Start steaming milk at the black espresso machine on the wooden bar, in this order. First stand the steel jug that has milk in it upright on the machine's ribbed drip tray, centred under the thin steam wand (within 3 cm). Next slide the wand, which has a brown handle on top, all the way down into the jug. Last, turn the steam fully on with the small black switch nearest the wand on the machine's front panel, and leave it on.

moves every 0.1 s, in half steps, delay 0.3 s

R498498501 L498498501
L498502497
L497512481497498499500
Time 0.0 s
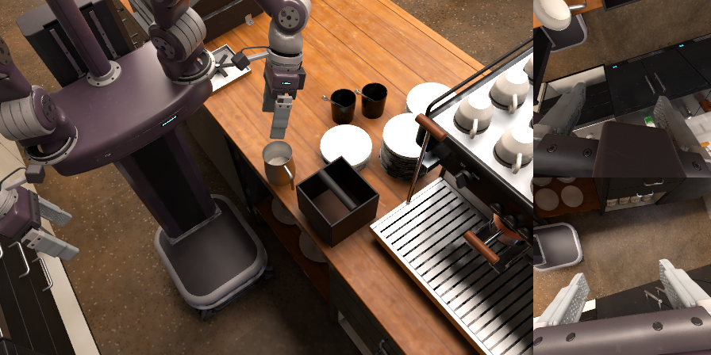C557 R383687340542591494548472417094e350593398 L481686398475591466519470407094e447595448

L495530453494496499500
L490554425493492497500
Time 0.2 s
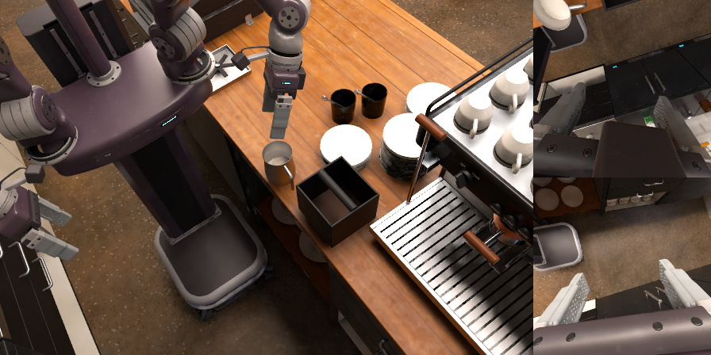C557 R383686340542591494548472417094e350593398 L481686398475591466519470407094e447595447

L480580402495486496500
R500500500 L468604394498480494500
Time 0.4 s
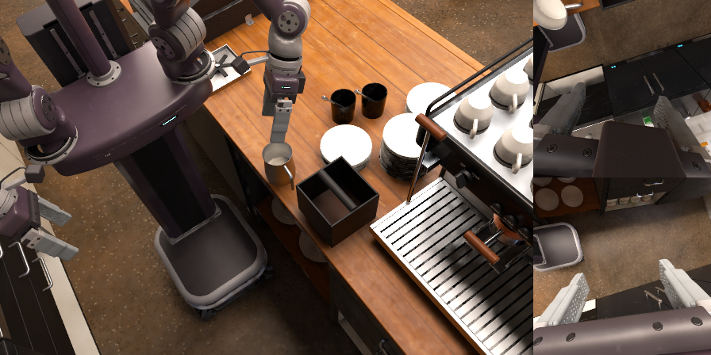C557 R382686340542591494548472417094e350593398 L480689394476590464520468407094e449596445

L453630401505476489500
L440652429515472483500
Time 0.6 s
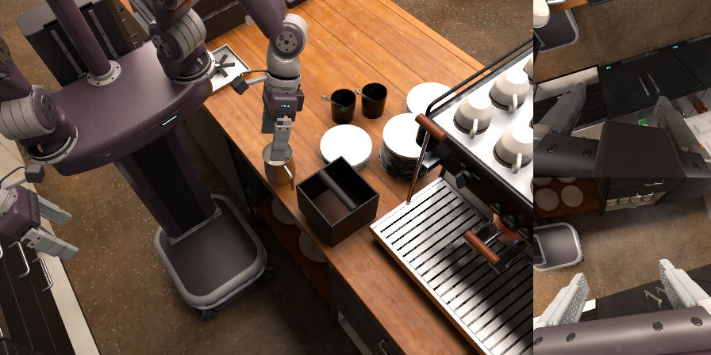C557 R382686340542591494548472417094e350593398 L479695386477590462523467408094e451597442

L431670469527470475500
L428672522536470464500
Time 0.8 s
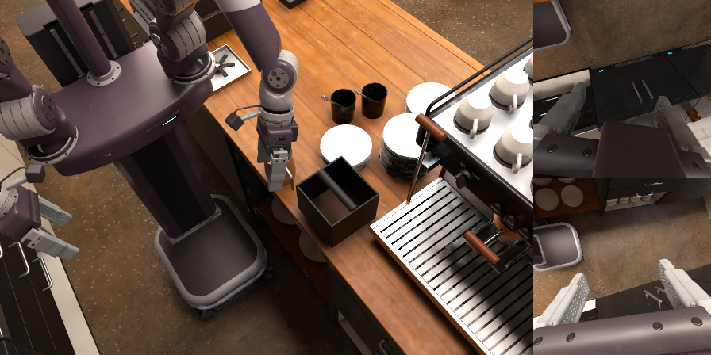C557 R383687340542591494548472417094e350593398 L476707375482590461529467410094e455601433

L435660575545474453500
Re502500496 L453632623554482440500e404608400
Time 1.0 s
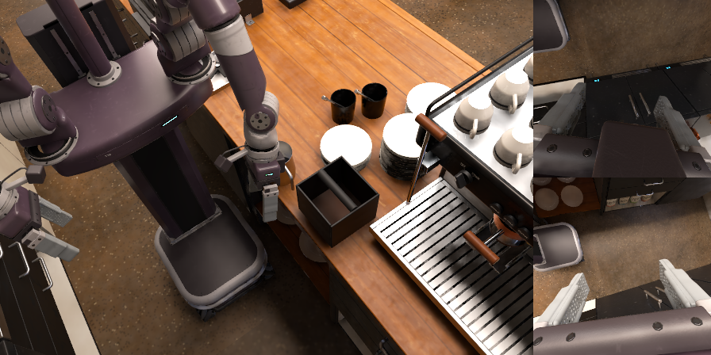C557 R383687340542591494548472417094e350593398 L467729368494595469538474411094e454613414

L476592651555490432500e390608422
Re500500500 L495550662554496430500e386606449
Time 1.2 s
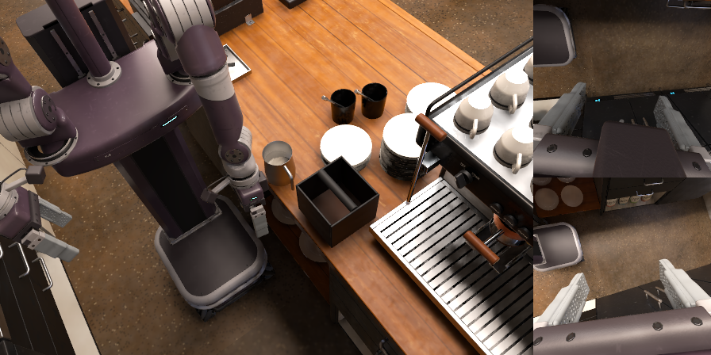C557 R383687340542591494548472417094e350593398 L460747374512598486543482412094e447624401

L510512652548502432500e393596466
Re501498497 L520484634541506436500e405584484
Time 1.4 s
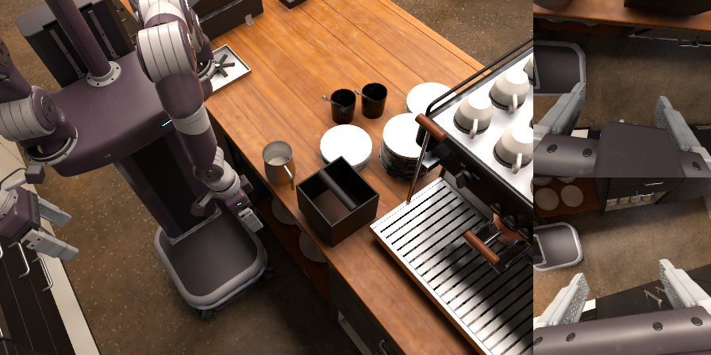C557 R382687340542591494548473417094e350592398 L458756385528596501544488411094e442629396

L522470601534508446500
L517470568524506460500
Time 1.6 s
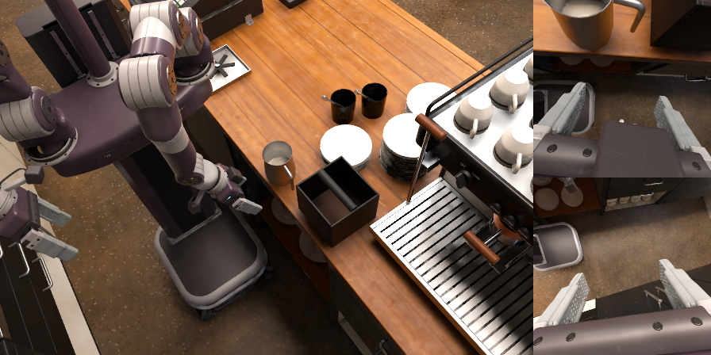C557 R382687340542591494548472417094e350593398 L457760401550584518542494410094e431640391

L511480538513504477500
L506490516
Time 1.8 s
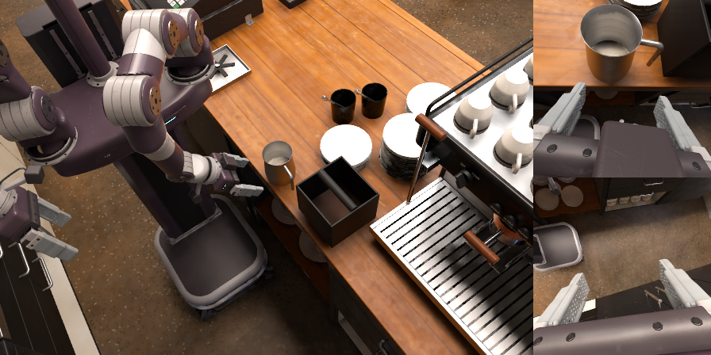C557 R382687340542591494548472417094e350593398 L460758413568569527539498408094e421649389

hold
hold
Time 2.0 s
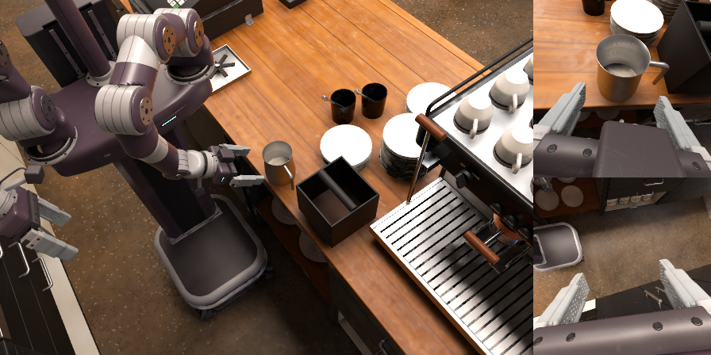C557 R382687340542591494548472417094e350592397 L461755420577557530537500407094e414655388

hold
hold
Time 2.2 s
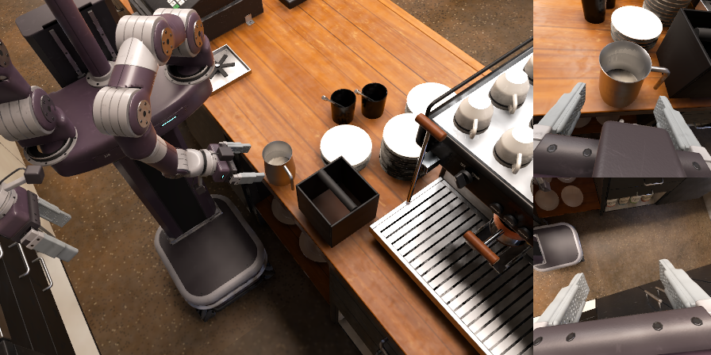C557 R382687340542591494548472417094e350592397 L461755420577556530537500407094e413655388

hold
L501498504
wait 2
L506504506
L514512510
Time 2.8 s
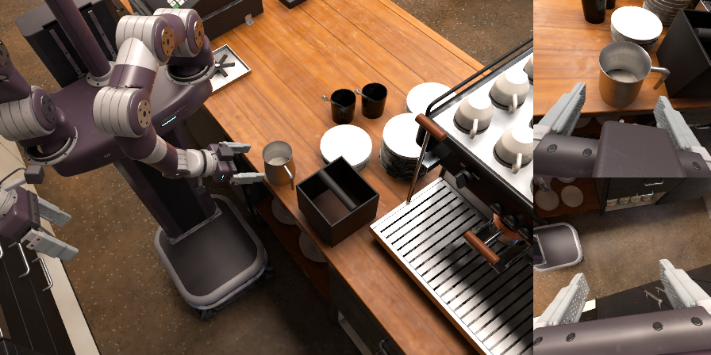C557 R382687340542591494548472417094e350592397 L461755420577556530537500407094e413655389

L526522514
L536530517
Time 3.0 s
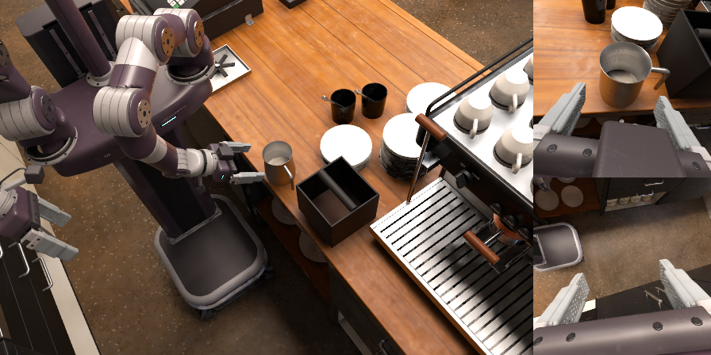C557 R382687340542591494548472417094e350592397 L461755420577556530537500407094e414656388

L541534518
L542534520
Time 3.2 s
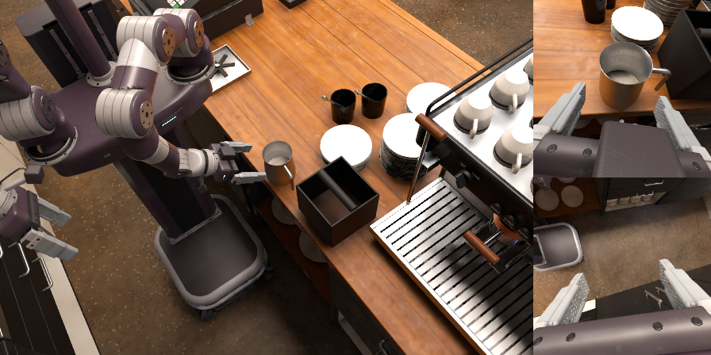C557 R382687340542591494548472417094e350592397 L463756421577556530537500407094e415657388

L542530520
L537526519
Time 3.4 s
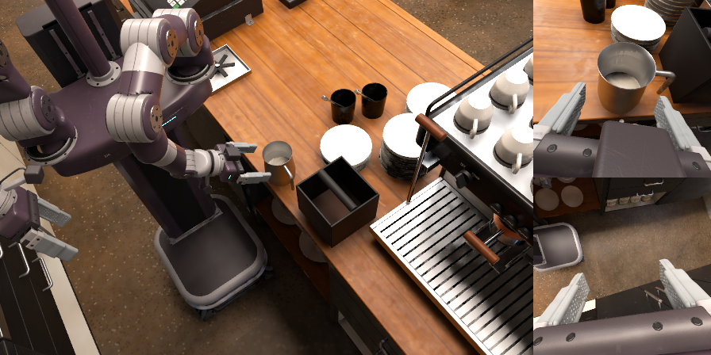C557 R382687340542591494548472417094e350592397 L467760423577556531537500407094e422663387

L533524517
L532522515
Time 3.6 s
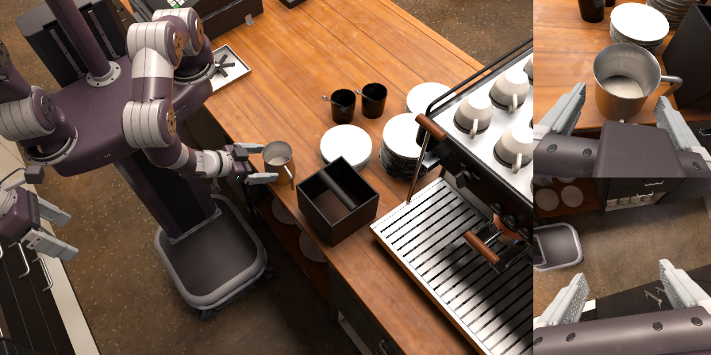C557 R382687340542591494548472417094e350592397 L472764425577556531537500407094e428667387

L524518510
L514510507
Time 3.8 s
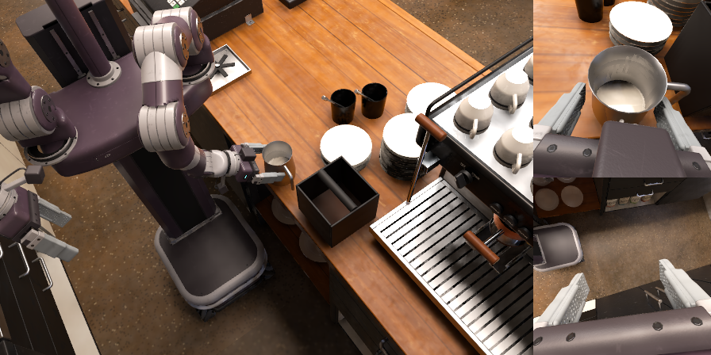C557 R383687340542591494548472417094e350592397 L475766426577556531537500407094e431668387

L506504506
hold
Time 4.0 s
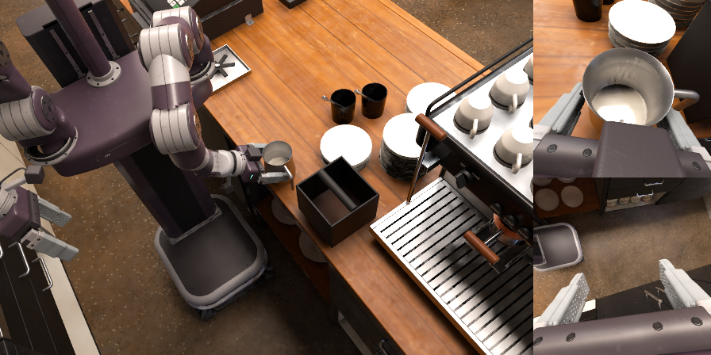C557 R382687340542591494548472417094e350592397 L479768427577556531537500407094e436671388

hold
L498498501500500500476
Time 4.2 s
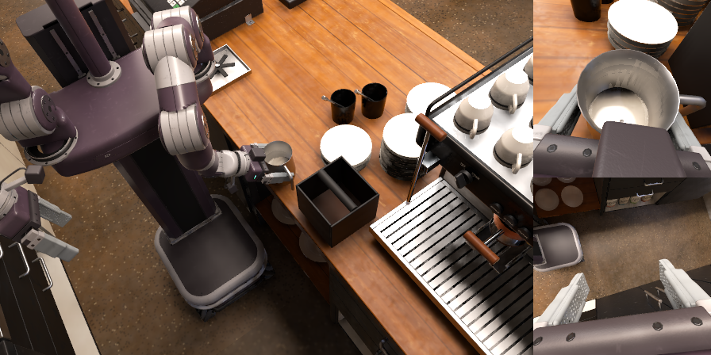C557 R383687340542591494548472417094e350592397 L481770428577556531537500407094e439673389

hold
L499500503
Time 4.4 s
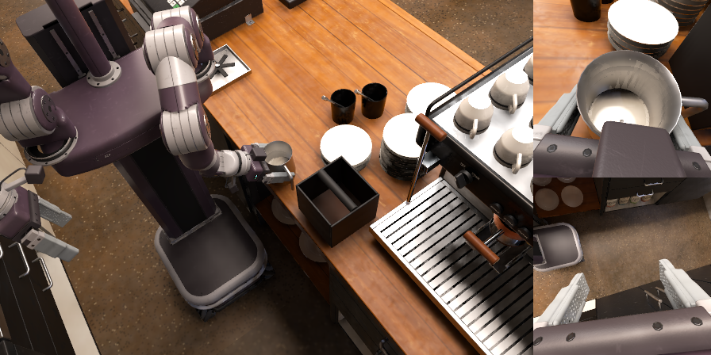C557 R382687340542591494548472417094e350592397 L481770428577556531537500407094e439673389

L501500502
hold
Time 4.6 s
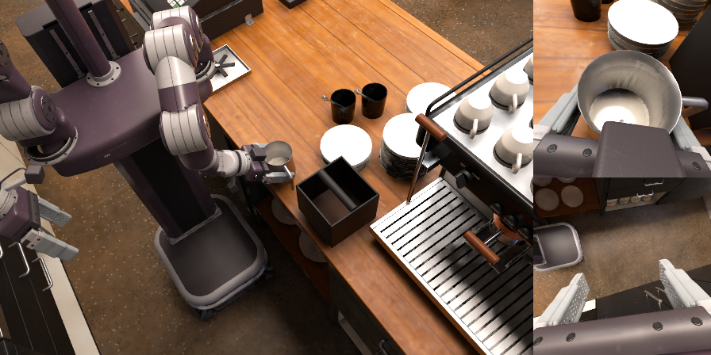C557 R382687340542591494548472417094e350592397 L480770428577556531537500407087e439673389

hold
L501490502
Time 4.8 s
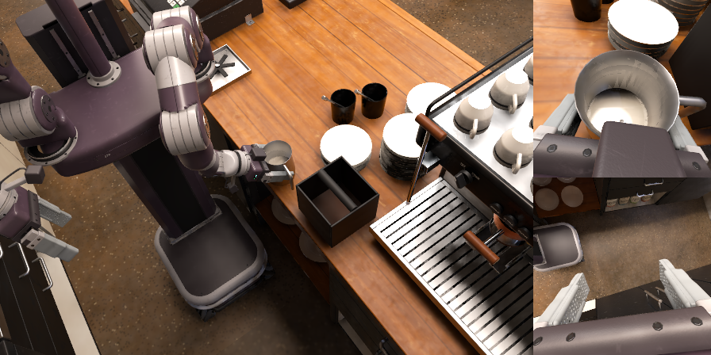C557 R382687340542591494548472417094e350592397 L480770428577556531537500407087e439673389

L501478502
L501454502
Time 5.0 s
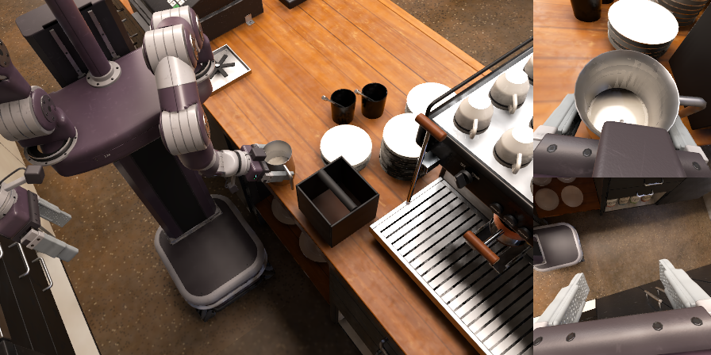C557 R382687340542591494548472417094e350592397 L480770428577556531537500407087e439673389

L499434503500502500500
L498416501
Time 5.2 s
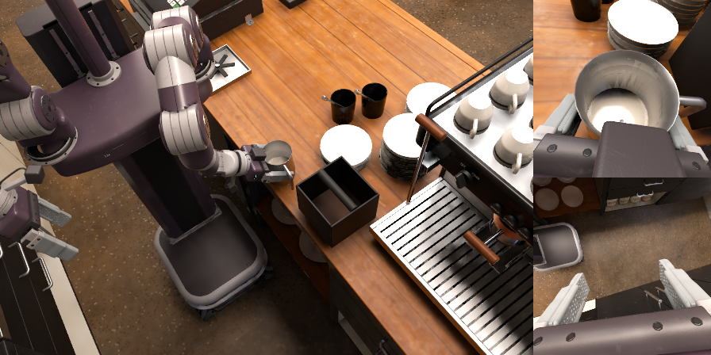C557 R383687340542591494548472417094e350592397 L481769428577556531537500407087e439671389

L501408502
L508406494
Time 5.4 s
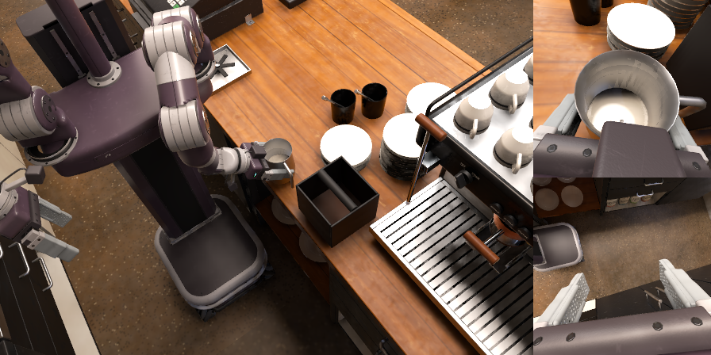C557 R383687340542591494548472417094e350592397 L481763428577556530536500407087e439664389

L518406483501502497500
L529412468
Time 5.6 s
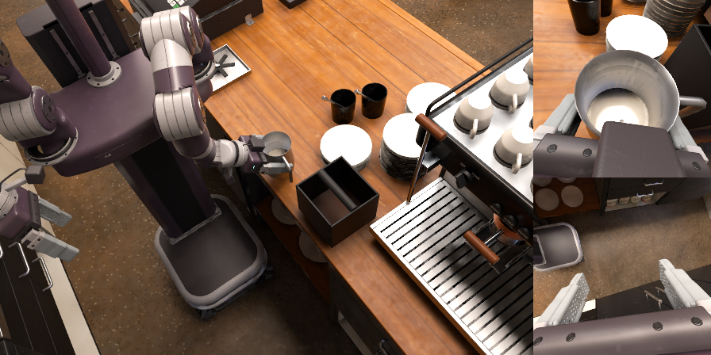C557 R383687340542591494548472417094e350592397 L480754428577557529536500407087e439654391

L539420454502504499500
L549438441502504499500
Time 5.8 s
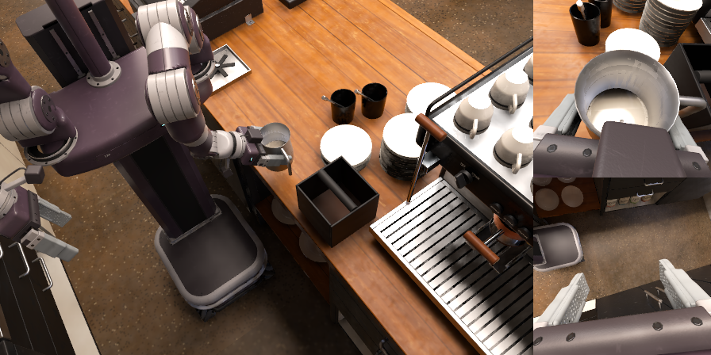C557 R382687340542591494548472417094e350592397 L481745427577557529535500406087e440643394

L557454431499506498500
L565470421499506498500
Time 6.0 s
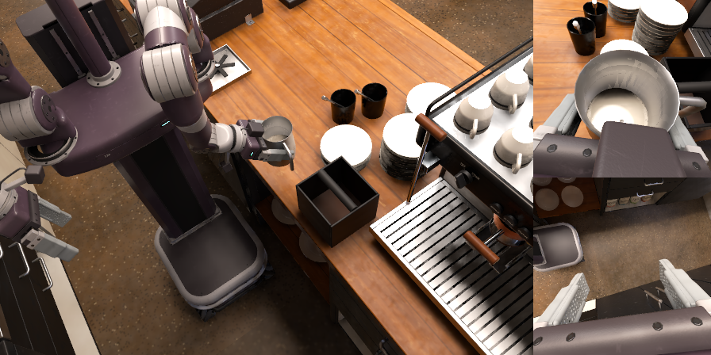C557 R382687340542591494548472417094e350592397 L484738424577557528534500406087e441637396

L567484417499506498500
L570494414499506498500
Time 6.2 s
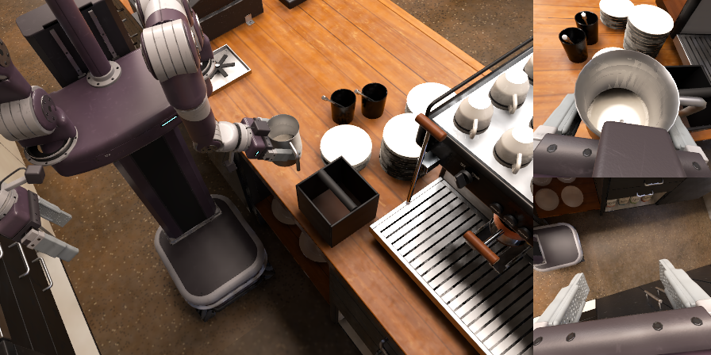C557 R383687340542591494548472417094e350592397 L489731418578557528533501406087e444630399

L571496412499508498500
L571498412497508499500
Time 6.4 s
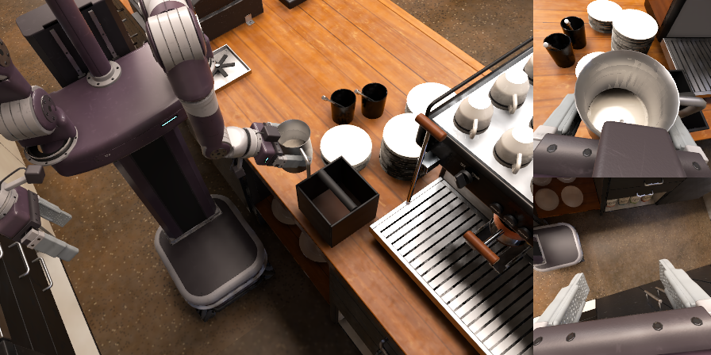C557 R383687340542591494548472417094e350592397 L498727407578556526531501405087e449627401

L570500410497508499500
L571500412497508499500
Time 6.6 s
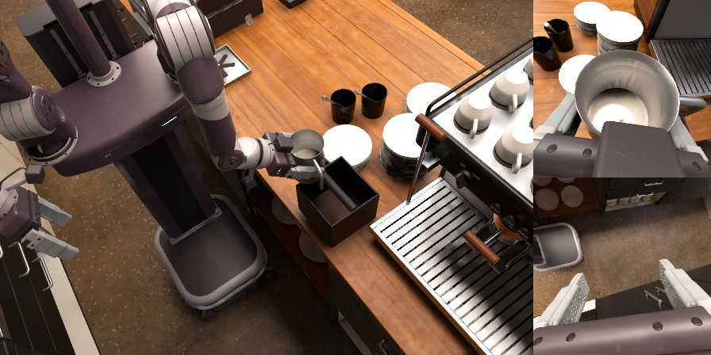C557 R383687340542591494548472417094e350592397 L503727401579556525530501405087e451628401

L569498413497508499500
L569500413497508499500
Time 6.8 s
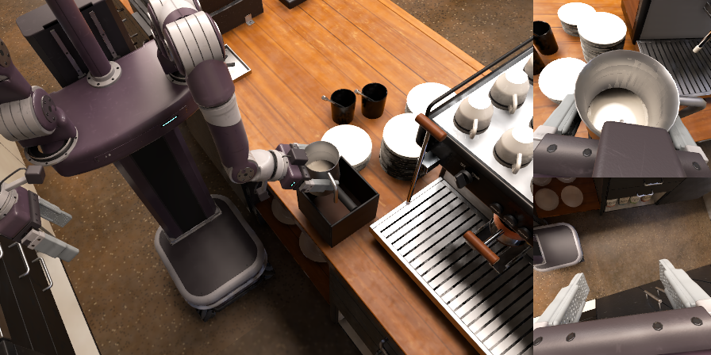C557 R383687340542591494548472417094e350592398 L511727391579556523528501404087e455630400

L564506416499508498500
L557520431
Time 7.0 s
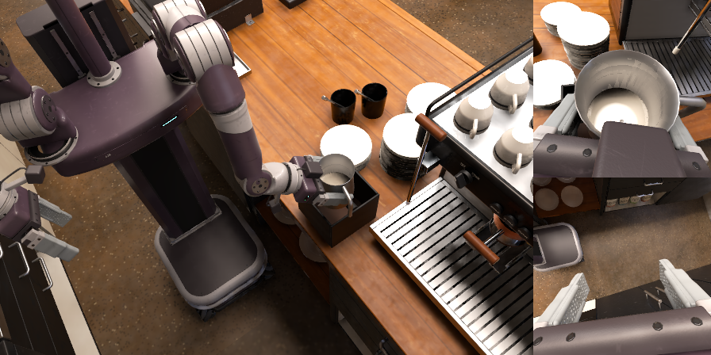C557 R383687340542591494548472417094e350592398 L521727380580556521525501403087e459635397

L545536446497506499500
L533554466
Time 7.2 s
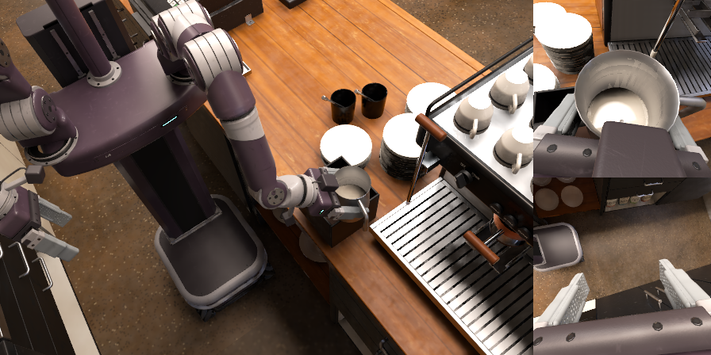C557 R383687340542591494548472417094e350592398 L528727371580556519523501403087e462641395

L523566480
L515568490
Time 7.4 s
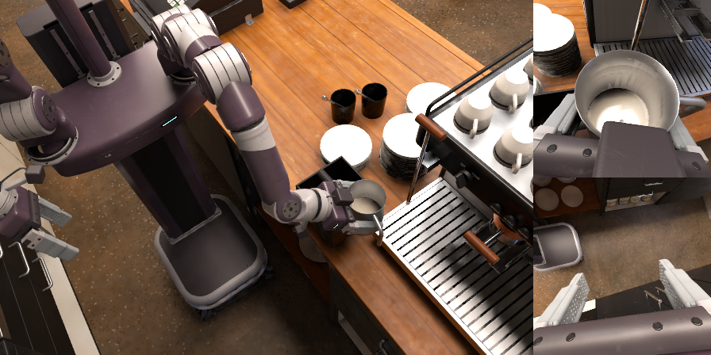C557 R383687340542591494548472417094e350592398 L533729365581556519522501402087e464645394

L511562495
L506546498
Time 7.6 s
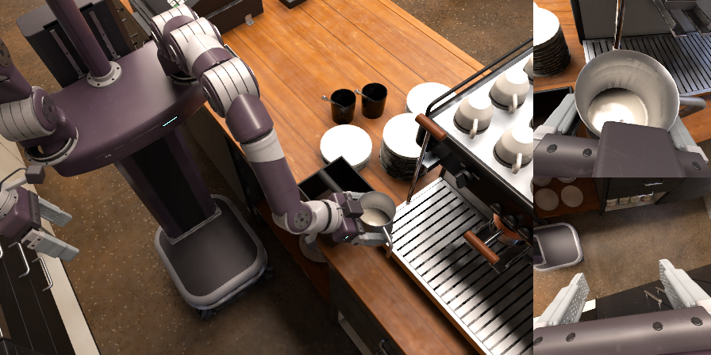C557 R383687340542591494548472417094e350592398 L537736361581556517521500402087e467656392

L502528499
L497512499
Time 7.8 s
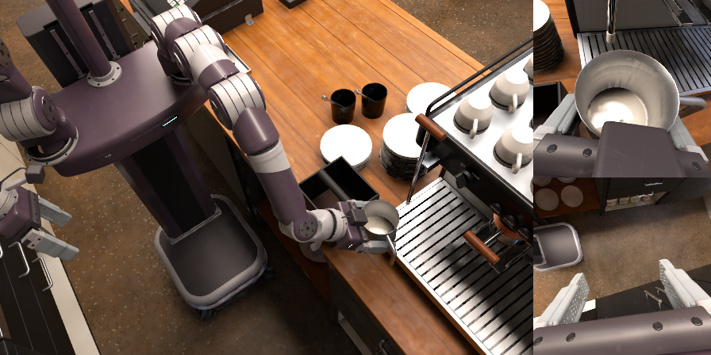C557 R383687340542591494548472417094e350592398 L539742360581556517521500402087e467660391

hold
hold
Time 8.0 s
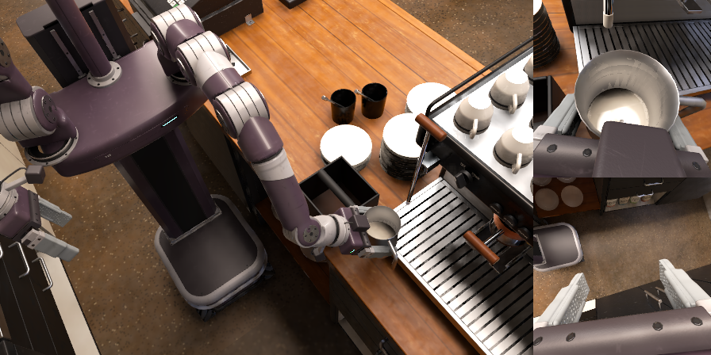C557 R383687340542591494548472417094e350592398 L540748359581556517520500402087e468667391

hold
hold
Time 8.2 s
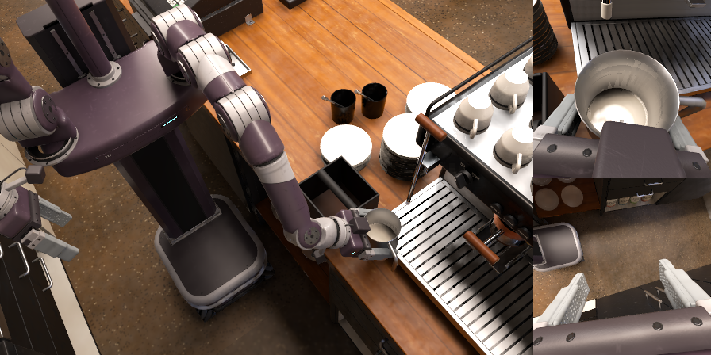C557 R383687340542591494548472417094e350592398 L540749359581556517520500402087e468667391

hold
hold
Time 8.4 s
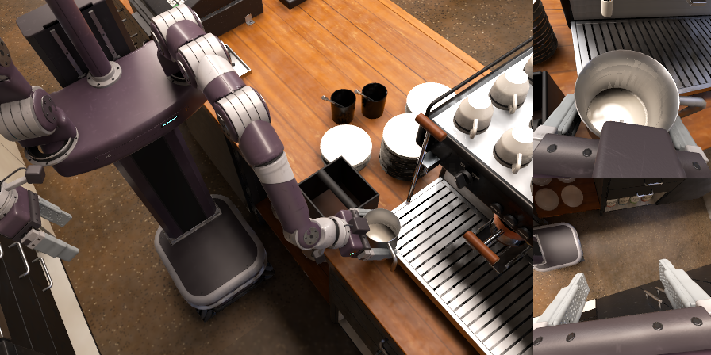C557 R383687340542591494548472417094e350592398 L540749359581556517520500402087e468667391

hold
hold
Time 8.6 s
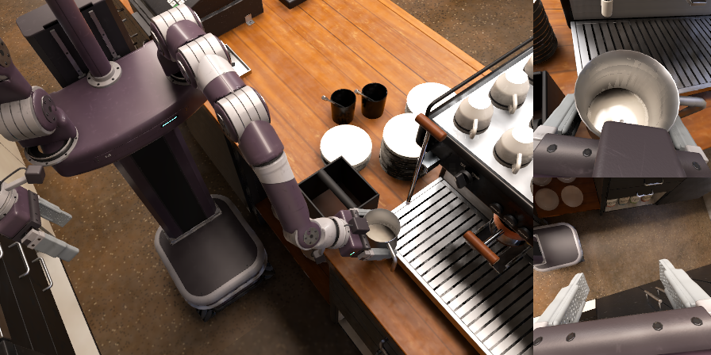C557 R383687340542591494548472417094e350592398 L540749359581556516520500402087e468667391

L502496503
L507496507
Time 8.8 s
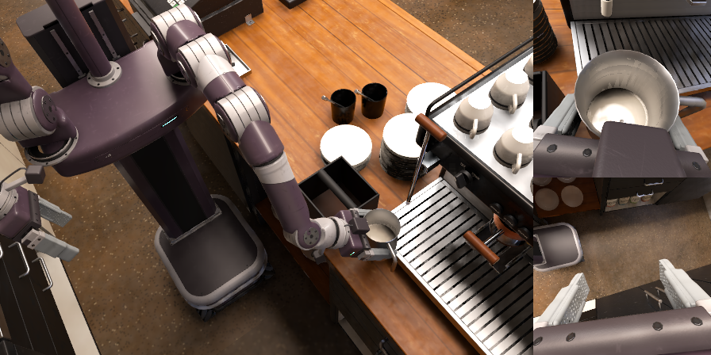C557 R383687340542591494548472417094e350592398 L540749359581556516520500402087e468667391

L517498515
L526498521
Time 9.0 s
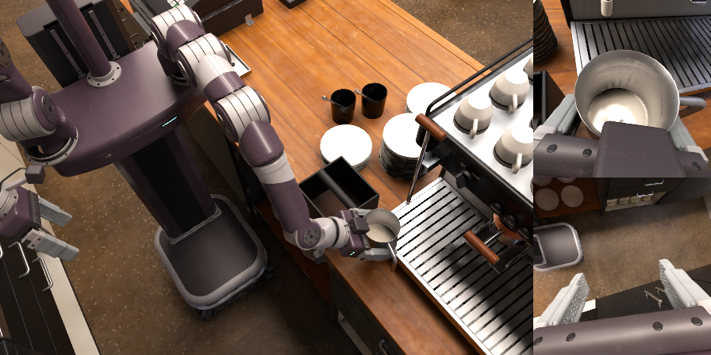C557 R383687340542591494548472417094e350592398 L540749359581556516520500402087e468667391

L534498525
L538498528
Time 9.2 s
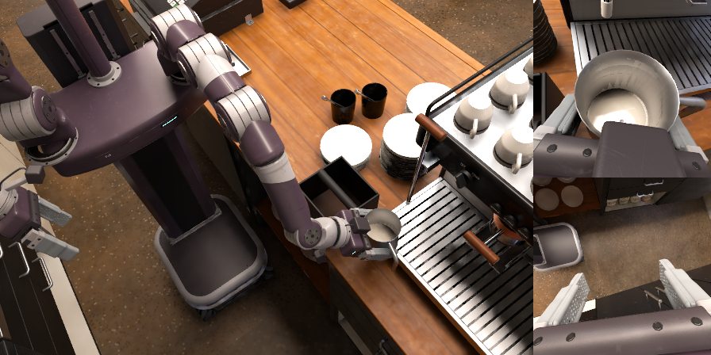C557 R383687340542591494548472417094e350592398 L541749360581556516520500402087e469667392

L539498529
L538498528
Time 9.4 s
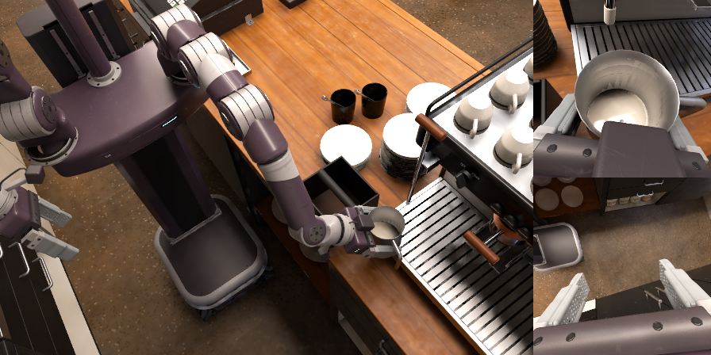C557 R383687340542591494548472417094e350592398 L545749362581556516520500402087e472668393

L530500523
L525502519
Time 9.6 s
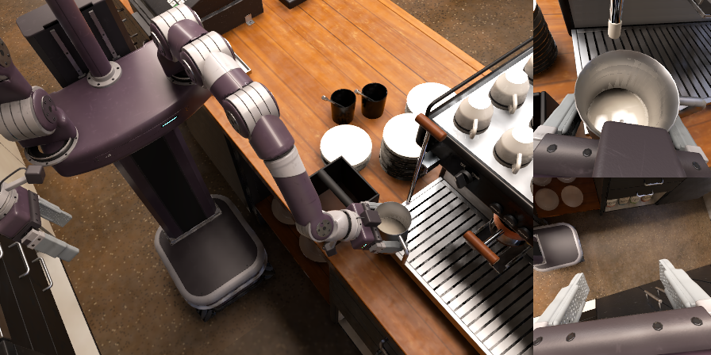C557 R383687340542591494548472417094e350592398 L549750365581556517520500402087e474668395

L516502516
L509500511
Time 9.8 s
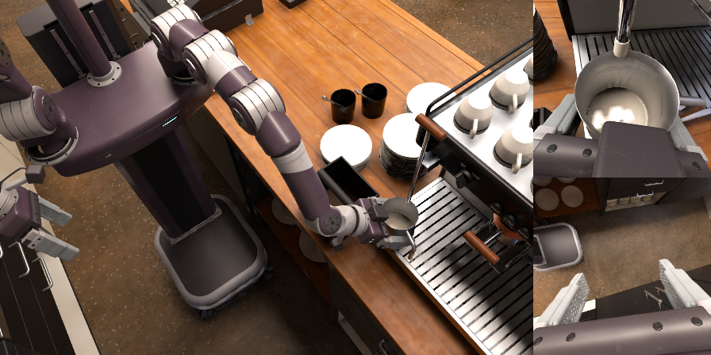C557 R383687340542591494548472417094e350592398 L553750368581556517520500402087e477669397

hold
hold
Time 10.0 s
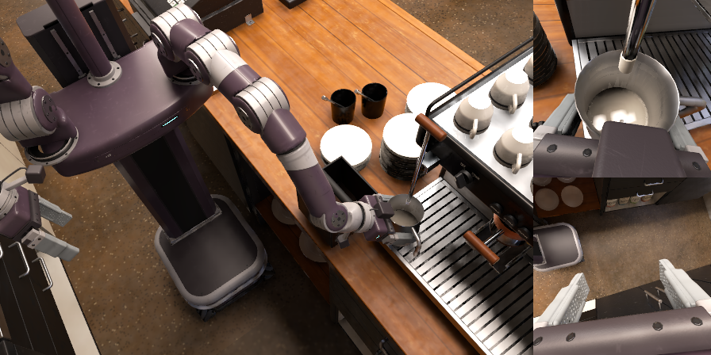C557 R383687340542591494548472417094e350592398 L556751369581556517520500402087e478670398

hold
hold
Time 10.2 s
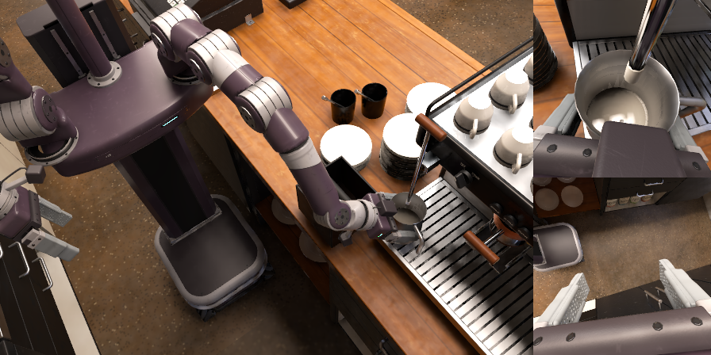C557 R383687340542591494548472417094e350592398 L557751370581556517520500402087e478670398

hold
L499496503
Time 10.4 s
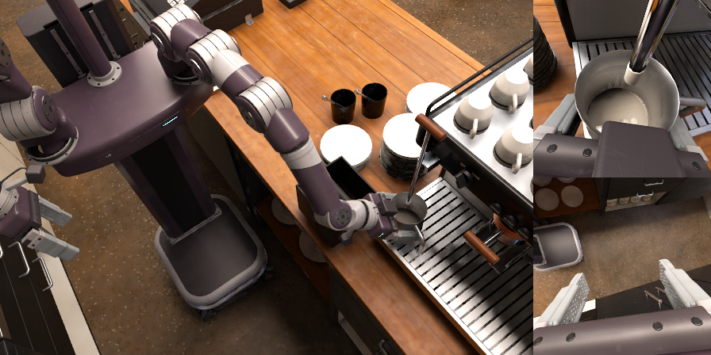C557 R383687340542591494548472417094e350592398 L557751370581556517520500402087e478670398

L499498503
L497502502
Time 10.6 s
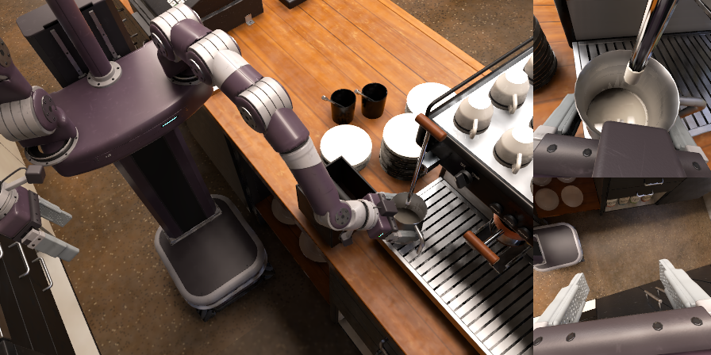C557 R383687340542591494548472417094e350592398 L557751370581556517520500402087e478670398

L497506502
L498496501500500500500
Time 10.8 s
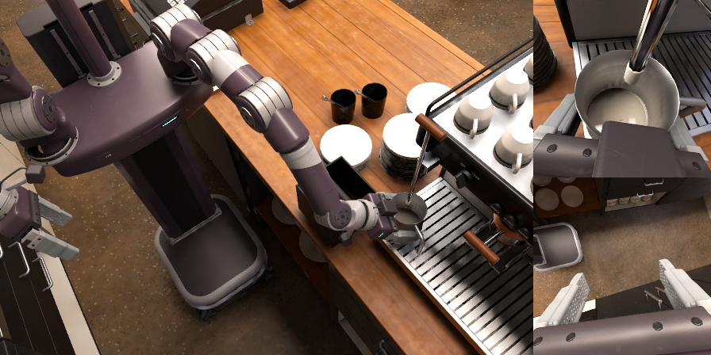C557 R383687340542591494548472417094e350592398 L557751370581556517520500402087e478670398

hold
L498496501
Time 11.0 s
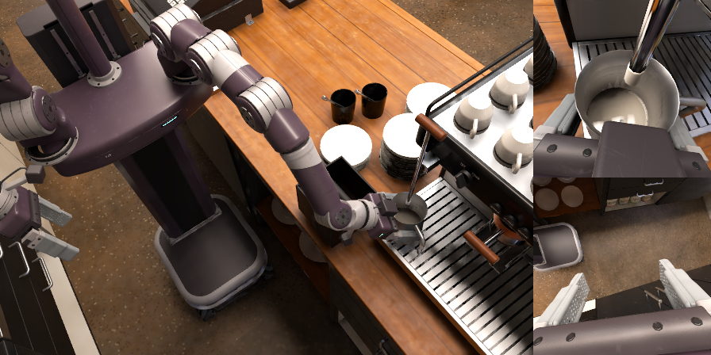C557 R383687340542591494548472417094e350592398 L557751370582555517520500402087e478671398

hold
hold
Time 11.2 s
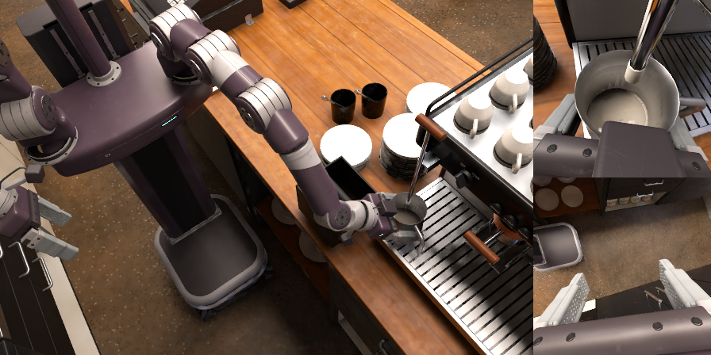C557 R383687340542591494548472417094e350592398 L557751370581556517520500402087e478670398

hold
L497496502500500500510
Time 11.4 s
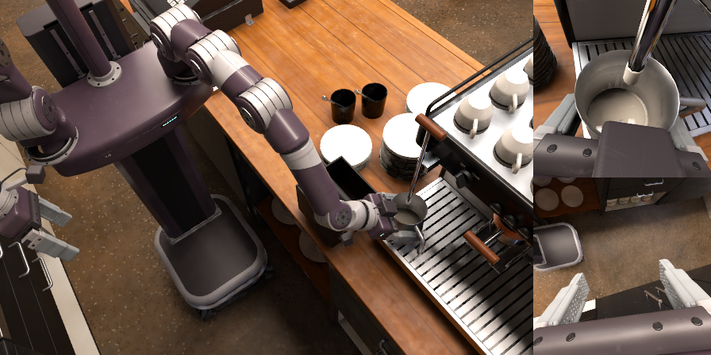C557 R383687340542591494548472417094e350592398 L557751370581556517520500402087e478670398

hold
L498498501
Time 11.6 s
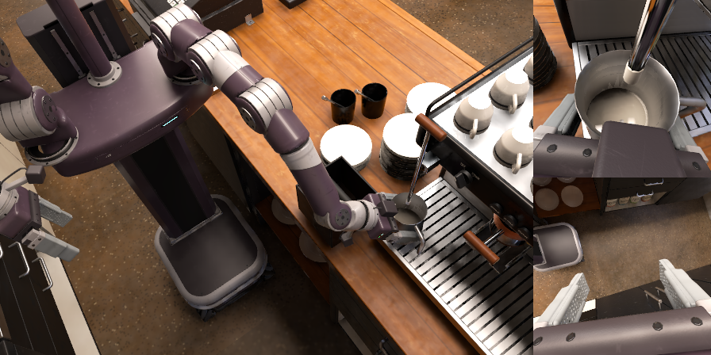C557 R383687340542591494548472417094e350592398 L557751370581556517520500402087e478670398

hold
hold
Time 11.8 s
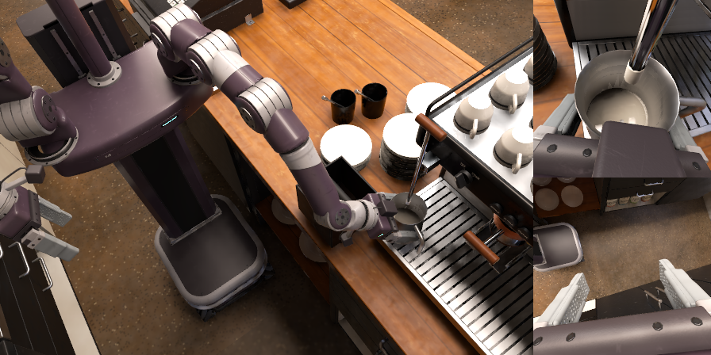C557 R383687340542591494548472417094e350592398 L557751370582555517520500402094e478670398

L495496503
L489492502
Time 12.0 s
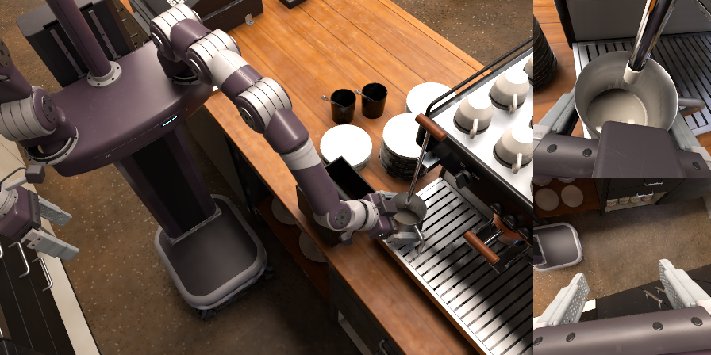C557 R383687340542591494548472417094e350592398 L557751370582555517520500402094e478670398

L477482498
L465474495
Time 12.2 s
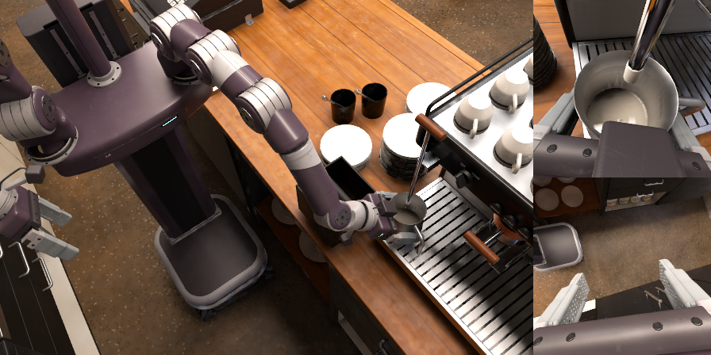C557 R383687340542591494548472417094e350592398 L557751370581556517520500402094e478670398

L454464492
L448456491
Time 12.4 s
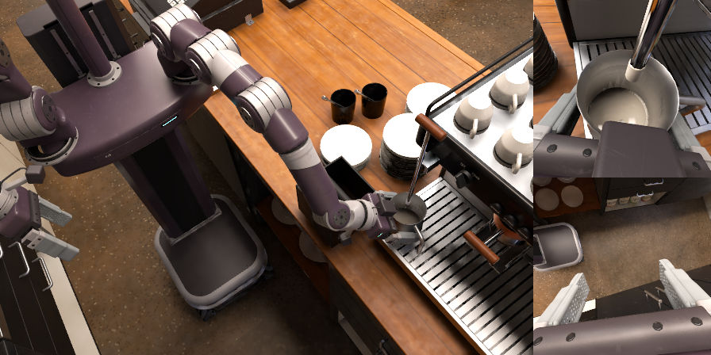C557 R383687340542591494548472417094e350592398 L556750370582555517520500402094e477668397

L453442491501498502500
L461430492501496502500
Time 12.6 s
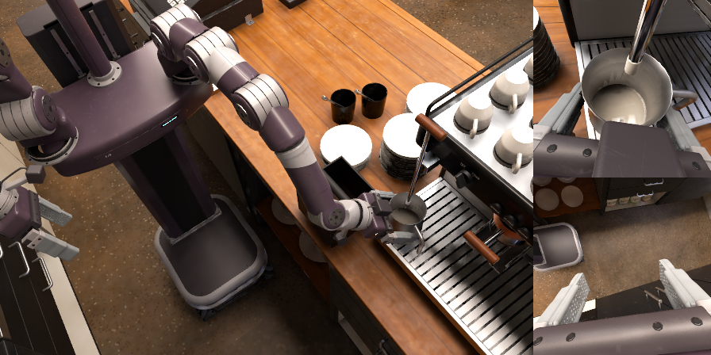C557 R383687340542591494548472417094e350592398 L552748369582555516520500402094e475663396

L473414492500492500500
L480402492500490500500
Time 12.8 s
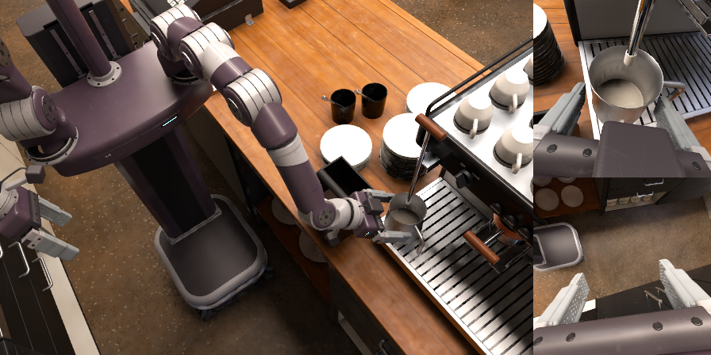C557 R383687340542591494548472417094e350592398 L546743368582556516519500402094e472657395

L486392493501490502500
L487388492501490502500
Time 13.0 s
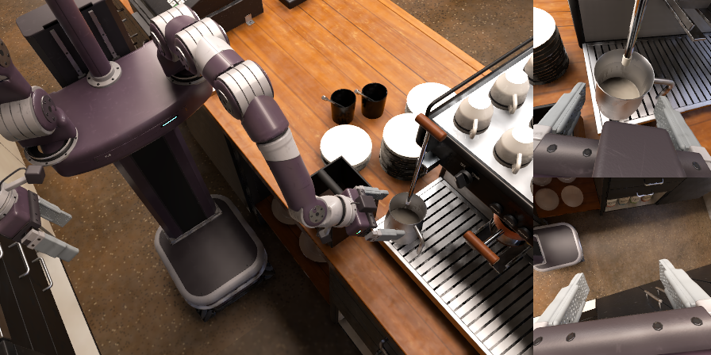C557 R383687340542591494548472417094e350592398 L542735367581556517521500402094e469650395

L490388492498490501500
L492390496498490501500
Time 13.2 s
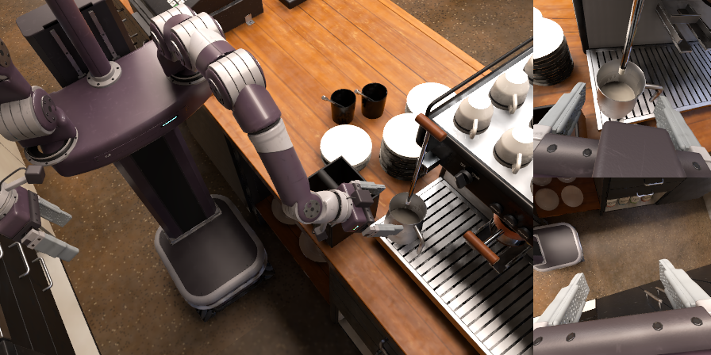C557 R383687340542591494548472417094e350592398 L541724366581556520524500403094e467643397

L496390498501490502500
L499388498501488502500
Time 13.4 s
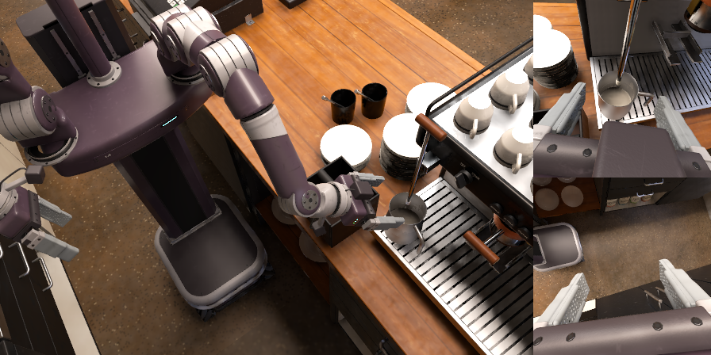C557 R383687340542591494548472417094e350592398 L539713364580556522527500404094e464636398

L503390501500488500500
L507390503500490500500
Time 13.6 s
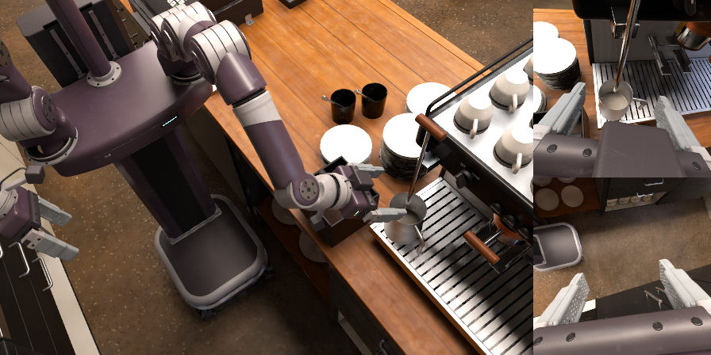C557 R383687340542591494548472417094e350592398 L539705364579557524529499404094e463633399

L512390507500490500500
L516390509500490500500
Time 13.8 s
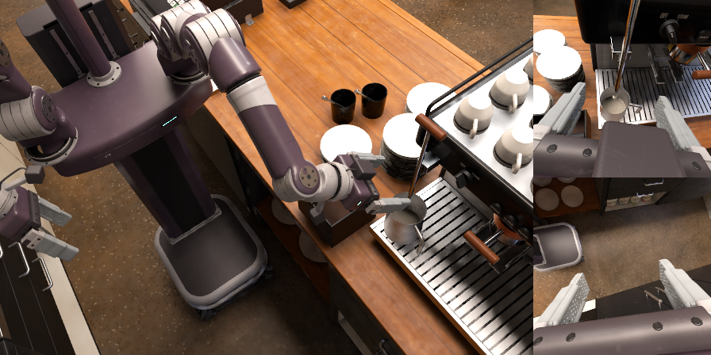C557 R383687340542591494548472417094e350592398 L539690364577557528534500406094e462628402

L517400510500490500500
L517410510500490500500
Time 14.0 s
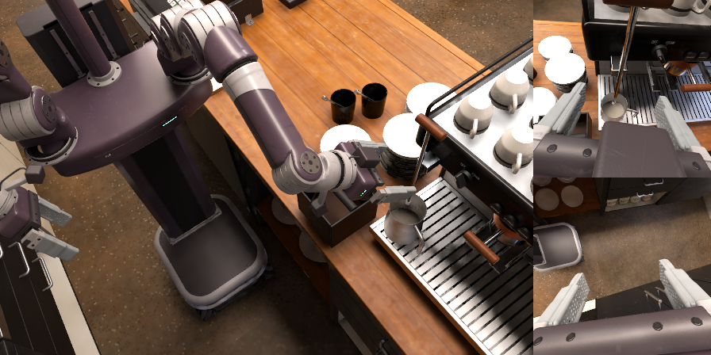C557 R383687340542591494548472417094e350592398 L540679364576557530537500407094e461625403

L514432510500492500500
L509456506
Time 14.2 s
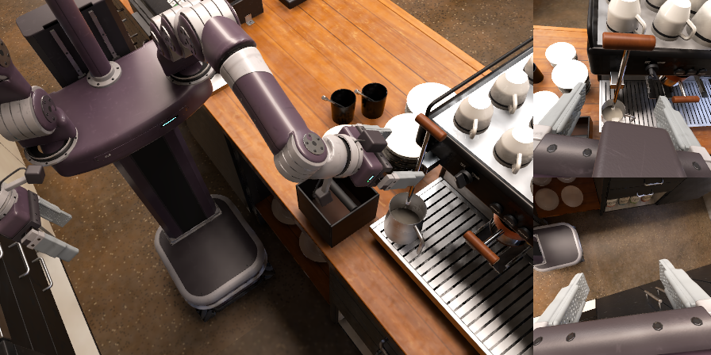C557 R383687340542591494548472417094e350592398 L541668365575557533540500408094e462625403

L503476505502498499500
hold
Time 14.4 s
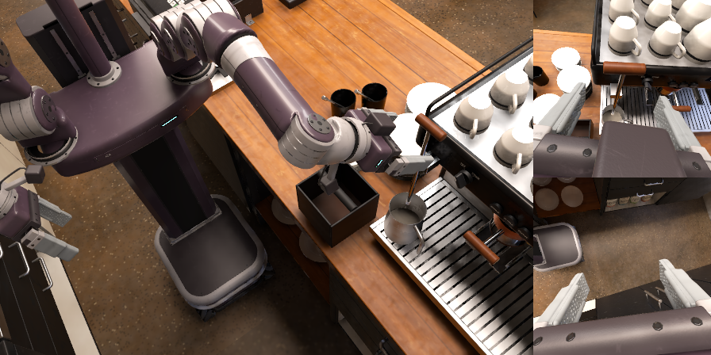C557 R383687340542591494548472417094e350592398 L543659365574558535543500410094e464627403

L499496503
hold
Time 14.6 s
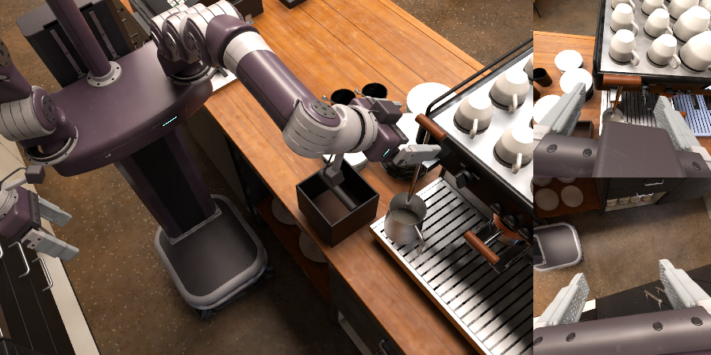C557 R383687340542591494548472417094e350592398 L544655366573558536544500410094e464628402

hold
L502502506
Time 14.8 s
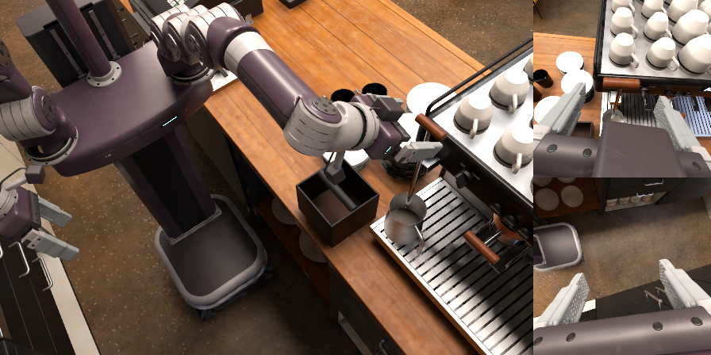C557 R383687340542591494548472417094e350592398 L544655366573558536544501410094e464629402

L506506508
L514510510
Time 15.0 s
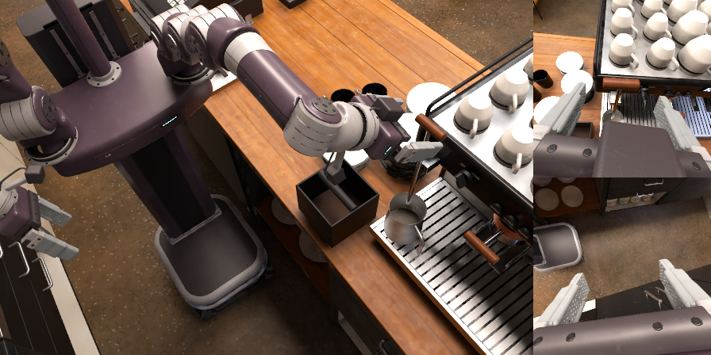C557 R383687340542591494548472417094e350592398 L544655366573558536544501410094e464629402

L523518516
L531526520499498498500
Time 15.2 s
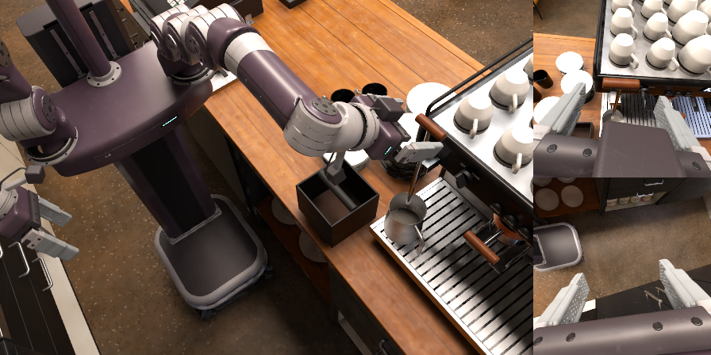C557 R383687340542591494548472417094e350592398 L544655366573558537544501410094e464629402

L534528523
L531526520
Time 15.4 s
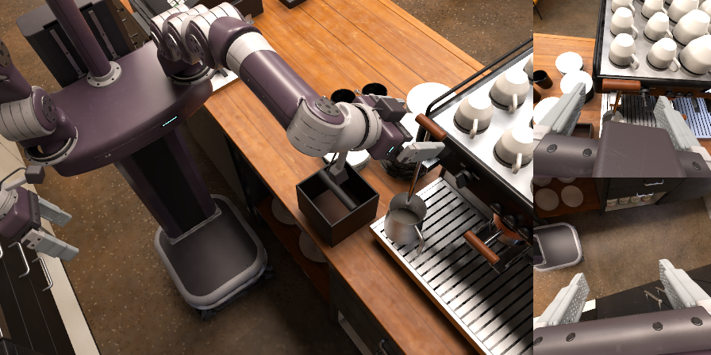C557 R383687340542591494548472417094e350592398 L546657367573558537544501410094e466629403

L520518515
L509508511
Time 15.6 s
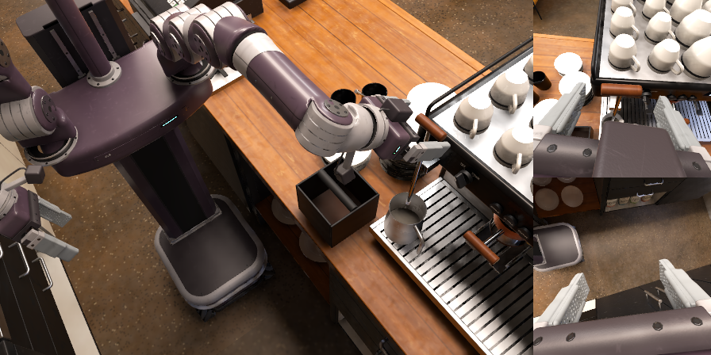C557 R383687340542591494548472417094e350592398 L550660369573557537545500411094e468630404

hold
hold
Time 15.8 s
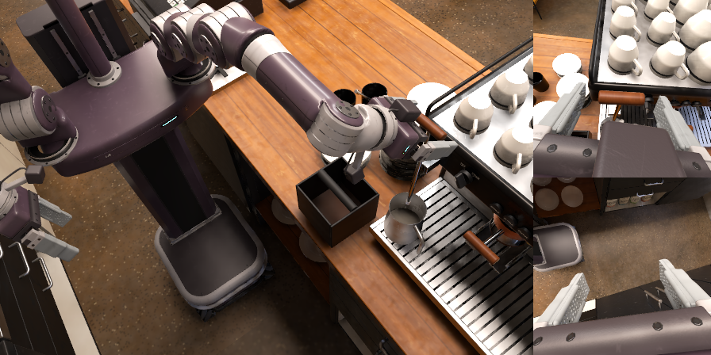C557 R383687340542591494548472417094e350592398 L552662370573557537545500411094e469630404

L498498501500500500462
L498498501
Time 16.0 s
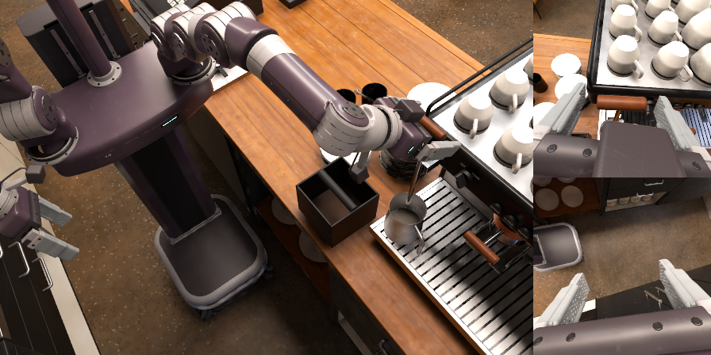C557 R383687340542591494548472417094e350592398 L554663372573557537545500411094e469630404

hold
hold
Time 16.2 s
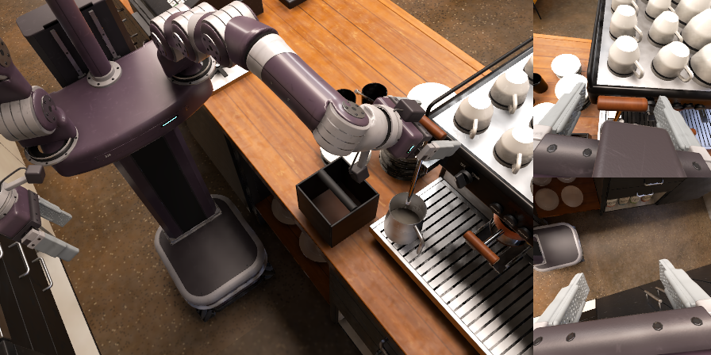C557 R383687340542591494548472417094e350592398 L554663372573557537545500411094e469630405

hold
L497504502
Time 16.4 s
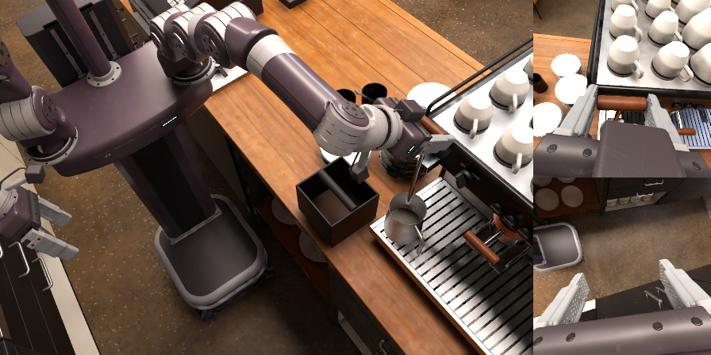C557 R383687340542591494548472417094e350592398 L554663371573557537545500411060e469631404

L497512502
L497530502
L498548504
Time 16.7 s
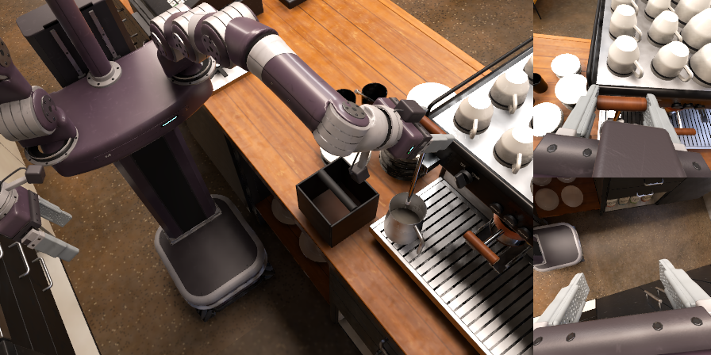C557 R383687340542591494548472417094e350592398 L554663371573557537545500411061e469631404

L498566504
L498576504
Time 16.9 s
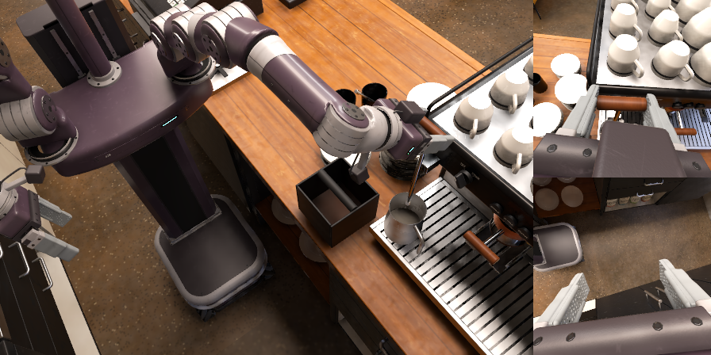C557 R383687340542591494548472417094e350592398 L554664371573557537545500411061e469631404

L498580504
L498576504
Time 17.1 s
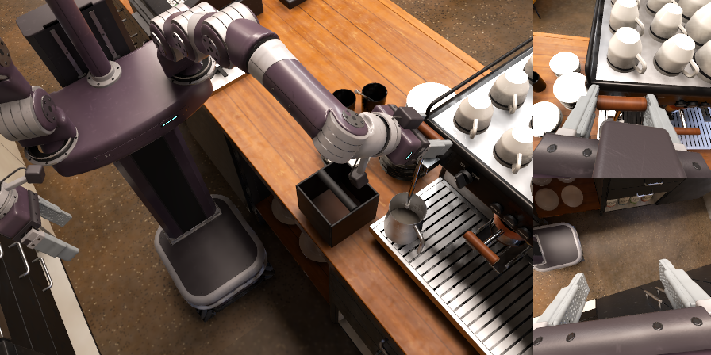C557 R383687340542591494548472417094e350592398 L554671371574557537545500411061e470631404

L498566504
L498550504
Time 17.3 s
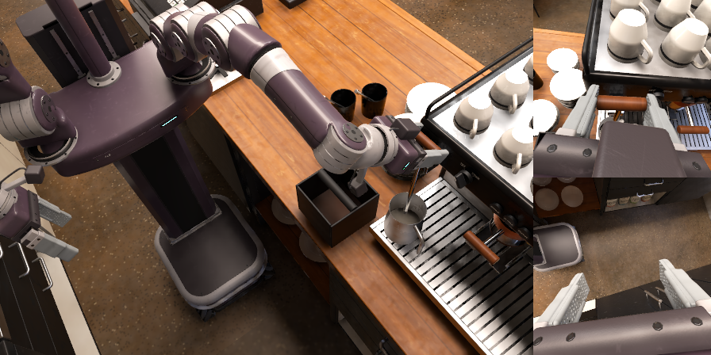C557 R382687340542591494548472417094e350592398 L554679371574557537545499411061e470633403

L498530504
L498516504
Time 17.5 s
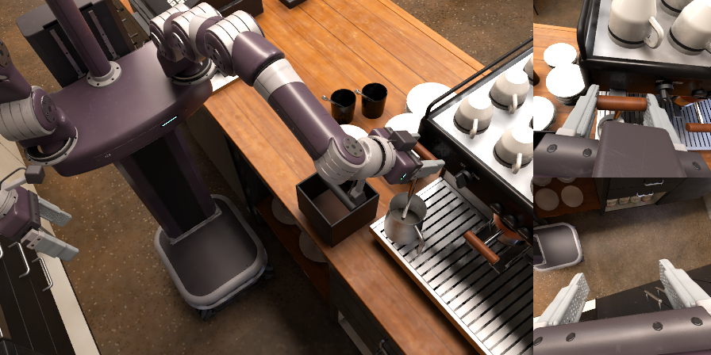C557 R383687340542591494548472417094e350592398 L554685371574557537545499411061e471635403

L498508504
hold
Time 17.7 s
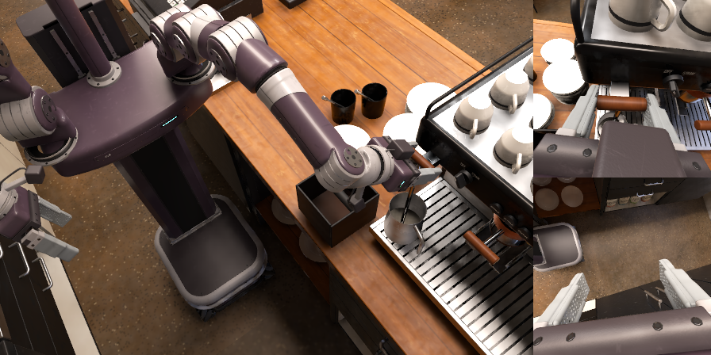C557 R383687340542591494548472417094e350592398 L554691371574557537545499411061e471637402

hold
L499498503500500500500
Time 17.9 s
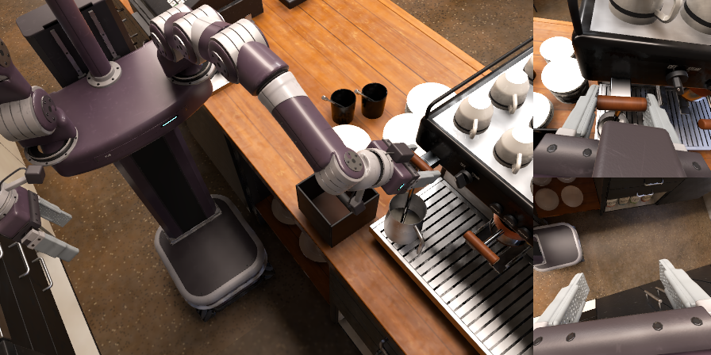C557 R383687340542591494548472417094e350592398 L554692371574557537545499411061e472638402

hold
hold
hold
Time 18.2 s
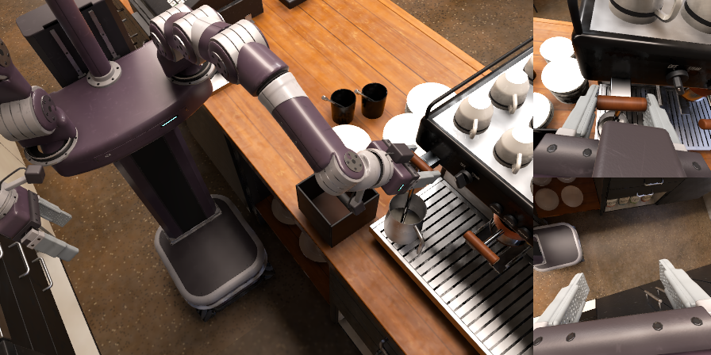C557 R383687340542591494548472417094e350592398 L554692371574557537545499411061e472638402

L499498503500500500521
hold
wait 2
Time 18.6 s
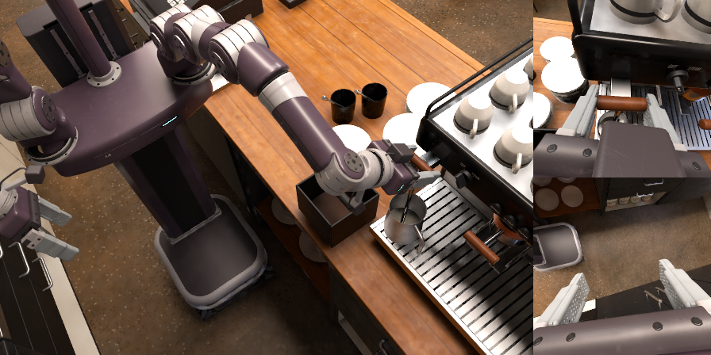C557 R383687340542591494548472417094e350592398 L554692371573557537545499411066e472638402

L497498502
L492500498499500498500
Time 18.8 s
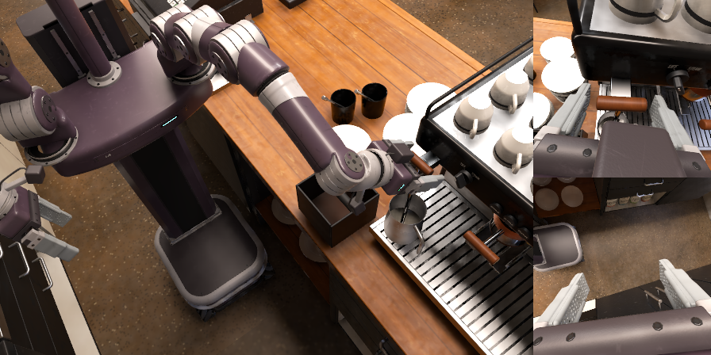C557 R383687340542591494548472417094e350592398 L554692371573557537545499411082e472638402

L484500494498500497500
L473498485496500493500
L466494477495500489500
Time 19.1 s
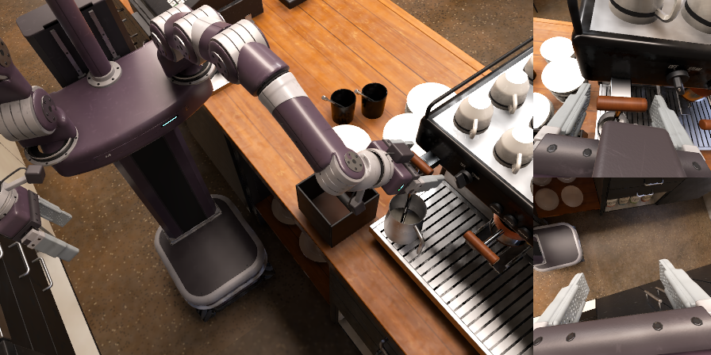C557 R383687340542591494548472417094e350592398 L554692371574557537545499411082e471638401

L468490471491500482500
L480490470488498475460
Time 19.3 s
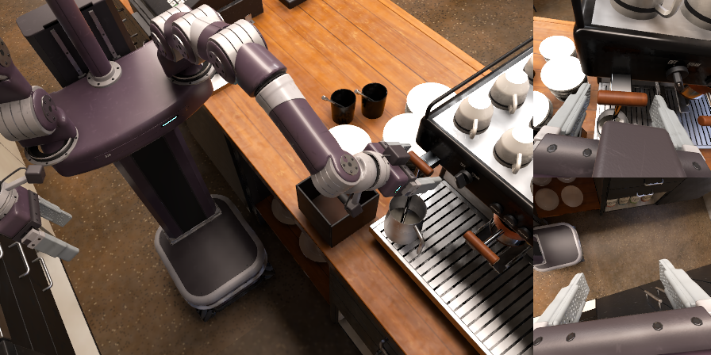C557 R383687340542591494548472417094e350592398 L551693369575556536545497411082e470637401

L497492473484498470460
L512494475482498466463
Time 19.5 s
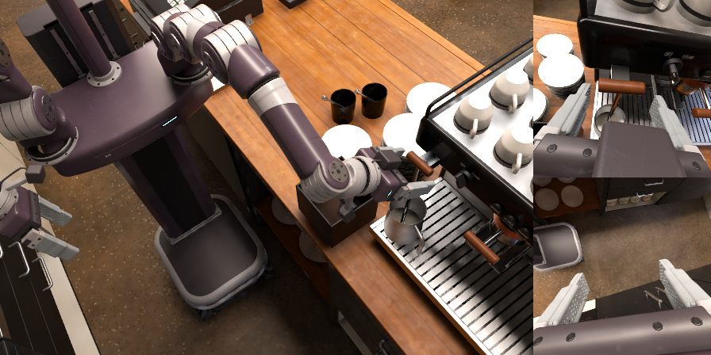C557 R383687340542591494548472417094e350592398 L549692367577553535545493411082e468636400

L518494476481498465500
L518492476483498463500
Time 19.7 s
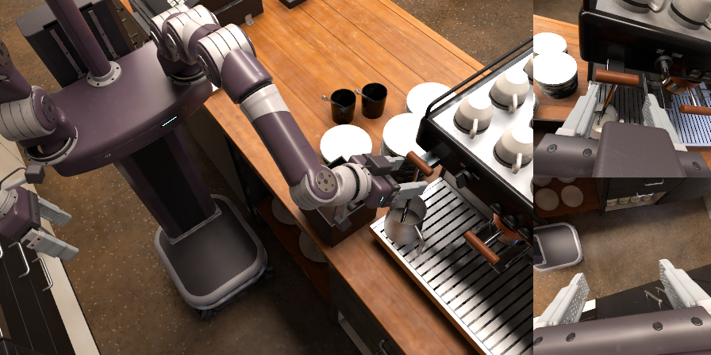C557 R382687340542591494548472417094e350592398 L547691364582547533545485412046e466637399

L516490477483498463500
L517490479483498463500
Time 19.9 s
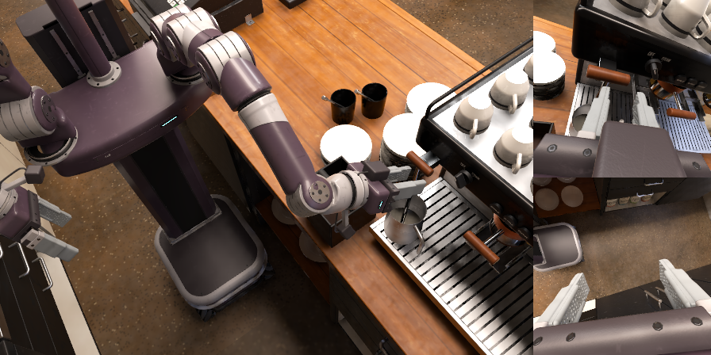C557 R383687340542591494548472417094e350592398 L549691361587539531543473414024e466639397

L520490484483500463500
L526492492484500465500
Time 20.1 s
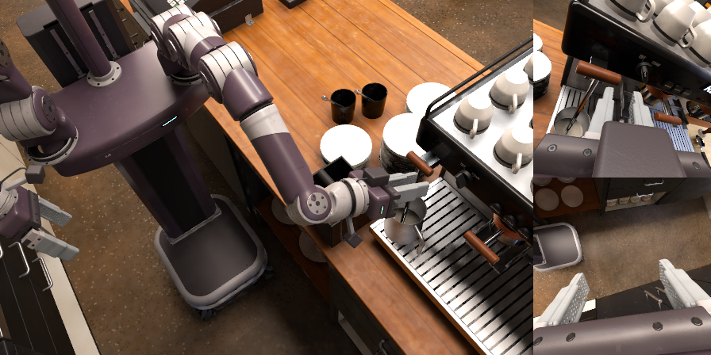C557 R383687340542591494548472417094e350592398 L551690358591527530539460417024e466646394

L533494499484500470500
L536494507487500473500
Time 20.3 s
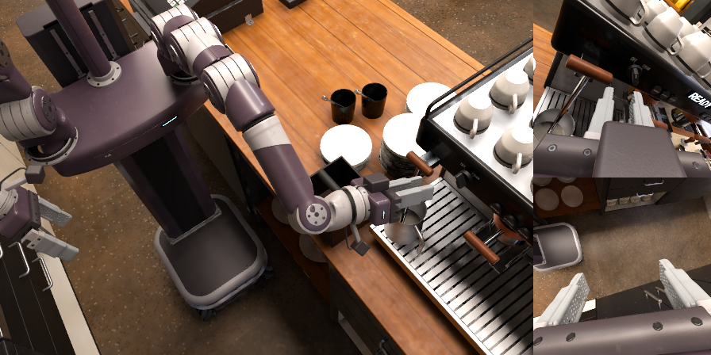C557 R383687340542591494548472417094e350592398 L553689355594517529534450420024e466651393

L529494512491500479500
L518496509494500487500
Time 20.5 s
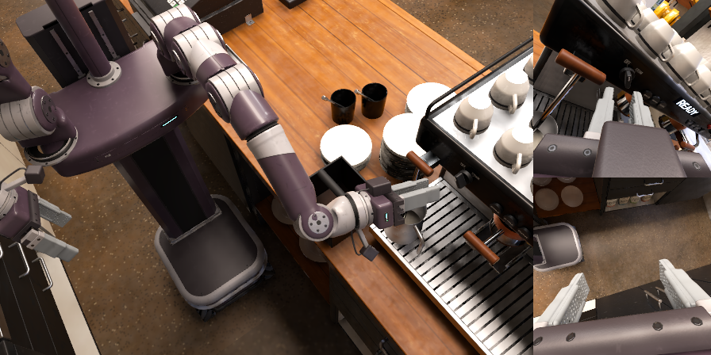C557 R382687340542591494548472417094e350592398 L555688355595510529529444423024e467654392

L509496506
hold
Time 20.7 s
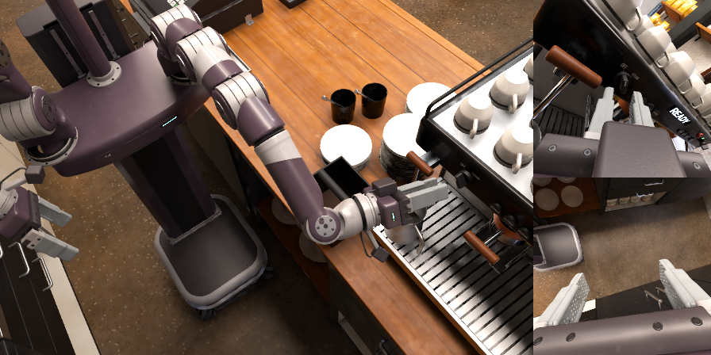C557 R383687340542591494548472417094e350592398 L560688356596502529524437426024e470661393

hold
hold
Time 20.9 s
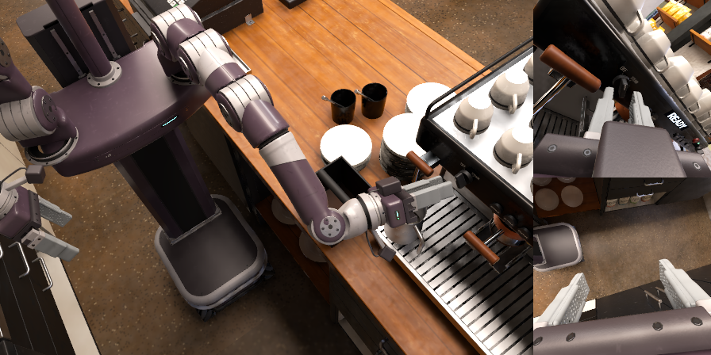C557 R383687340542591494548472417094e350592398 L561688356596500529522435427024e470662393

L502498503
L505498504
L511498505
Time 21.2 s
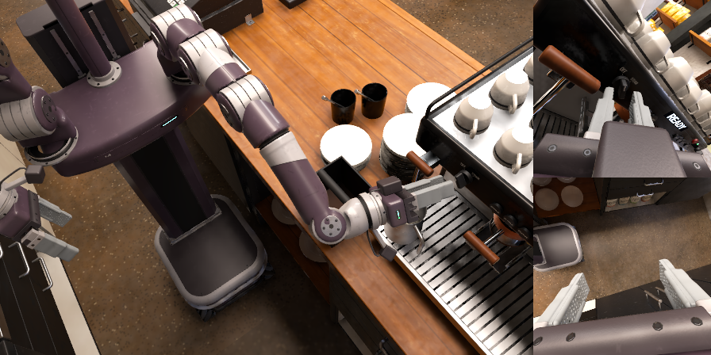C557 R383687340542591494548472417094e350592398 L561688356596500529522435427024e471662393

L517498508
L521498510
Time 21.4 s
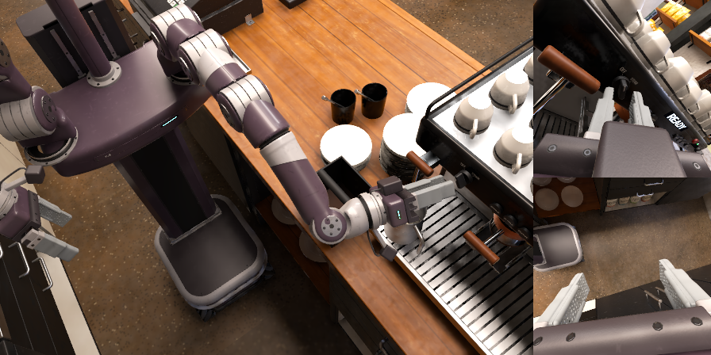C557 R383687340542591494548472417094e350592398 L562688356596500529522436427024e471662393

L521498510
L517498508
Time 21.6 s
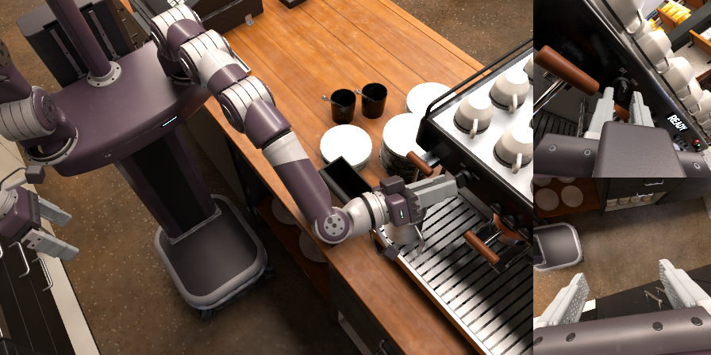C557 R383687340542591494548472417094e350592398 L564688357596500529522436427024e472664393

L511498505
hold
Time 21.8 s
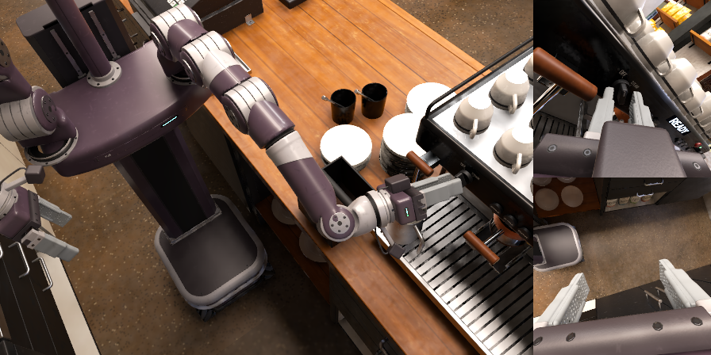C557 R383687340542591494548472417094e350592398 L566688357596500529522436427024e473664394

hold
L498498501502500499488
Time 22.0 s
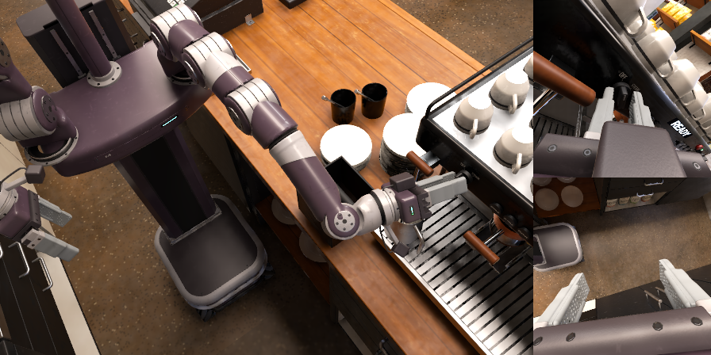C557 R383687340542591494548472417094e350592398 L568688358596500529522436427024e474666394

hold
hold
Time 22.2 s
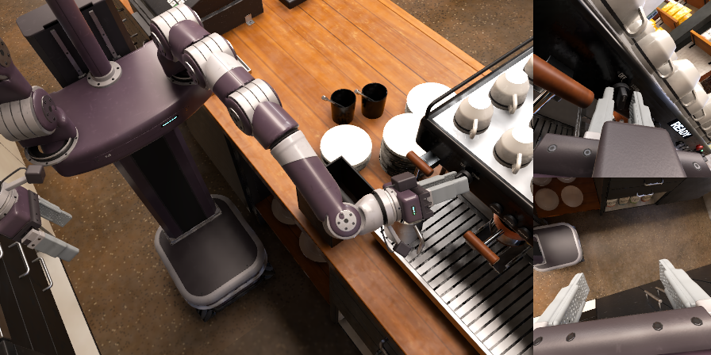C557 R383687340542591494548472417094e350592398 L568688358596500529522436427024e474667394

hold
hold
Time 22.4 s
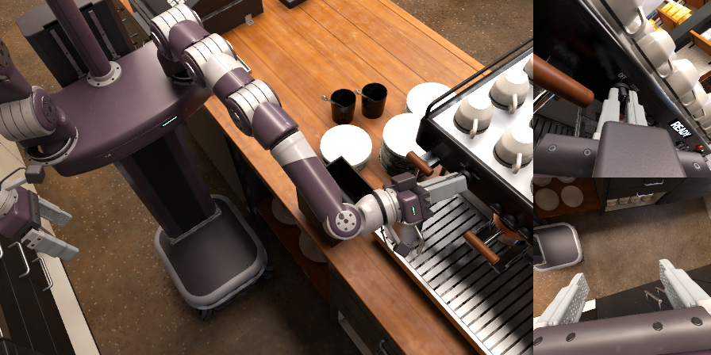C557 R383687340542591494548472417094e350592398 L568688358596500529522436426012e474668394

L498498504506500501500
L498498504512500504500
L499496503527500508500
L499496503539500512500
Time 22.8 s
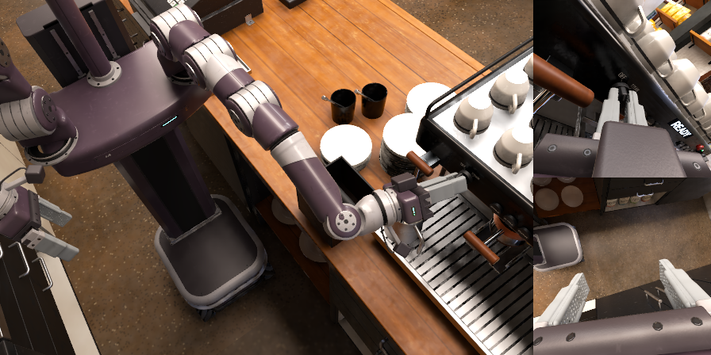C557 R383687340542591494548472417094e350592398 L568688358596500529522436426012e474668394

L498496504552500516500
L497496502558500519500
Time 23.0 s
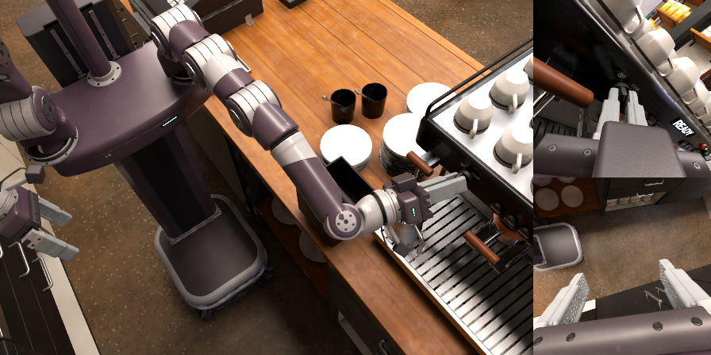C557 R383687340542591494548472417094e350592398 L568688358596500529523442422012e474668394

L497496502563500518500
L498498501564502520500
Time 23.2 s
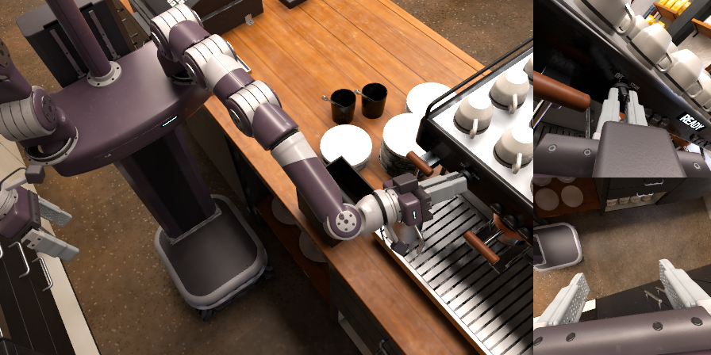C557 R383687340542591494548472417094e350592398 L568688358596500529526456414012e474667394

L498498501564500520500
L498498501563500518500
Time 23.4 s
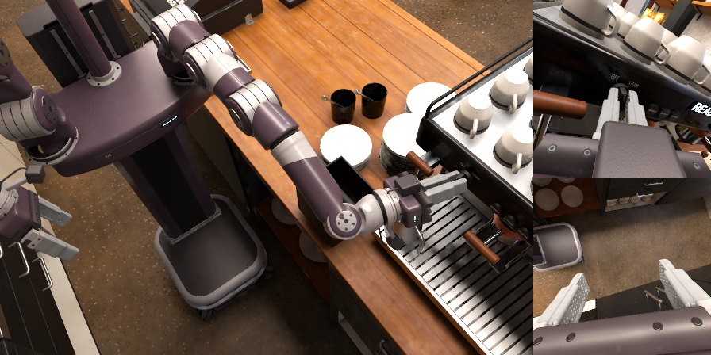C557 R383687340542591494548472417094e350592398 L568688358596500529528473408013e474667394

L498498501561500519500
L498498501558500519500
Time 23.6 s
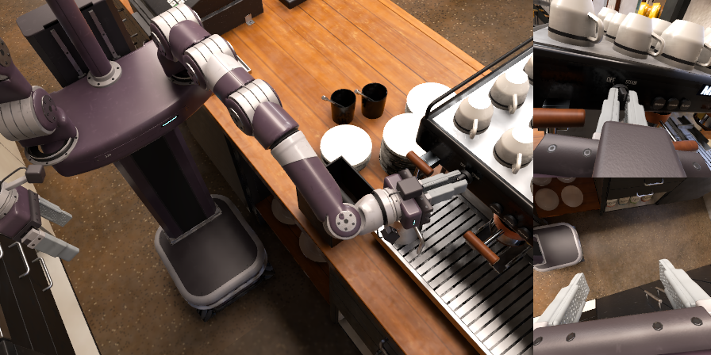C557 R383686340542591494548472417094e350592398 L568688358596500529529503404013e474667394

L498498501552500516500
L498498501544502512500
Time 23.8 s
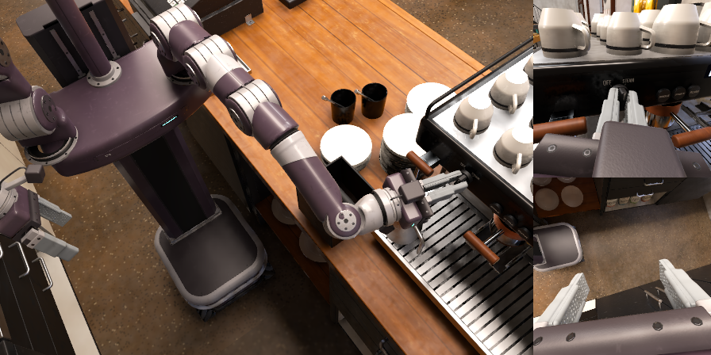C557 R383687340542591494548472417094e350592398 L568688358596499529528521406012e474667394

L498500501536502510500
L498500501527500508500
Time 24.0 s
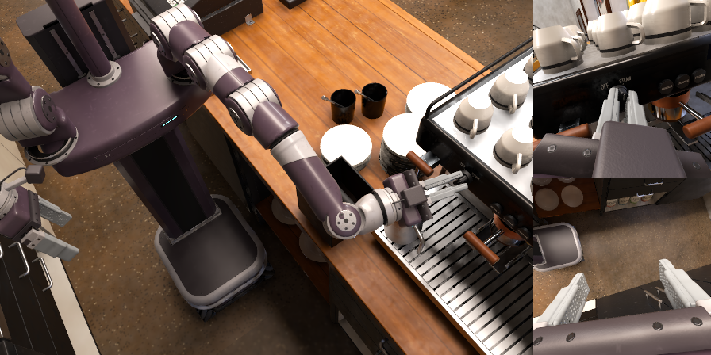C557 R383687340542591494548472417094e350592398 L568687358596500529526547415012e474667394

L498500501519500507500
L498500501512500504500
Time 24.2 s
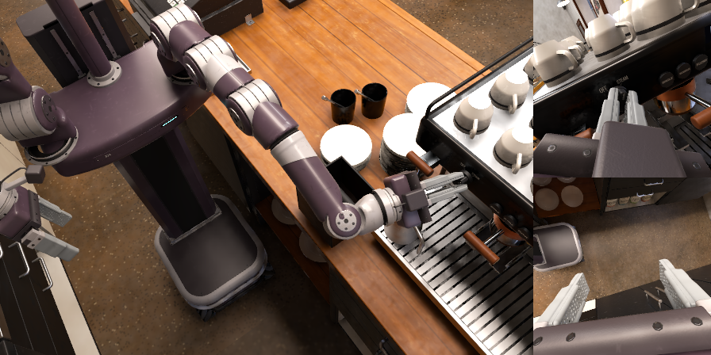C557 R383687340542591494548472417094e350592398 L568687358596499528523560424012e474666394

L498500501507500503500
hold
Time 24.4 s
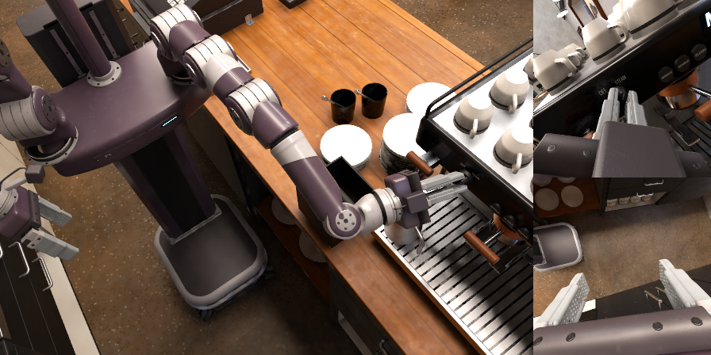C557 R383687340542591494548472417094e350592398 L568687358596499529522567429013e474667394

hold
L498500501500500500508
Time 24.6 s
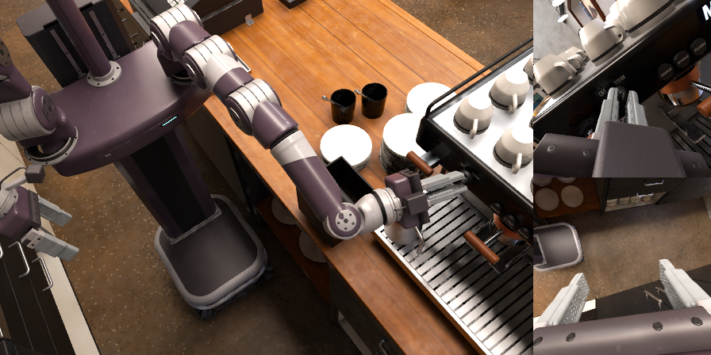C557 R383687340542591494548472417094e350592398 L568687358596499529521570432014e474667394

hold
L498498501
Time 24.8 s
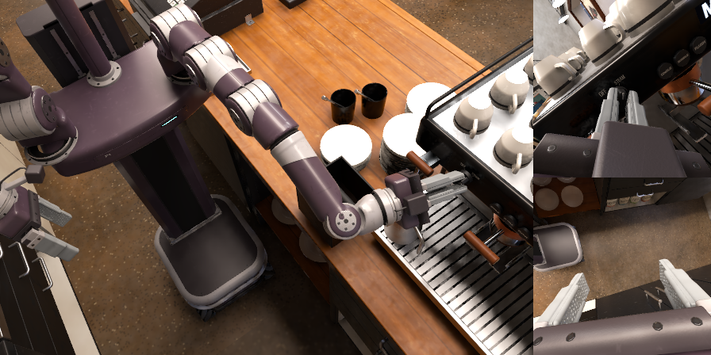C557 R383687340542591494548472417094e350592398 L568687358596499529521571432014e474667394

hold
hold
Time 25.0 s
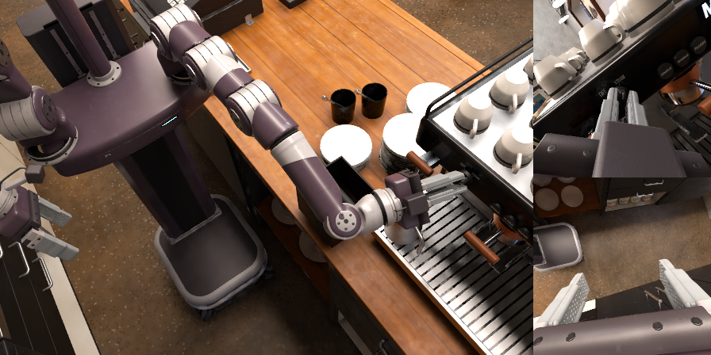C557 R383687340542591494548472417094e350592398 L568688358596499529521571433022e474668394

L489496502
L480496499
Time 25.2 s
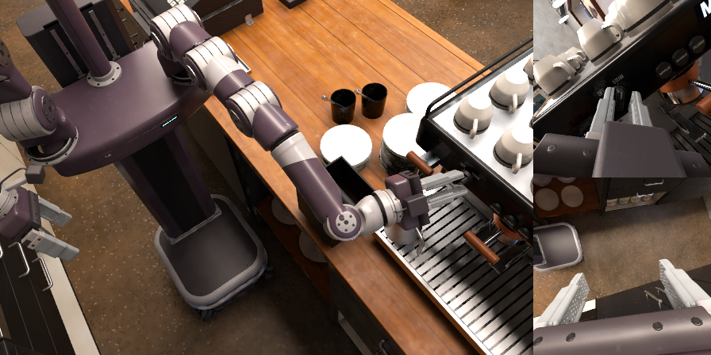C557 R383687340542591494548472417094e350592398 L568688357596499529521571433022e474667394

L461496492
L443496487
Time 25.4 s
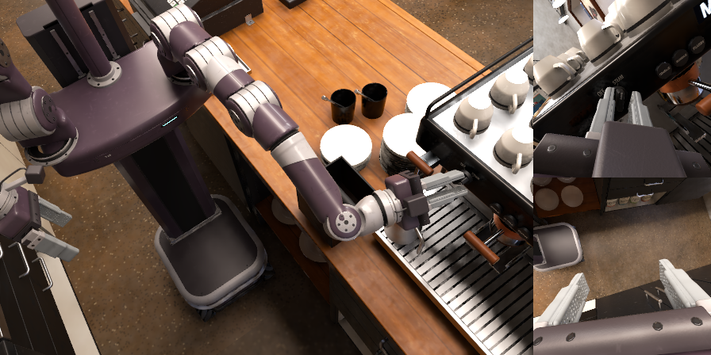C557 R383687340542591494548472417094e350592398 L568688358596499529521571432022e474667394

L422494480
L410490476500500500540
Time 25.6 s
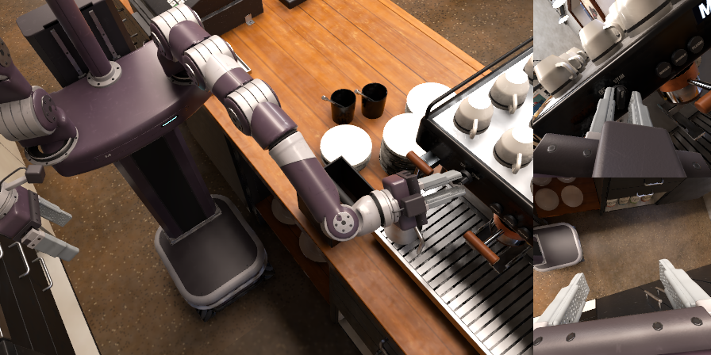C557 R383687340542591494548472417094e350592398 L565688357596499529521571432022e472664393

L404488475500500500540
L411488478500498500540
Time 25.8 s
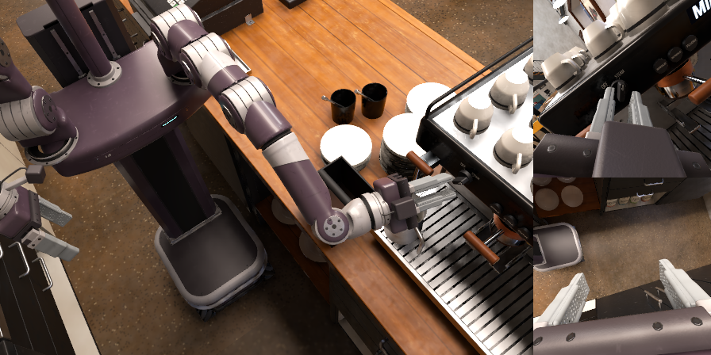C557 R383687340542591494548472417094e350592398 L559687355596499529521571432022e468660391

L434490484500498500522
L460494491
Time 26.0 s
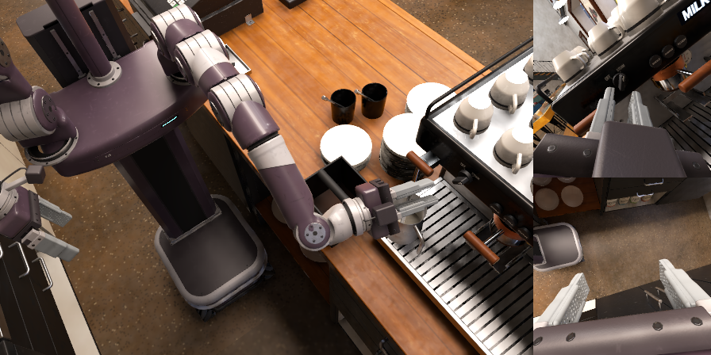C557 R383687340542591494548472417094e350592398 L549687352596499528520571432042e463655389

L482498498
hold
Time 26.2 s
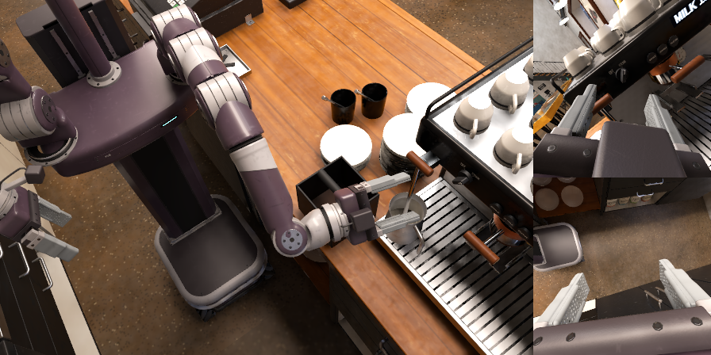C557 R382687340542591494548472417094e350592398 L540685349596499528520571432079e459653388

hold
hold
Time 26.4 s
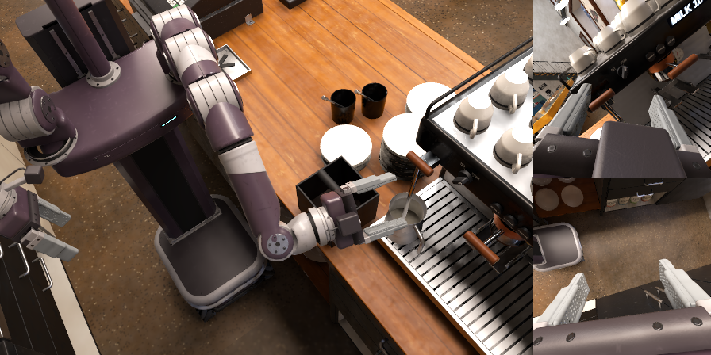C557 R382687340542591494548472417094e350592398 L537685348596499528520571433080e457653388

hold
hold
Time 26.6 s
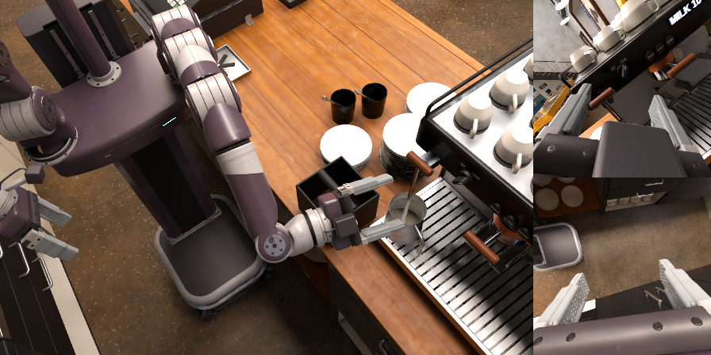C557 R383687340542591494548472417094e350592398 L537685348596499528520571433080e457653388

hold
hold
hold
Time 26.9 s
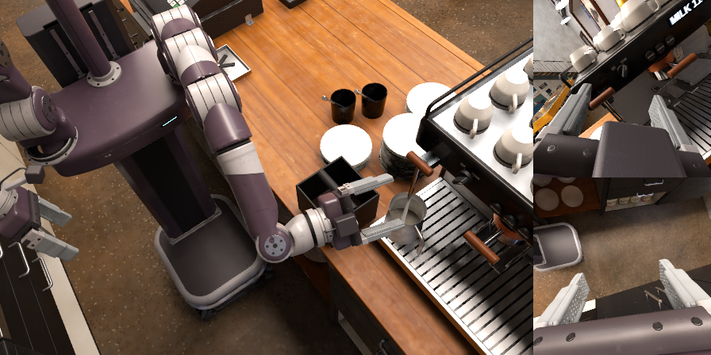C557 R382687340542591494548472417094e350592398 L537685348596499529521571433080e457653388

hold
hold
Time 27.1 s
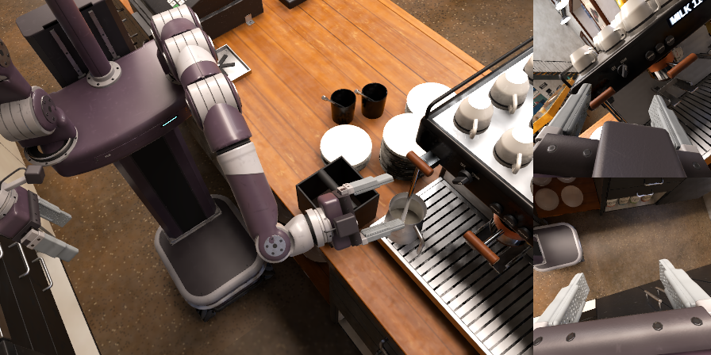C557 R382687340542591494548472417094e350592398 L537685348596499529521571433080e457653388

hold
hold
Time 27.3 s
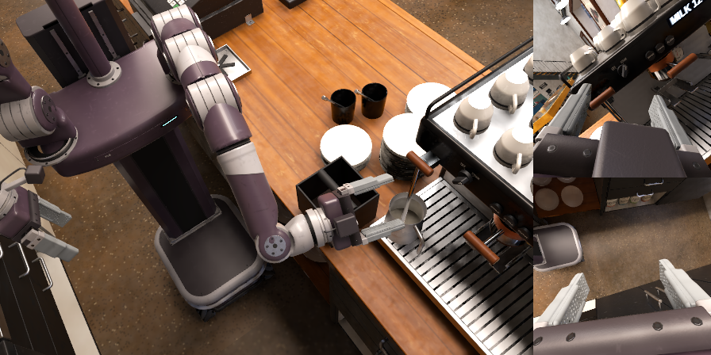C557 R383687340542591494548472417094e350592398 L537685348596499529521571433080e457653388

hold
hold
hold
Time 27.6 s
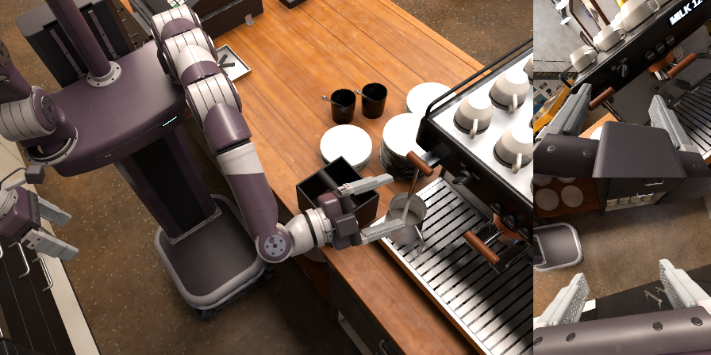C557 R383687340542591494548472417094e350592398 L537685348596499529521571433080e457653388

hold
hold
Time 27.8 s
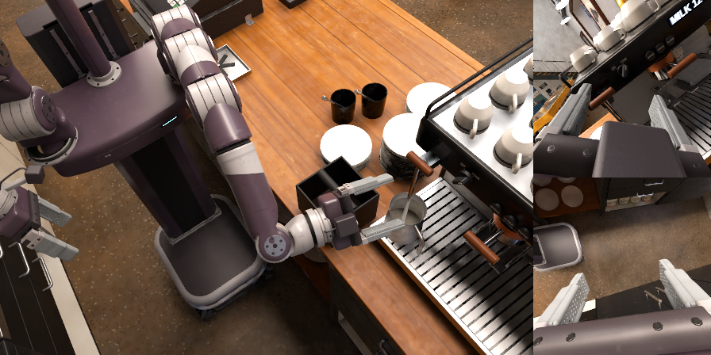C557 R383687340542591494548472417094e350592398 L537685348596499529521571433080e457653388

hold
hold
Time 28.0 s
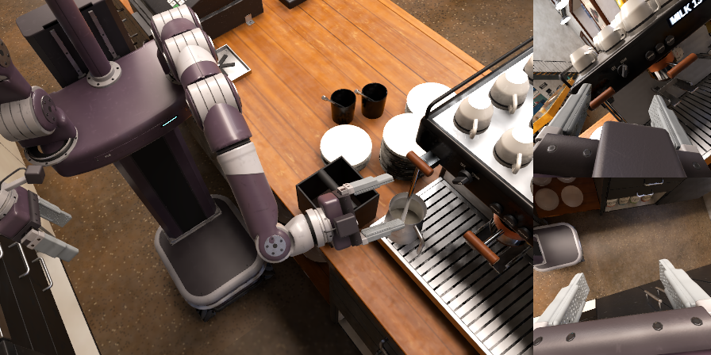C557 R383687340542591494548472417094e350592398 L537685348596499529521571433080e457653388

done
